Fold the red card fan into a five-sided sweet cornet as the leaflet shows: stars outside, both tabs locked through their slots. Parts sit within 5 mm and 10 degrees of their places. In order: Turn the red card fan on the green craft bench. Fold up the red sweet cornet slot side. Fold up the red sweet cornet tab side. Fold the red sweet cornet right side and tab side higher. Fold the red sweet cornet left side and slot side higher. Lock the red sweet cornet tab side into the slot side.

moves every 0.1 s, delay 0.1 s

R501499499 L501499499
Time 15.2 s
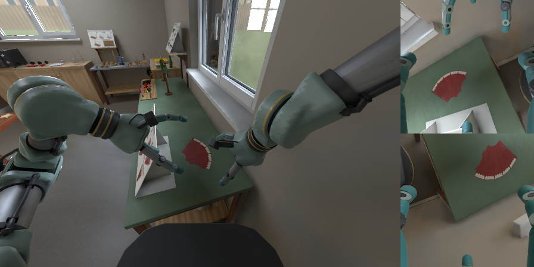C539 R527582318487590542550469581142t500418647i571541647m429541647e576476270 L480566317566568532535510407142t500582647i571459647m429459647e392574303

B499504502
B498514508
B496527516
B494539524
L491499498 B492549530
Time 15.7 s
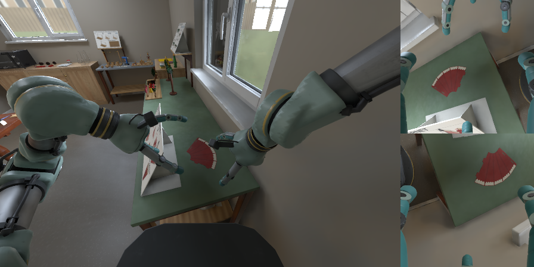C539 R526582318486590542550470581142t500418647i571541647m429541647e572476270 L479566317566568532535510407142t500582647i571459647m429459647e388574302

B490556533
B489559535
R502499498 B490558535
B491553532
B492545527
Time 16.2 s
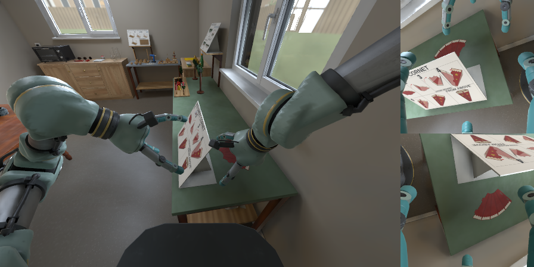C539 R527582318487590542549469581142t500418647i571541647m429541647e577476270 L481566317567568532535509407142t500582647i571459647m429459647e393574303

B494535521
B497523514
hold
hold
hold
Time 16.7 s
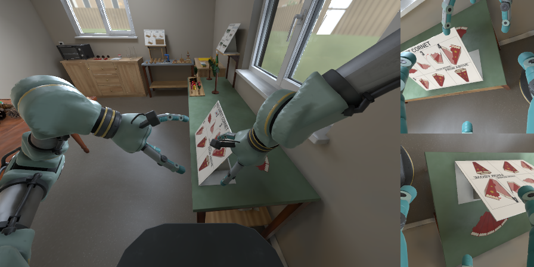C539 R528582318487590542550469581142t500418647i571541647m429541647e578476270 L482566317567568532535509407142t500582647i571459647m429459647e394574304

hold
hold
hold
hold
hold
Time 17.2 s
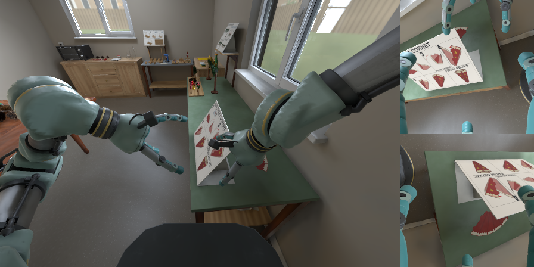C539 R527582318487590542549469581142t500418647i571541647m429541647e576476270 L480566317566568532535509407142t500582647i571459647m429459647e392574303

hold
R511501501499502501500e516508506
R521502504497504502500e534516509
R536505509494508503500e560530513
R550508514492511503500e576544512
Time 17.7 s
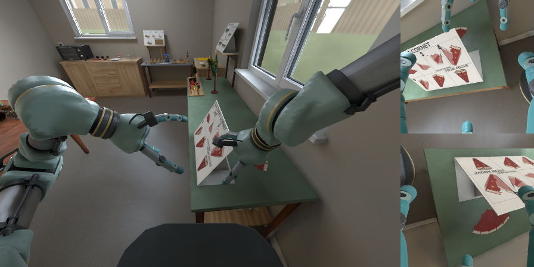C539 R535583320487591539555474579142t500418647i571541647m429541647e586480272 L480566317566568532535509407142t500582647i571459647m429459647e392574303

R559513517490513504500e583556510
R562516519490514504500e579563506
R558521521489515504500e565564507
R551526523490515503500e550564510
R542533530490515502500e534563518
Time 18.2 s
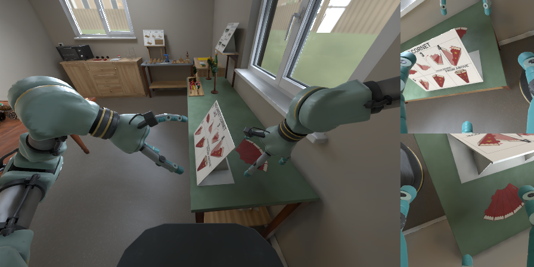C539 R556591328488595528570488570142t500418647i571541647m429541647e616506275 L480566317566568532535510407142t500582647i571459647m429459647e391574302

R536538536491514501500e522562524
R530542541491514501500e512560529
R526544543492513501500e504555530
R522546544492513501500e493546533
R518547545493513501500e484538535
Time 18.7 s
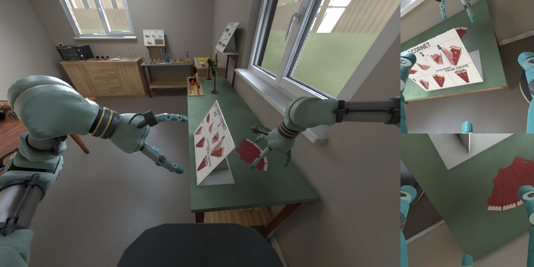C539 R570609344490598517583499556142t500418647i571541647m429541647e622529285 L480566317566568532535509407142t500582647i571459647m429459647e391574302

R513547546493513500500
R508548546493513500500
R505548547493513500500
R504548547493513500500
R503546546494513499500
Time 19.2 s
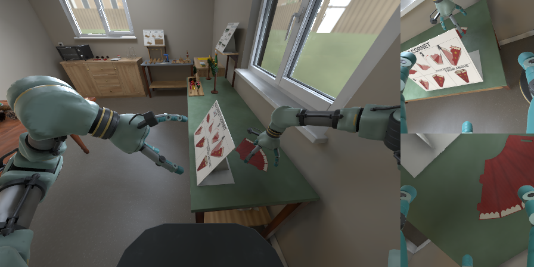C539 R575630364492600506592505539142t500418647i571541647m429541647e610544302 L480566317566568532535510407142t500582647i571459647m429459647e391574302

R503543543494512499500e450551536 Le501502500
R502537537495510499500e450550529
R501531530496508499500e450548524
R500520519498506499500
hold
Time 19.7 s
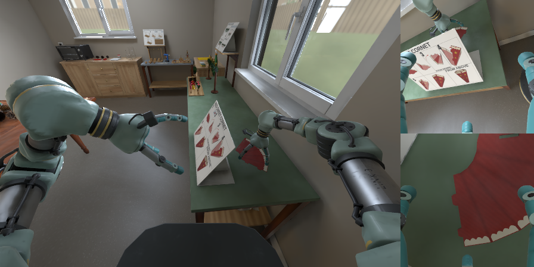C539 R577646379493600498597507524142t500418647i571541647m429541647e591563313 L480566316566568532535509407142t500582647i571459647m429459647e392574302

hold
hold
hold
hold
hold
hold
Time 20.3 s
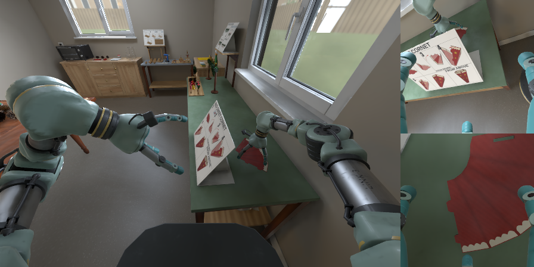C539 R577647379494600498597507523142t500418647i571541647m429541647e590564314 L480566316566568532535509407142t500582647i571459647m429459647e391574302

R499497498
R499497497
hold
hold
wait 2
Re498508499
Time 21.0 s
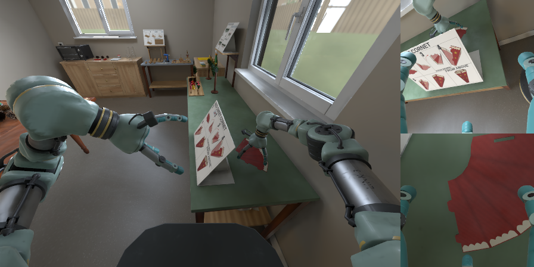C539 R576646379494600498597506523142t500418647i571541647m429541647e590563314 L480566316566568532535509407142t500582647i571459647m429459647e391574302

Re499513499
Re500518498
Re499519498
R500498498e498519499
Re497519499
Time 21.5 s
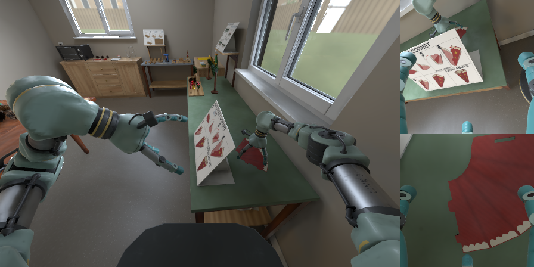C539 R576646379494600498597507523142t500418647i571541647m429541647e592569312 L480566316566568532535509407142t500582647i571459647m429459647e391574302

Re496520498
Re495520498
Re494519499
Re492519500
Re491518499
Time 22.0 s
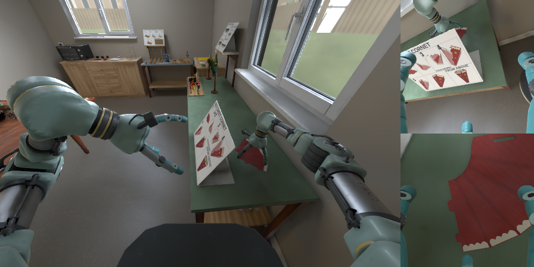C539 R576646379494600498597507523142t500418647i571541647m429541647e592576311 L480566316566568532535509407142t500582647i571459647m429459647e391574302

Re490517500
Re489517500
Re488517500
Re487516500
Re486515501
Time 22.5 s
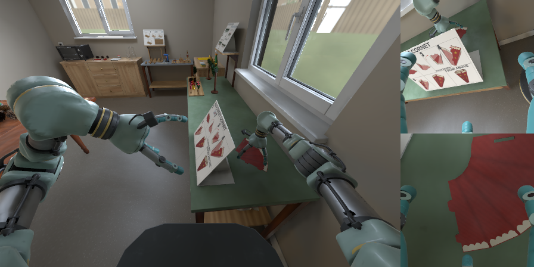C539 R576646379494600498597507523142t500418647i571541647m429541647e589584310 L480566316566568532535509407142t500582647i571459647m429459647e391574302

Re485514501
Re484513501
Re483512502
Re482512502
Re482510503
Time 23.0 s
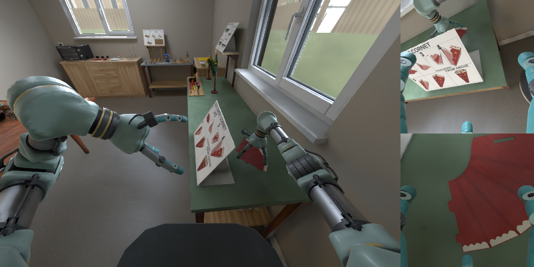C539 R576646379493600498597507523142t500418647i571541647m429541647e584590309 L480566316566568532535509407142t500582647i571459647m429459647e391574302

Re482509503
R500498498
hold
hold
hold
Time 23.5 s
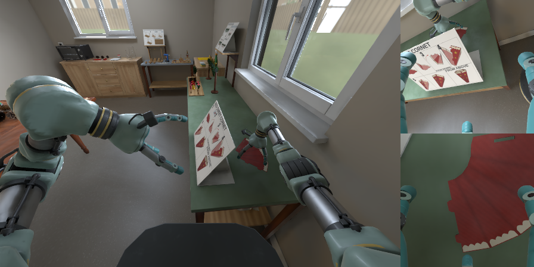C539 R576646379494600498597506523142t500418647i571541647m429541647e580593309 L480566316566568532535509407142t500582647i571459647m429459647e392574302

R500502499
R500506499
R500511499
R500514499
R500514499
R500512498
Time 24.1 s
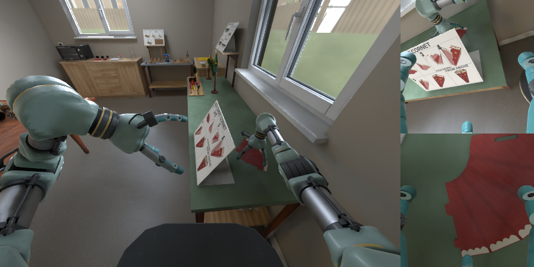C539 R576651380494600498597507523142t500418647i571541647m429541647e579593310 L480566316566568532535509407142t500582647i571459647m429459647e392574302

R500509498
R500508498501499500500
hold
R500503496500499500500 L500499499
R502503493499496500500
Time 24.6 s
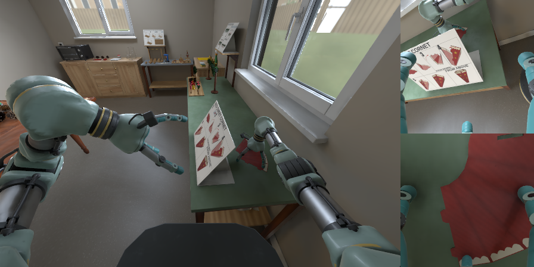C539 R577654381494600499597506524142t500418647i570541647m428541646e578593310 L480566316566568532535510407142t500582647i571459647m429459647e392574303

R505503490500492501500
R508502486500488501500
R511502483500485501500m501501500
R513503480500481501500i500498501
R514502479500478501500i499498501
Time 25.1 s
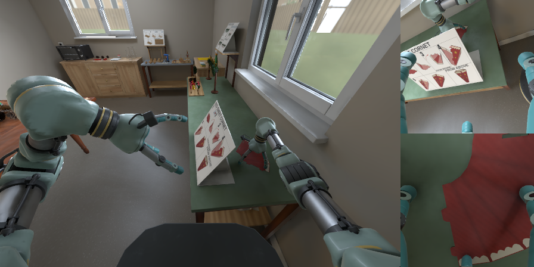C539 R579654377495600498593505537142t500418647i572542646m428540646e582598306 L480566317566568532535509407142t500582647i571459647m429459647e392574302

R515502479499476501500m501502501
R516502480499476502500i498498501
R516502481499476502500m501502500
R516503482499477501500i498497501
R516503482500477501500
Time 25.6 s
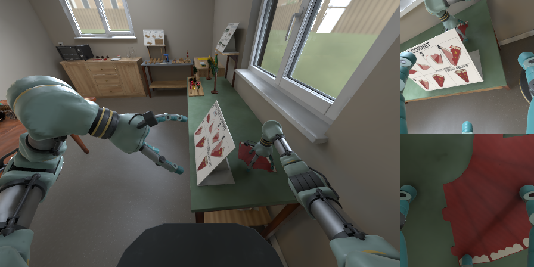C539 R585654370496600497575505565142t500418647i572542646m429541647e589602301 L480566317566568532535509407142t500582647i571459647m429459647e392574302

R516503483499477501500i497497501
R516502483499476502500m501502500
R515502484499476501500
R515502484499477501500i496497502
R514502486499477501500
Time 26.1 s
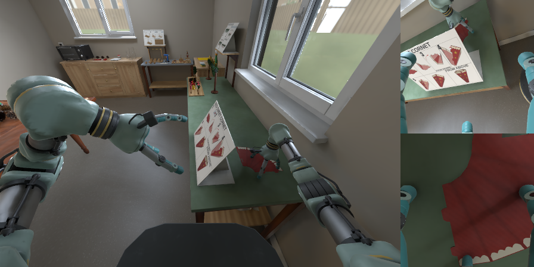C539 R591654364498600496550505587142t500418647i572541646m429541646e596605296 L480566317566568532535509407142t500582647i571459647m429459647e392574303

R514502487499477501500
R514502488499476501500
R514502488499476501500i496497503
R513502489498476501500i495497503m502500501
R512502489498476501500
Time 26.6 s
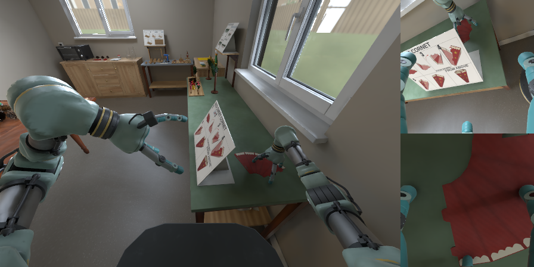C539 R596654360499600496519504598142t500418647i572542646m429542646e600605292 L480566317566568532535509407142t500582647i571459647m429459647e392574303

R512502490498476500500i495496502
R510502491499478500500
R509502493499481500500
R507502494499485500500i495495502
R505502495498488500500m503501501e496502501
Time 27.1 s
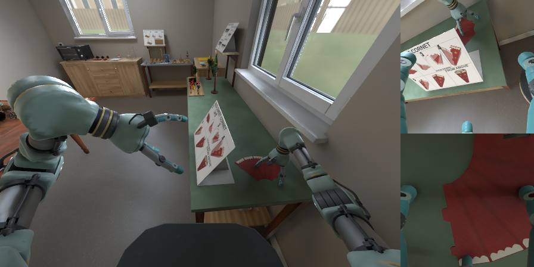C539 R601654357501600496488504599142t500418647i571542646m428541647e603605290 L480566317566568532535509407142t500582647i571459647m429459647e391574303

R503502496498492500500
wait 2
Rm504500501
hold
Rm505500501
Ri496495502 B496500500
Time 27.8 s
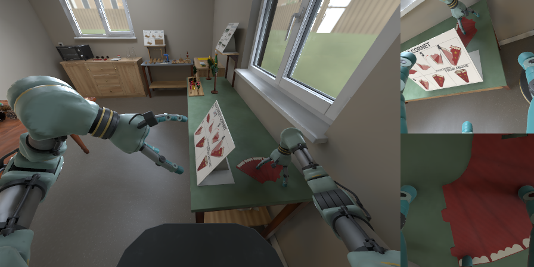C539 R602654357501600495480505598142t500418647i571541646m428541646e603606290 L480566317566568532535509407142t500582647i571459647m429459647e391574303

B484499500
Ri496495503 B469498501
R500502491 B455497501
Rm505495503 B446496500
Ri495494503m505494503 B444496500
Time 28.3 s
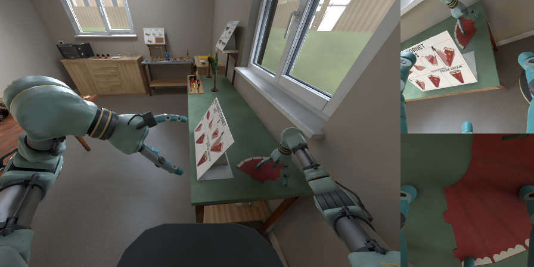C539 R602654355501600495480505598142t500418647i571541647m429544646e604606288 L480566315566568532535510407142t500582647i571459647m429459647e392574302

B448496500
Rm504496502 B459497501
B474498500
Ri497497501m503497502
Ri497498501m503497502
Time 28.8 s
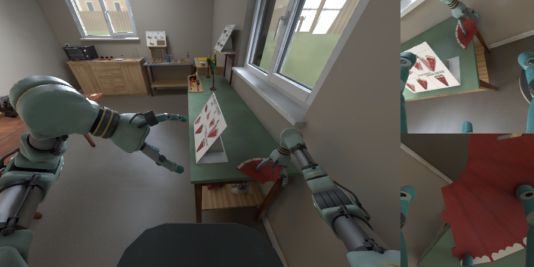C539 R602654358501600495480505598142t500418647i570539648m430541647e602606292 L480566318566568532535510407142t500582647i571459647m429459647e391575305

hold
Ri497501500
Rm502502500
Ri497503500m502503500
Ri497503501
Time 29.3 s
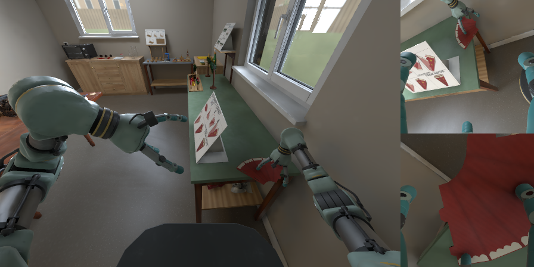C539 R602654357501600496480504598142t500418647i571538647m430539647e603606290 L480566317566568532535510407142t500582647i571459647m429459647e392574303

Rm502501501
Rm502501501
Ri497502501
Ri497503500
Rm502502500
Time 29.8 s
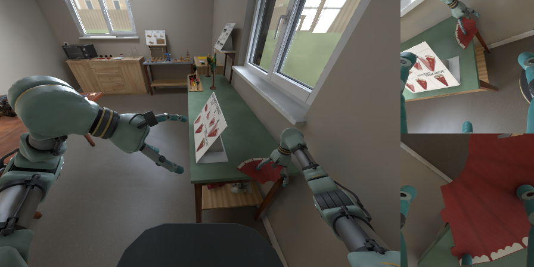C539 R602654357501600496480505598142t500418647i571540647m430540647e603606290 L480566317566568532535509407142t500582647i571459647m429459647e392574303

R500499499500500500500
Rm502501500
R499499499i497502501m501501500 L501500500t500499500i499500500m501500500
R495499496 L504504500499499499500
R489499493 L507510502498498498500i498501501m502501501
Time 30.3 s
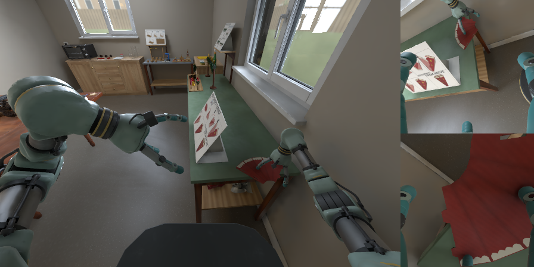C539 R601654356501600496480504598142t500418647i569542647m429542647e603606289 L481567317566568532535509407142t500581647i570459647m430459647e391575302

R482499490i499500501 L513520505496495496500t500492503i490506504m510506504
R476499488i500499500 L519529508494493494500t500496500i496502500m504502500
R469499486i501498500 L525540511492492492500t500492502i490506503m510506503
R464499485 L529547513490491491500t500503499i505498498m495498498e522553492
R459499486i502498500m500499500 L532553514489490490500t500499499i501500498m499500498e525560487
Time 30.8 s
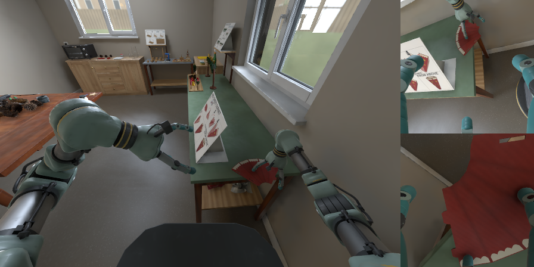C539 R591654352501600496480504598142t500418647i569542647m430542647e603609286 L489580321569565531544497410130t500575648i562464649m438464649e397588301

R456499487i502498500 L533556515488489490500e528561483
R455499490m499499500e493500506 L533557515489489489500t500496499e528560478
R456499491i502499500e492498509 L533558514489489490500t500496499i497501499m503501499e529558473
R459499493i502499499 L532557513489490490500t500496500i496502500m503502500e530555470
R463499494 L530554512489490490500t500497500i496502500m504502500
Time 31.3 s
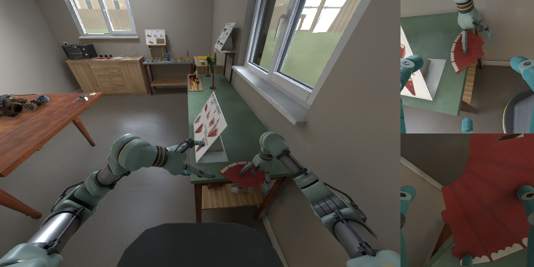C539 R573654348501600496480504598142t500418647i571540647m429541647e601609288 L504604327574560531555474420126t500571647i561464647m438464647e409613292

R468499495 L526549510490491491500t500498500i496502500m504502500
R474499496 L522541508492493493500t500498500i496502500m504502500
R479499497i502501499 L516530506494495495500t500498500m503502500
R485499498 L511520504496496497500t500497500
L505510502498498498500t500494501i490506501m510506501
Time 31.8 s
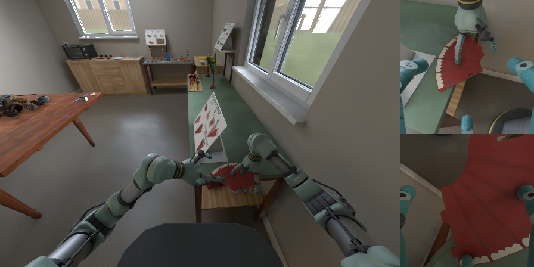C539 R562654347501600496480504598142t500418647i571540646m429541647e597609291 L513621331576556531559460430116t500567647i557467647m443467647e418626282

Ri501501500 L502504500499499499500t500501500i500501500m501500500
Lt500500499m498499500
Lt500501499
hold
Ri499500500
Li500499500
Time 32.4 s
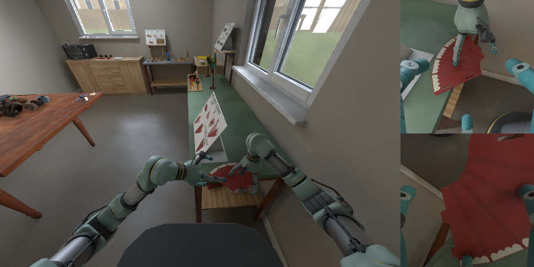C539 R561654347501600496480504598142t500418647i572541646m429541647e597609291 L513622331577556532559458431114t500565646i556467647m444467647e418627281

L499498499
Rm501500500 L499497499
hold
Ri499501501
hold
Ri498500501
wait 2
R499495499m501500501
R500490499
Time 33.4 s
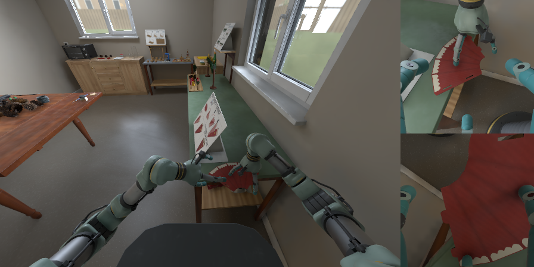C539 R561654347501600496480505598142t500418647i571541647m429541646e597609291 L513622331577556532559458431114t500565646i556467647m444467647e418627282

R499487499
R498487500500501501500t500502500i499499500m502499500
R494489501499504505500t500504502i496497502m505497502
R489490503499508509500t500501500i500500499m500500499
R484490505498512513500t500504501i496497501m504498501e493503503 L501500499
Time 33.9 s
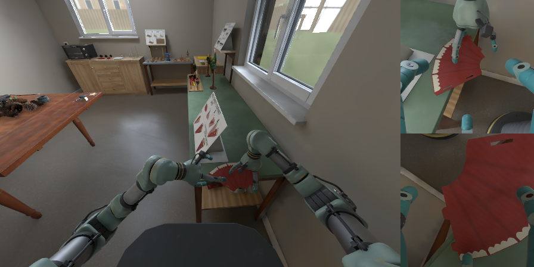C539 R560649348497600495483504598142t500421648i568540648m432539648e598606292 L513622331577556532559458431114t500565646i556467647m444467647e418627282

R481489507497514516500t500516503i480488505m520488505 L502501499
R480489508496515518500t500503499i498499499m502499499 L505504499500499498500
R481489508495515518500t500505500i493496501m507496501 L507507500501498497500
R482489507495515518500t500492497i510506496m490506496 L510510501501498496500
R483489507494515518500t500499500i502501499m498501499 L512513501501498496500e515514486
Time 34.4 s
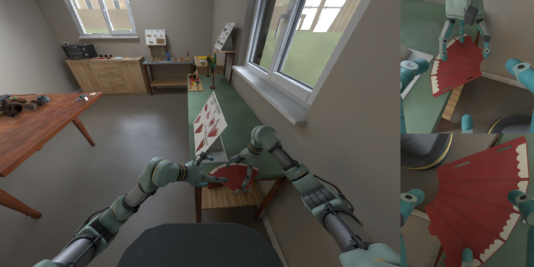C539 R551645351471595493503508600124t500428648i560535649m440535649e596607293 L515624332578554533559457431114t500565646i556467647m444467647e420629279

R484490507493515518500t500511501i486492501m514492501 L515515502501498496500e518515484
R485490508492515518500t500505499i499500498m501499498 L516517502501498495500
R486491508491514518500t500502499i501501498m498501498 L518518503501497495500
R487492508491514517500t500501499i502501499m498501499 L518520503501497494500
R488493507490513517500t500498499i502501499m498501499e489505502 L521523503502497493500
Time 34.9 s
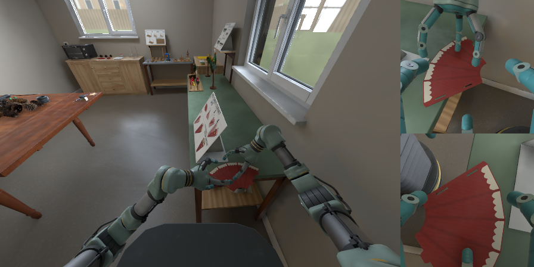C539 R544642355445583491520523595119t500433647i559534647m441534647e594608293 L523631333580548536558454433114t500565646i556467647m444467647e428636272

R489494507489512517500t500503500i495497500m505497500 L523525503502496492500
R490495505490510515500t500514501i482489501m518490501 L523526503502496492500
R492496504492508512500t500502500i499499499m501499499 L523525503502496493500
R495497502495505507500 L519521502501497494500
L514515501501498495500
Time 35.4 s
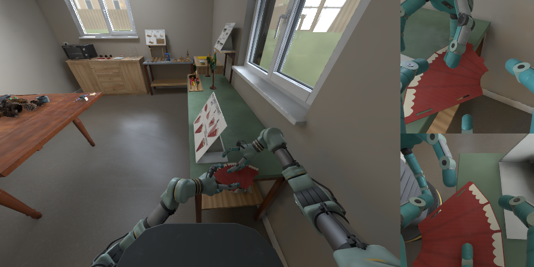C539 R540640357428569490527541587110t500436647i554531647m446531647e591610294 L533643335583538541556449435114t500565646i556467647m444467647e437642262

L508509500
Rm498501500 Le501500501
hold
hold
hold
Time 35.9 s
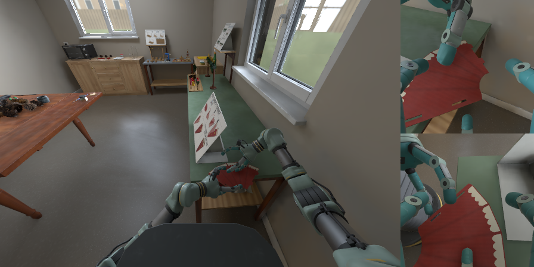C539 R540640357428568490527541587115t500435647i556532646m443533647e591610294 L535645335583536542555448435114t500565646i556467647m444467647e439642261

R499502498 L502499506
R499506498 L505500513
R499509498 L509501520500500499500
R499509499501501501500 L510501522
R500506499 L507498517
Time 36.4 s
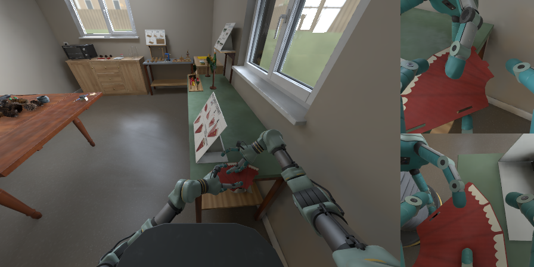C539 R540642357428568490527541587114t500435647i556532646m443533647e590611293 L537646341584536542555448435114t500565646i556467647m444467647e442640266

L504493510
L501487503501500500500
R498501498m498503500 L500483500502501501500
Rm497503500 L501479498
L503478498502501502500
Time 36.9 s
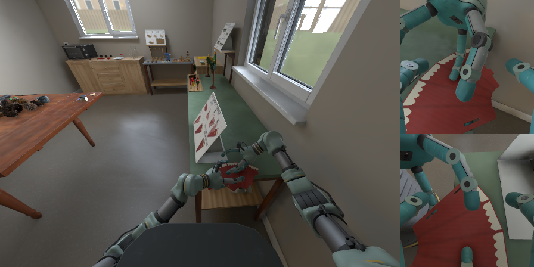C539 R540643358427568491527540587112t500435647i556532646m446531647e590612293 L539641344584536542555449434115t500565646i556467647m443467647e443639270

Rm496504500 L506477499503501501500
Rm495504499 L509478500503501501500
L512479500503501501500m502502500
Rm494505499 L514481501503501501500m503502500
L514486501502501501500
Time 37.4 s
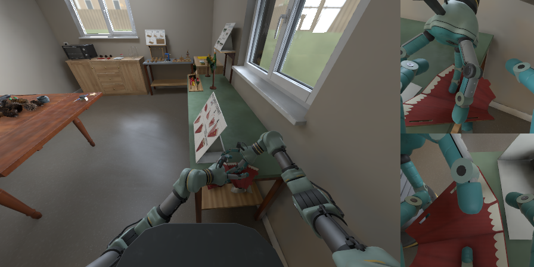C539 R540643358427568491527540587112t500435647i556532646m446531647e590612293 L543633344584535542555453431115t500565646i556467647m442466646e446637274

Rm493505499 L512490501502501501500m503502500
L508494501501501501500m503502500
Rm492506499 L503497500501501501500
L496502498499503502500e497498505
Rm492506499 L488507496497504504500
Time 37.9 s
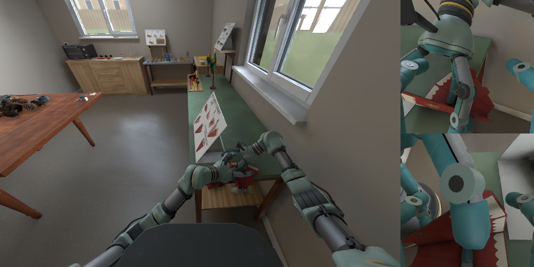C539 R540643358427568491527540587113t500435647i556532646m445531647e590612293 L546631344584536541554455429114t500565646i556467647m444468646e448635277

Rm491506498 L482511493495504505500
R499501498m491507498 L480511491495503505500
R499499498 L482507490495503505500
R500497498500499500500m491507498 L485499490495503506500m499500500
R501491497501499501500 L491485493495504507500m499499500
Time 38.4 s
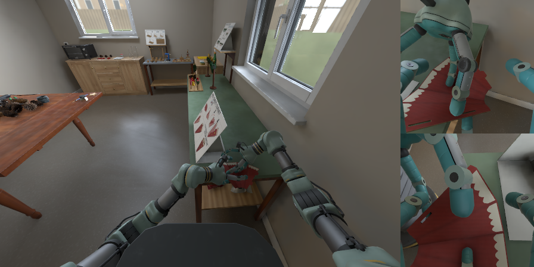C539 R540642357427568491527540587114t500435647i556532646m444533647e590612293 L539634341582545534554454430113t500565646i556467647m445468646e441634279

R504486496504498502500m491506498 L496474498494505508500
R511484490509496505500 L502466510493507508500m499499500
R519486483514495508500m503498501 L505465523492507508500
R531492470517494509500m507495502e525518463 L506468532492506508500e516454549
R539497458518494509500e530522450 L508473534493505507500
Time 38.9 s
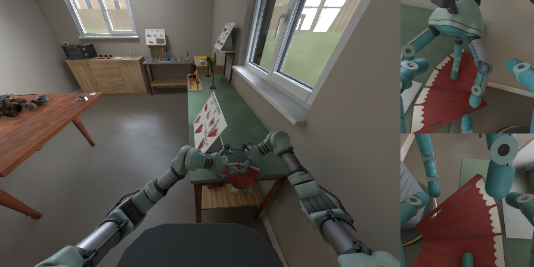C539 R545637352423563496520529594118t500435647i556532646m439536646e597614285 L539623346579558522554453430114t500565646i556467647m444467646e441620296

R544501449518494508500e532522441 L509482529495504507500
R544503446518495508500e530520438 L512491523496504508500
R537506450518495507500m501499500e520519442 L519508518498504510500
R528509457519495507500 L527524515499504513500
R516516468520495506500 L535539513499503515500e544473512
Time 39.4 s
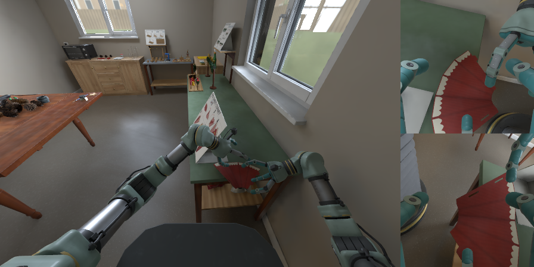C539 R562639332416555507511504599115t500435647i556532646m443533647e607624260 L546623356571569514555457429114t500565646i556467647m444467646e452606307

R508522477519496506500 L538547511500503515500e549471510
R502524485517497504500 L534544509500503513500e547473506
R501522489513498503500 L526537506501502510500e541477503
R499514493508499501500 L515522503501501506500
R499506496
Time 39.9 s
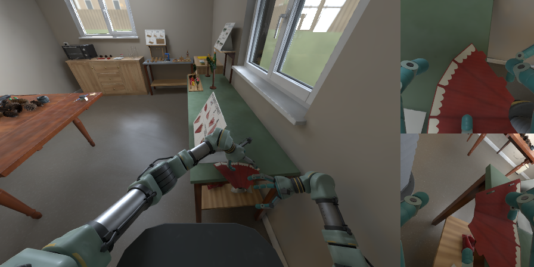C539 R564649326413547515507482598115t500435647i556532646m443533647e600632249 L559641360559580511559467427114t500565646i556467647m444467646e469596310

hold
L499499499
R499498499500500500500 L499499499500500500500
hold
hold
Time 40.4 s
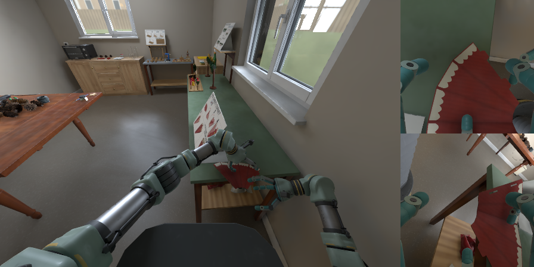C539 R564649325413547515507481598115t500435647i556532646m443533647e600633248 L560642360558581511559467426114t500565646i556467647m444467646e470596310

hold
R496499505 L500502499
R493500512 L501506499500501500500
R489501519500501500500 L503510498
R488501521 L503510498500502500500
R490498515500502500500 L502507498
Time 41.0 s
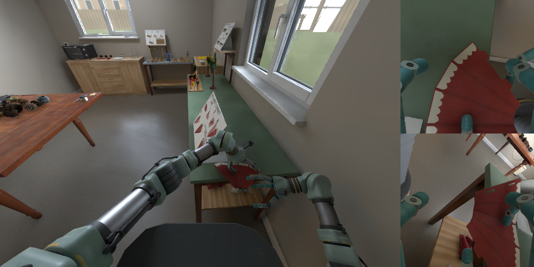C539 R562650330413547515507481598115t500435647i556532646m443533647e598633253 L560644360558581510559467426114t500565646i556467647m444467646e472596309

R494493508501502500500
R497487502501503501500e496502501
R498482500502505502500
R496479499502507503500 Lm498499501
R494477499503508503500 Lm497499501
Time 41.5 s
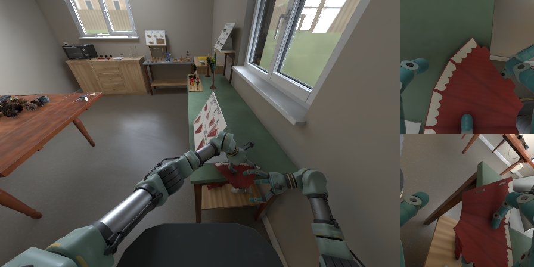C539 R560646333413545520512480597115t500435647i556532646m443533647e596634253 L561645360557581509558468425113t500565646i556467647m446468646e473596309

R491478500504508504500
R488479500504509504500m502500500 Lm495498500
R485481500504508504500
R483483500504508503500m503500500e479511494 Lm494497499
R484487500503507502500e479510496
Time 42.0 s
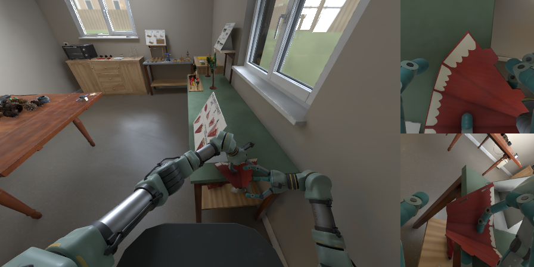C539 R556637334414539533525476594115t500435647i556532646m442533647e591637249 L561645360557581510558468425112t500565646i556467647m446469647e473595309

R486491500502505502500m503500500 Lm493497499
R491495500502503501500m503500500
R497499500501501501500 Lm493497499
R506503499500499501500m503500500
R513506498499497501500 Lm492496499
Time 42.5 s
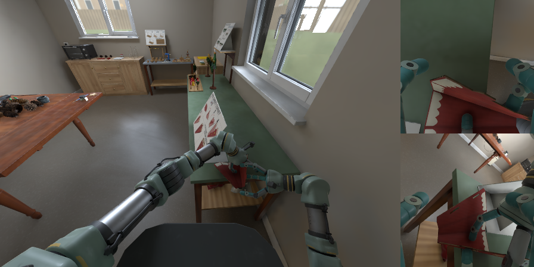C539 R552635334415536538531475592114t500435647i556532646m444533646e587639248 L561645360558581510558468425113t500565646i556467647m445468647e473596309

R517510498497496501500 L498501499
R517512499496496501500 L498498499500498499500m491496499
R514515500494496501500m500500501 L498491501499495497500
R511516501493496502500m499500501e508494511 L499482504498491495500
R507518502492497502500m498500500 L508476509497488492500m494497498
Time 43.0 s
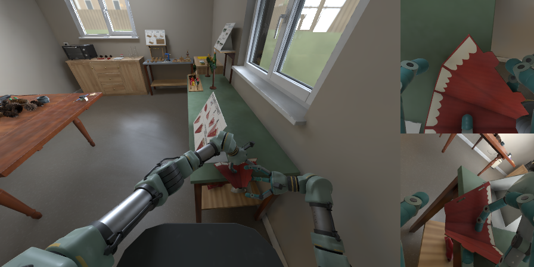C539 R558640334413537532526480594114t500435647i556532646m445533647e593636249 L561644361558581511560466427117t500565646i556467647m440466647e471596309

R504518503490497502500 L519474513497485491500m503501500e514488501
R503517503490498502500 L525480513496484490500m506502501
R502513503491498502500 L525488511496485491500m506503501
R501508502 L517495506496490494500
L508497502
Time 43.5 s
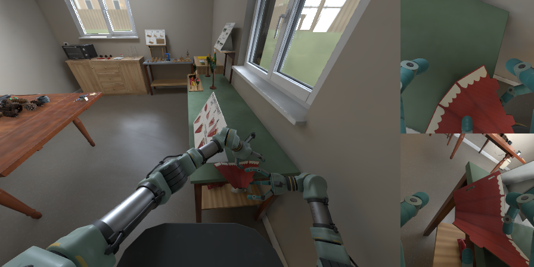C539 R560648335410537523523494597115t500435647i556532646m443533647e594634254 L570636366565573520569454444115t500565646i556467647m443467647e478593308

L501497499500498499500
hold
hold
hold
R499498499 L498502499
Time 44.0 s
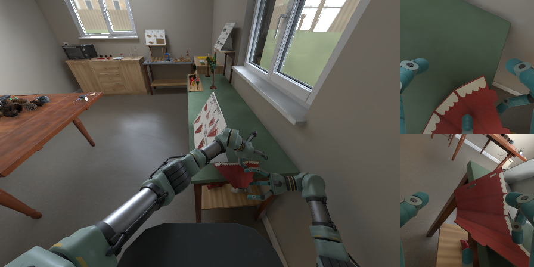C539 R560648335410537523523495597115t500435647i556532646m443533647e595634254 L571636366565573521569453445114t500565646i556467647m443467647e479593308

R498498499500501500500 L498505499500501499500
L498509499500500499500
R497499498 L497511500498497498500
R498499498500501499500 L495514503496491497500
R498498498 L493515506493485496500e499504498
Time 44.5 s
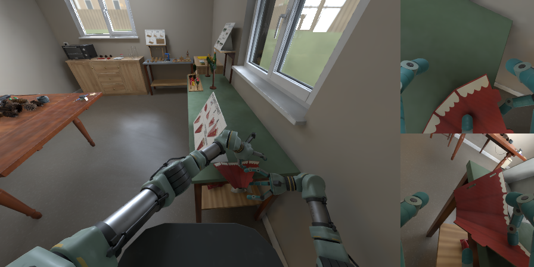C539 R560648335410537524524495597115t500435647i556532646m443533647e594634253 L570639367566572521570452447114t500565646i556467647m443467647e479595307

L492514507492483495500e498504499
R499497499 L491511507493484495500
R500494499 L493506504495489496500
R501490498500499499500 L496503501
R502486500500497497500 Lm499497500
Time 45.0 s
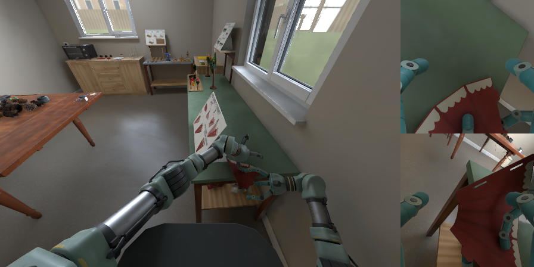C539 R560647335411538524524495597115t500435647i556532646m443533647e595634253 L568644370565571527575443467113t500565646i556467647m445470647e478597307

R503484502501496495500 L500501499501500500500m498496500
R501482505502494493500
R497482506502493492500 Lm497494500
R493483507502493492500m504500501 Lm496493500
R491486507503493493500m505501501 Lm494493499
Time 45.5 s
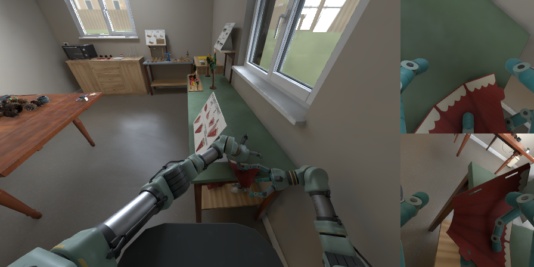C539 R560641337413546518516492598116t500435647i556532646m440531646e600629258 L568644371565571527576443468111t500565646i556467647m448471647e478596307

R490489506503494494500m506502501e498494517 Lm493492499
R490493504502496495500m506502501 Lm492493499
R495497501500501496500m506502500 Lm492493499
R501499499498505498500m506502500 Lm491493498
R509497497494508500500m505502500 Lm490492498
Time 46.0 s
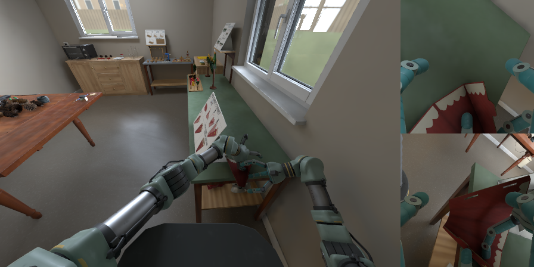C539 R558639339416552515511489599114t500435647i556532646m443533647e600628262 L568644371565571527576443468112t500565646i556467647m447469647e478596307

R515492497491509500500
R518481498488508501500 L499499497501501499500m489492498
R519470500487507501500m500500501e526477507 L498496496502503499500
R516458502488506500500m498499500e528471512 L497489494505508497500m489492497
R513451503488506499500m497499500e528467515 L496481491508513495500m489493497
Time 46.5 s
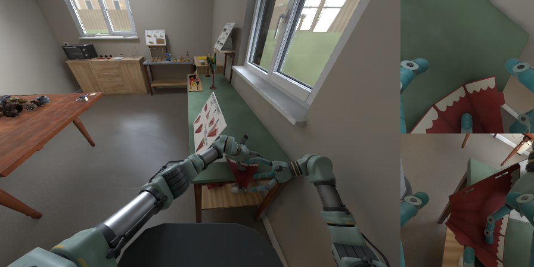C539 R564633338417553517523504597113t500435647i556532646m446534647e609621261 L568643370566570527575443466114t500565646i556467647m444467647e476597307

R508452505489506499500 L493475487512517495500
R505459506488506499500m498499500 L490471484515518495500m501501500
R498472509488505500500 L481472480518517497500m507505502
R492482512487505501500 L471474477519516498500m507506502
R483490518485504502500 L459476472520516499500m505504501
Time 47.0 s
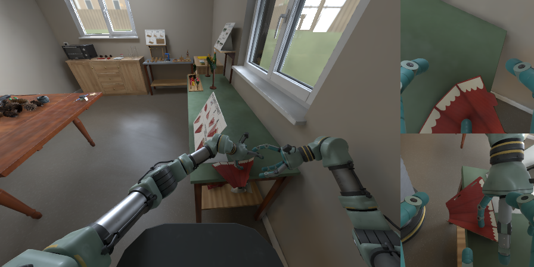C539 R567616341419557514531521593114t500435647i556532646m443532647e617609268 L564633365576561523560448439118t500565646i556467647m440464646e460602309

R476492523483504502500 L451479468519515499500e435515496
R467494529481503501500 L449485462516512498500
R462496532480504501500e470486548 L451493456512508497500
R460499530481506500500e467491543 L457502448510503495500
R461504526483508499500 L463509443509501495500
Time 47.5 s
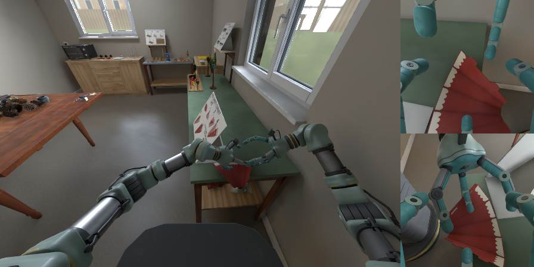C539 R556614352418557503535545582114t500435647i556532646m443532647e609603285 L545627350581553524547464419115t500565646i556467647m443467646e433610303

R459517522484510497500 L473515447509499494500e465540455
R456529521484512495500 L482519458509499495500e479539455
R454541520485513493500 L494529476510499495500
R456545519486512492500 L503537491511499496500
R464541515489510493500 L509539501510499497500
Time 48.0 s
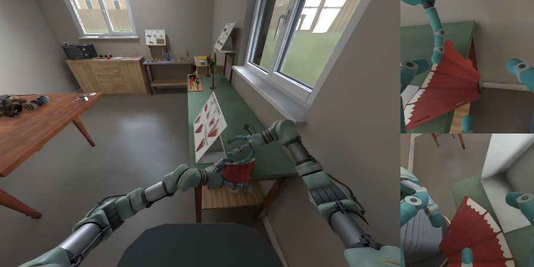C539 R538625362422562501549561562114t500435647i556532646m443532647e595606295 L536635333585543532546472415115t500565646i556467647m443467646e424626286

R473531511492508494500 L510534503509500497500
R485518505496505496500 L507521502
R493507502 L503510500503500499500
hold
R499499499
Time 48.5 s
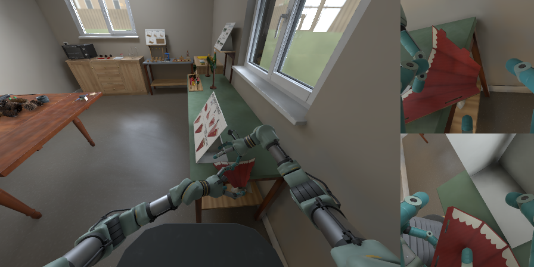C539 R530636366426567501558563552114t500435647i556532646m443532647e589607297 L539646334586537536545479413115t500565646i556467647m443467646e426630281

hold
hold
R499503500500501500500 L501498503
R499507502 L502498507
R499512503499502499500 L504498511500501500500
R499514504498502497500 L504499513500501501500
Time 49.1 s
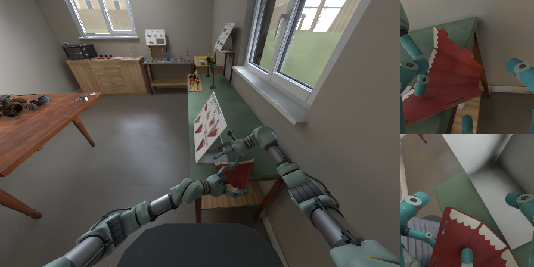C539 R529638367426567502559563551114t500435647i556532646m443532647e588608297 L540646337586537536545479413115t500565646i556467647m443467646e427629283

R497518504494502492500 L504499510
R495520504492503488500 L502499507
R495518503491503487500
R496514502493502488500 L499497500
R497509501495501492500 L498493498
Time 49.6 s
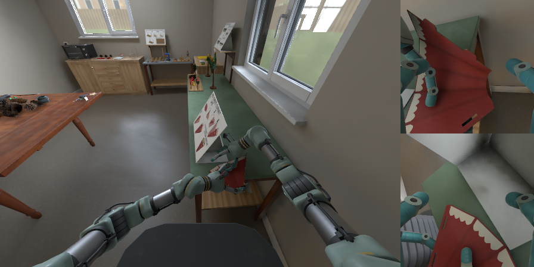C539 R529646369436577497569559542113t500435647i556532646m444530647e582605302 L541646340586538535545479413115t500565646i556467647m443467646e429627286

Rm499504500 L498489499500501501500
L497486501500501504500
Rm498507500 L499484502501502506500
Rm497508500 L501482504501503508500
Rm497509500 L504481507502503508500m502500501
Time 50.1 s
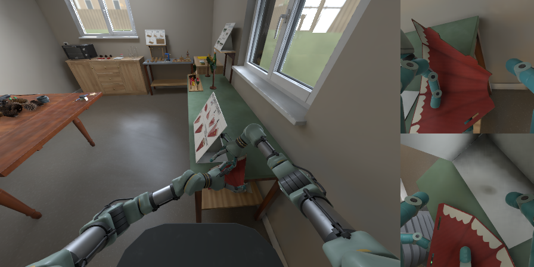C539 R528647370439579495572557540112t500435647i556532646m445528647e581603304 L541642340584542534544482412116t500565646i556467647m440467646e428624290

Rm497510499 L507483508502503508500m504500501
Rm496510499 L509486508501503508500m505500501
Rm496511499 L510490507501503507500m506500501
Rm496511499 L509493505501503506500m507500501
Rm496512499 L503500499502503506500
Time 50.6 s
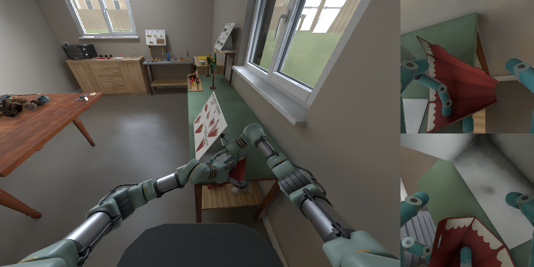C539 R528647370439579495572557540113t500435647i556532646m445529647e581603304 L544637343581551531542488410116t500565646i556467647m441467647e432616299

L497504494503504506500m506500501
Rm495513499 L493509490503505505500m505500500
Rm495514499 L491511490503504505500
R500502498501500501500 L490511492503504504500
R502500498500501502500m495514498 L490508494503503504500t500502500i502499500m499500500
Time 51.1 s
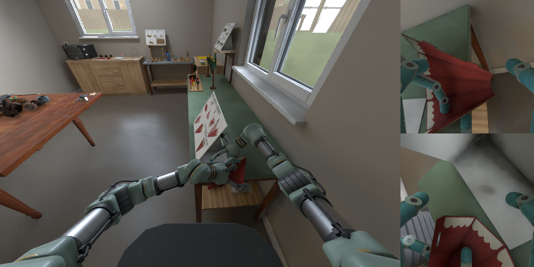C539 R528646370439579495572557540113t500435647i556532646m444531647e581603304 L542640341578555529537495407112t500565646i556467647m447467647e430614300

R504495499498503503500 L490502498503503504500m497499500
R507488500497504505500m494513498 L490494503503503504500t500503500i503499500m494498500
R510478500498504506500m494511498 L489487507503503504500t500503500i503499500m494498500
R512468500500503507500t500498500i502501500m495508498 L490483509502503504500
R519454500505502506500m500494501e520491497 L491481509502503504500t500504500i504498500m495498500
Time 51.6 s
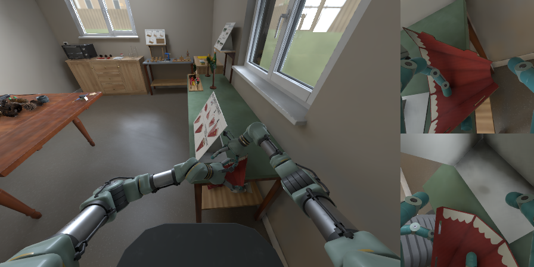C539 R531641370434575496570563534122t500434647i557533646m439545645e584601303 L538639342576558528533502406122t500569646i560466647m441465647e426610302

R525444500509501506500t500496499i504502500m500491501 L492482508502503504500t500503500i502498500m497499500
R534443500511500506500t500497499i503502500 L494485507503503504500t500504500i504497500m496498500
R540450499510500506500t500495500i504503500m499497501 L497488505503503504500
R549467497507501505500i503502500 L500492502504503504500t500504500i504498500m496498500
R556484492503502505500t500497500i503502500m498500500 L503495499505503504500
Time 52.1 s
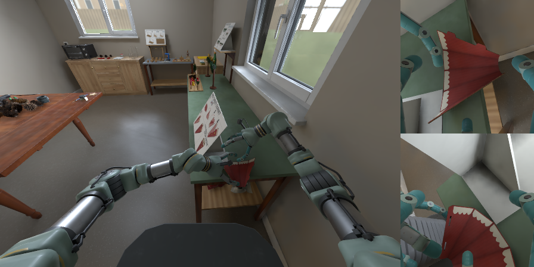C539 R545620371428570506565563542128t500428646i562536647m438536647e598597299 L536634345574562527529507404134t500575646i565462647m435462647e426603307

R561499486499503505500t500497500i504502500m497501500e529499480 L505497497506503504500t500504500i503499500m497498500
R561507481497504505500 L507498496507504504500i502499500m498499500
R551511483496505505500t500495500i504502500m496503500 L508499495507504504500t500503500i502499500m497499500
R536512489496505504500t500497500i502501500m498501500 L508499495508504505500t500503500i502498500m497499500
R515516499496504504500t500495500i504502500m496502500 L508499495507504504500i502499500m498499500
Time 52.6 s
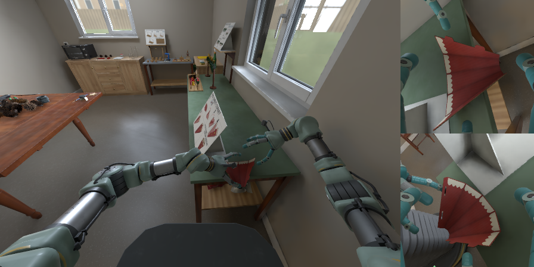C539 R568622365424564509563569536139t500422646i567539646m433539646e609597290 L538633344571564529523518404142t500581646i569460647m430460647e428600309

R500519507497504504500t500498500i502501500m498501500 L506500496507503504500i502499500m499499500
R490519510497503504500t500497500i503502500m497502500 L505501496505503503500
R489515510498503503500 L503500497504502502500
R492509506499502502500 L502499497
hold
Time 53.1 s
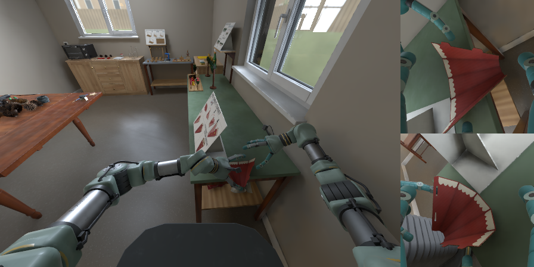C539 R567630368421560509560574530142t500418646i571541646m429541646e605599292 L541634343570564531518526405142t500582646i571459647m429459647e431599310

hold
hold
R498498499
hold
hold
R497497499 L501498500
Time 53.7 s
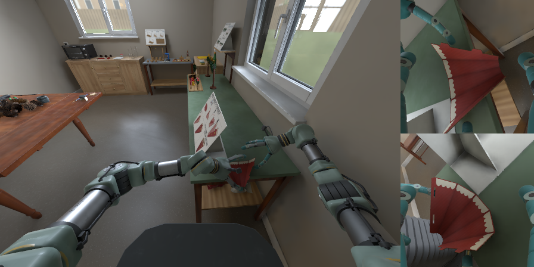C539 R567630369421560510560574530142t500418646i571541646m429541646e604599293 L541634343570564531518526405142t500582646i571459647m429459647e431599310

R495496500 L502497501
R491494500 L505496502
R488492501 L506495502500501500500
R485491502 L507494502
R483490502 L508493501
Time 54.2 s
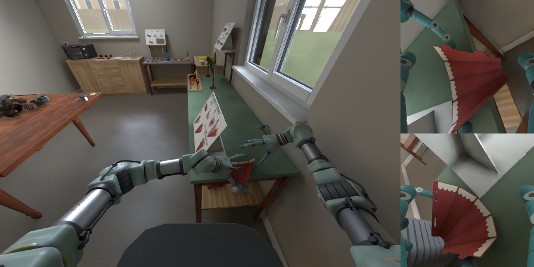C539 R563628370421560510560574530142t500418646i571541646m429541646e604599293 L543633344570564531518526405142t500582646i571459647m429459647e433598311

R481490502 L509493501
R480490502 L510493501
R479492503 L510493502
R479494503 L510493502
R479496503 L509494502
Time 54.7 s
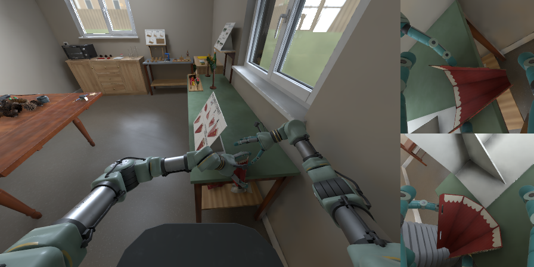C539 R555625371421560510560574530142t500418646i571541646m429541646e601599295 L547630345570565530517526405142t500582646i571459647m429459647e437597312

R481498502 L509495501
R483499501 L508496501
R486499501 L507497500
R488500501 L506498500
R490501501 L505498500
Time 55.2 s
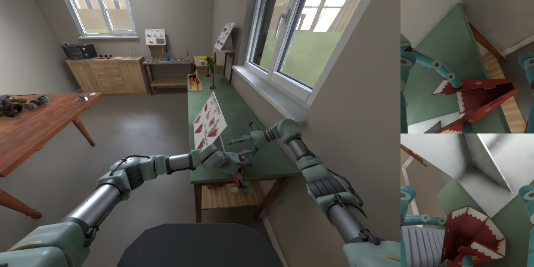C539 R549625373421560510560574530142t500418646i571541646m429541646e598600297 L551629346570565530517526405142t500582646i571459647m429459646e441596313

R492501500m500500501 L504498500
R494501500
R496500499 L501498499m501500500
hold
hold
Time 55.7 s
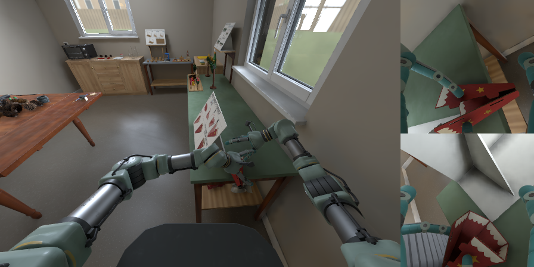C539 R547626373421560510560574530142t500418646i571541646m429541647e597600297 L552629346570565530517526405142t500582646i571459647m429459646e442595313

hold
L502499500
R500498499 L505500501
Rm500500499 L506500501
L505500501
L503499500m501501501
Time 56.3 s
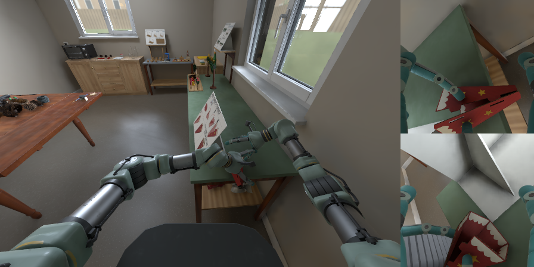C539 R547626373421560510560574530142t500418646i571541646m429541647e597600297 L554629347570564530517526405142t500582646i571459647m429459646e444595313

R498499499 L502499500
R499499499
R499498498 L501499499
R500498498 L501499499
hold
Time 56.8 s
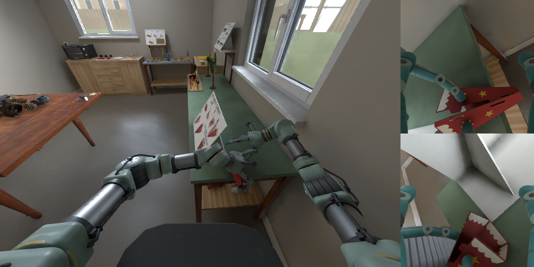C539 R547626373421561510560574530142t500418646i571541646m429541646e597600297 L555630347570565531517526405142t500582646i571459647m429459647e445595314

hold
hold
R498498499m501499501 L499499499
L498499499
R497498499 L497499499
R496498499e493503502 L497499499
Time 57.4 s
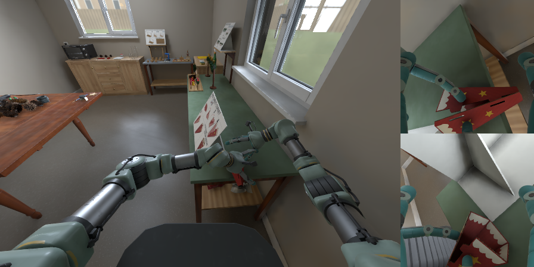C539 R547626373421560510560574530142t500418646i571541646m429541646e597600297 L555630347570565531517526405142t500582646i571459647m429459647e445595314

R496498499e493503502 L497498498
Rm502499501e494502502 L497498498
R498498499
hold
hold
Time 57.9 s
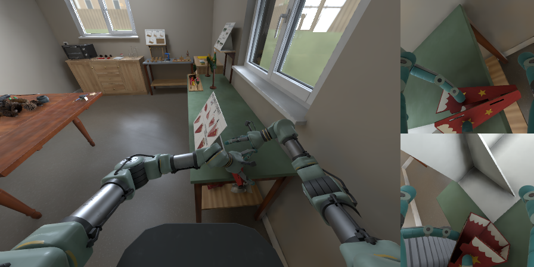C539 R546626373421560510560574530142t500418646i571541646m429541647e596601297 L554629347570565531517526405142t500582646i571459647m429459647e444595313

Rm501499500
hold
R500499499 L500499499
R501499499 L502499500
Lm500500499
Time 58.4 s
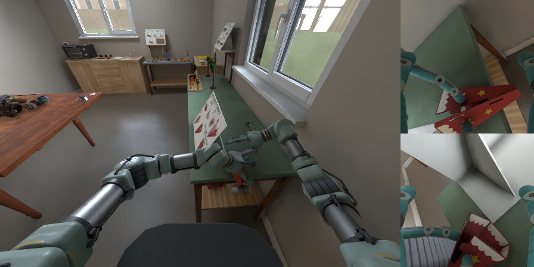C539 R546626373421560510560574530142t500418646i571541646m430540647e596601297 L554629347570564531517526405142t500582646i571459647m430459647e445595313

L502499500
Rm500501500 L501499499
R500498499 L501499499m499499500
hold
hold
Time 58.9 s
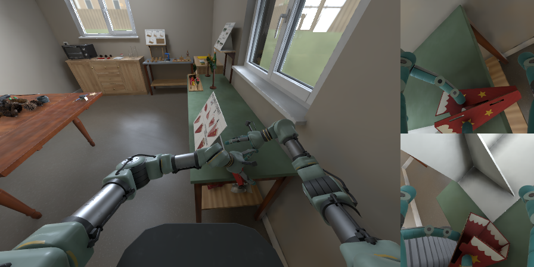C539 R547626373421560510560574530142t500418646i571541646m429540647e596601297 L555630347570564530517526405142t500582646i571459647m428459646e445595313

Rm500501500
hold
hold
Lm501500500
L500498500
R500499499 L501499500
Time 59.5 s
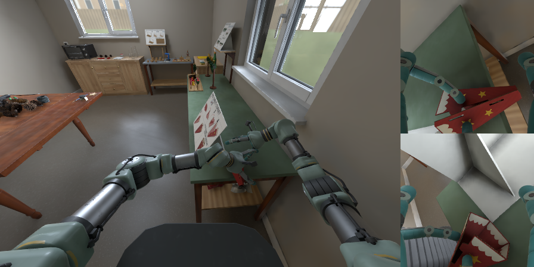C539 R547626373421560510560574530142t500418646i571541646m429541647e596601297 L555630347570565531517526405142t500582646i571459647m429459646e446595313

L503499500m500500501
L503499500
hold
L502499500
R498499499 Lm501500500
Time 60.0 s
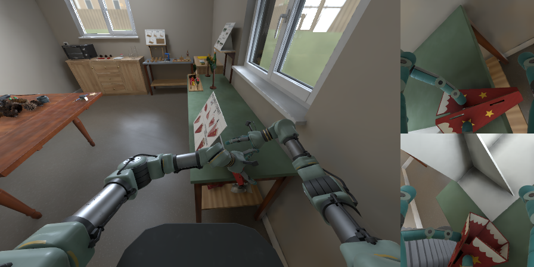C539 R547626373421560510560574530142t500418646i571541646m429542646e596601297 L557630348570565531518526405142t500582646i571459647m428459647e447595314

L502499500
Rm500499500
R499498498
R500498498m501498501 L501500499m502500500
hold
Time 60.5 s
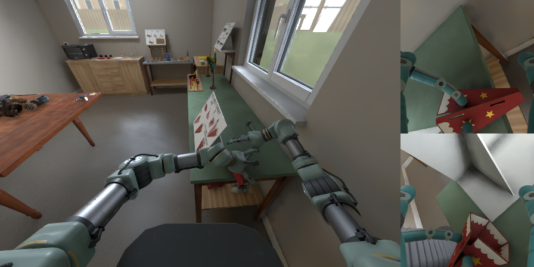C539 R547626373421561510560574530142t500418646i571541646m428542646e596601297 L557630348570565531518526405142t500582646i571459647m428459647e448595314

L500499499m502500500
Rm501498501
hold
Rm501499501 Lm501500501
L499499499
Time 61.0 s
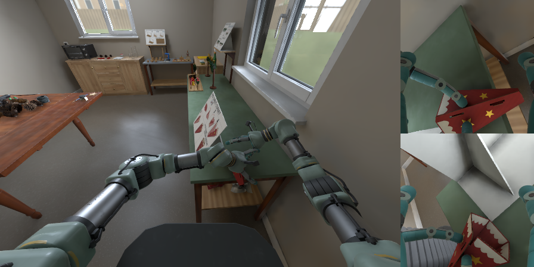C539 R547626373421560510560574530142t500418646i571541646m429540647e596601297 L557630348570565531517526405142t500582646i571459647m430459646e448595314

Rm502500500
hold
Rm501501500
L500499499
L501499500m499500500
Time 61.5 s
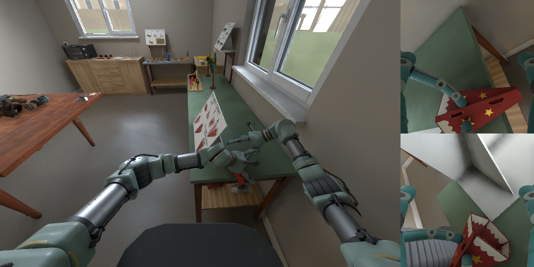C539 R547626373421560510560574530142t500418646i571541646m429540647e596601297 L557630348570565531517526405142t500582646i571459647m430459647e448595314

R498498499m501501500 L501500500
L501500500
L501500500m499500499
R497499500m500501499 L502501500
R497500500
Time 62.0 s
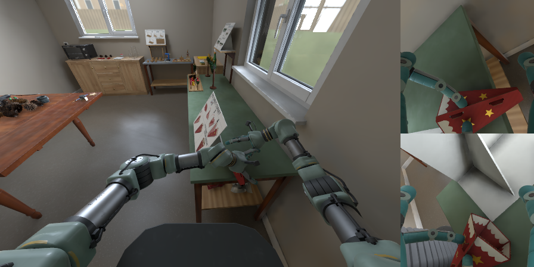C539 R547626373421560510560574530142t500418646i571541646m429542646e596601298 L558630348570565531518526405142t500582646i571459647m429459646e449595314

L502501500
R497501499m501500501
Rm501499501
hold
Rm501499501
R498500499 Lm501501501
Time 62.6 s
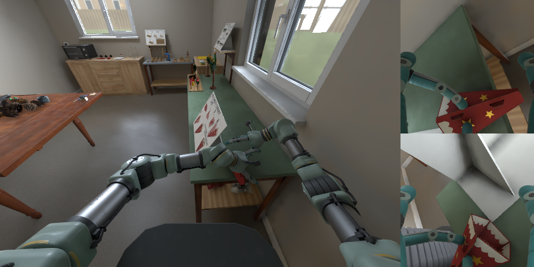C539 R547626374421561509561574530142t500418646i571541646m429542646e596600298 L559630349569565531518527405142t500582646i571459647m428459646e450595314

Rm501499501 Lm502501501
hold
R501500498 L502500499m502501501
R505499498m502498501 L505500499
R512499499 L511500500m502501502
R517499499 L517500501
R519498499 L520500501m503502502
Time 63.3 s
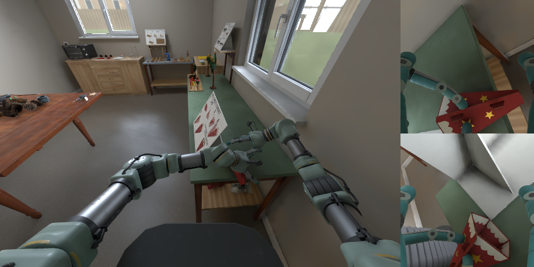C539 R550626373421561510560574530142t500418646i571541646m431541647e597600297 L562630349569565531518527405142t500582646i571459647m428458647e453594314

R517498499m499499500 L518499500e519503496
L512499499
R504498499 Lm502504501
hold
Lm503504501
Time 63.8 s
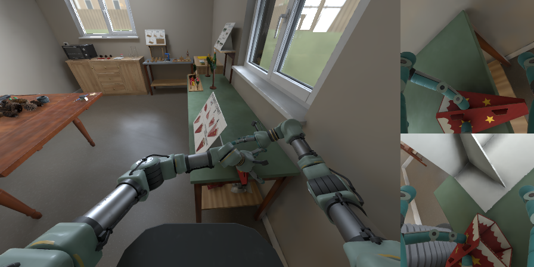C539 R555626373421560510560574530142t500418646i571541646m429541647e599599297 L566631349570565531517527405142t500582646i571459647m429458647e457595313

hold
Lm502504501
R499498502500502500500 L500499501
R500498507500503500500 L499499506500502499500
R501498515500505500500 L498499513500504499500
R502499523501507500500 L498499520499506499500
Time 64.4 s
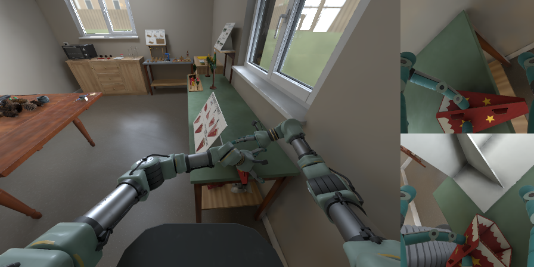C539 R555626376421561512561574528142t500418646i571541646m428541646e598598299 L566631351570565530516527405142t500582646i571459647m430460647e457594313

R502499528501508500500 L497499525499507499500
R503499528501509500500 L497498525500508499500
R504498522500509500500 L496498520
R505497514500508500500m503499501 L494497513500504499500m501502501
R510493505501506500500 L490494505
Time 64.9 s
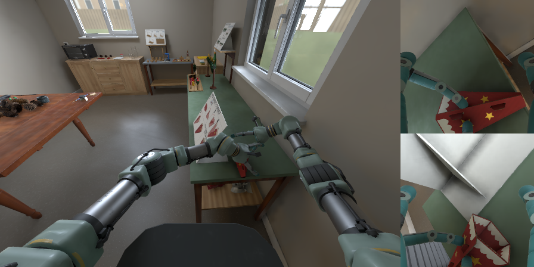C539 R558626386423561520564574521142t500418646i571541646m428541646e593592304 L565631360573565523508526404142t500582646i571459647m430461647e459590314

R515488498501504500500m503499501 L484489500500499499500m500501501
R520483490501503499500m501500500 L478483494499496499500m499498500
R521478483502501498500m499501500 L473478487496494498500m499498499
R520473475503499496500 L469473478492491497500
R519469467505497493500 L465469469489489496500
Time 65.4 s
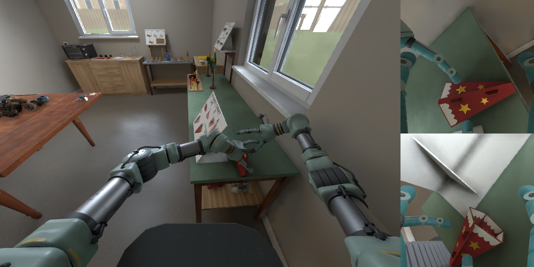C539 R566619382426562525567571521142t500418646i571541646m429541647e601593298 L555623356572564525515520403142t500582646i571459647m430460647e448589316

R517466463505495492500 L464467463487487495500e460500499
R515466460505495491500 L464468460486486495500e462502497
R511471465505495492500 L469473464487488495500e469502496
R508478472504496493500 L475479472490490496500e477502496
R505485482 L484486482493494498500
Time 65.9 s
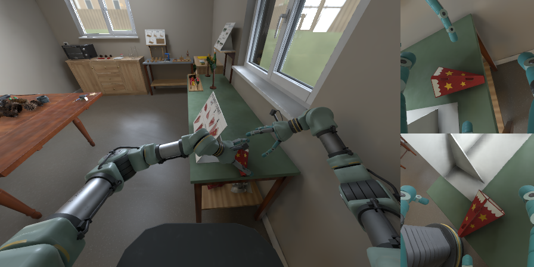C539 R572607369432569525573562530142t500418646i571541646m429541647e616591287 L543612343572564527532503405142t500582646i571459647m429460647e433589316

L492492490
hold
R499498498500499500500
L499499499
hold
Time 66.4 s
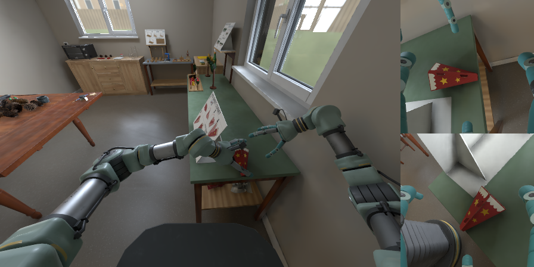C539 R573606366432569525573560531142t500418646i571541646m429541647e617590286 L541611341572565526535500406142t500582646i571459647m429460647e431588315

hold
hold
hold
hold
hold
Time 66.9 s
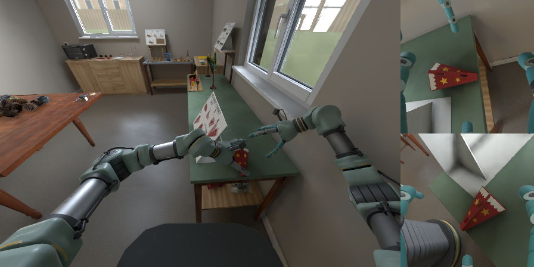C539 R573606366432569525573560531142t500418646i571541646m429541647e617590286 L541611341572565526534500406142t500582646i571459647m429460647e431588315

hold
hold
hold
hold
hold
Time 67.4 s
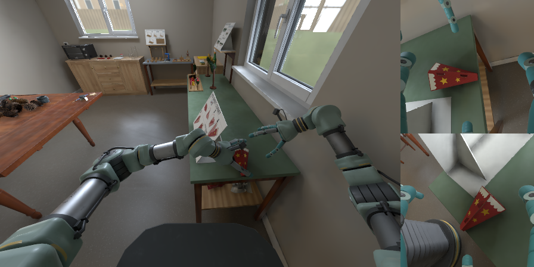C539 R573606366432569525573560531142t500418646i571541646m429541647e617590286 L541611341572565526534500406142t500582646i571459647m429460647e431588315

done
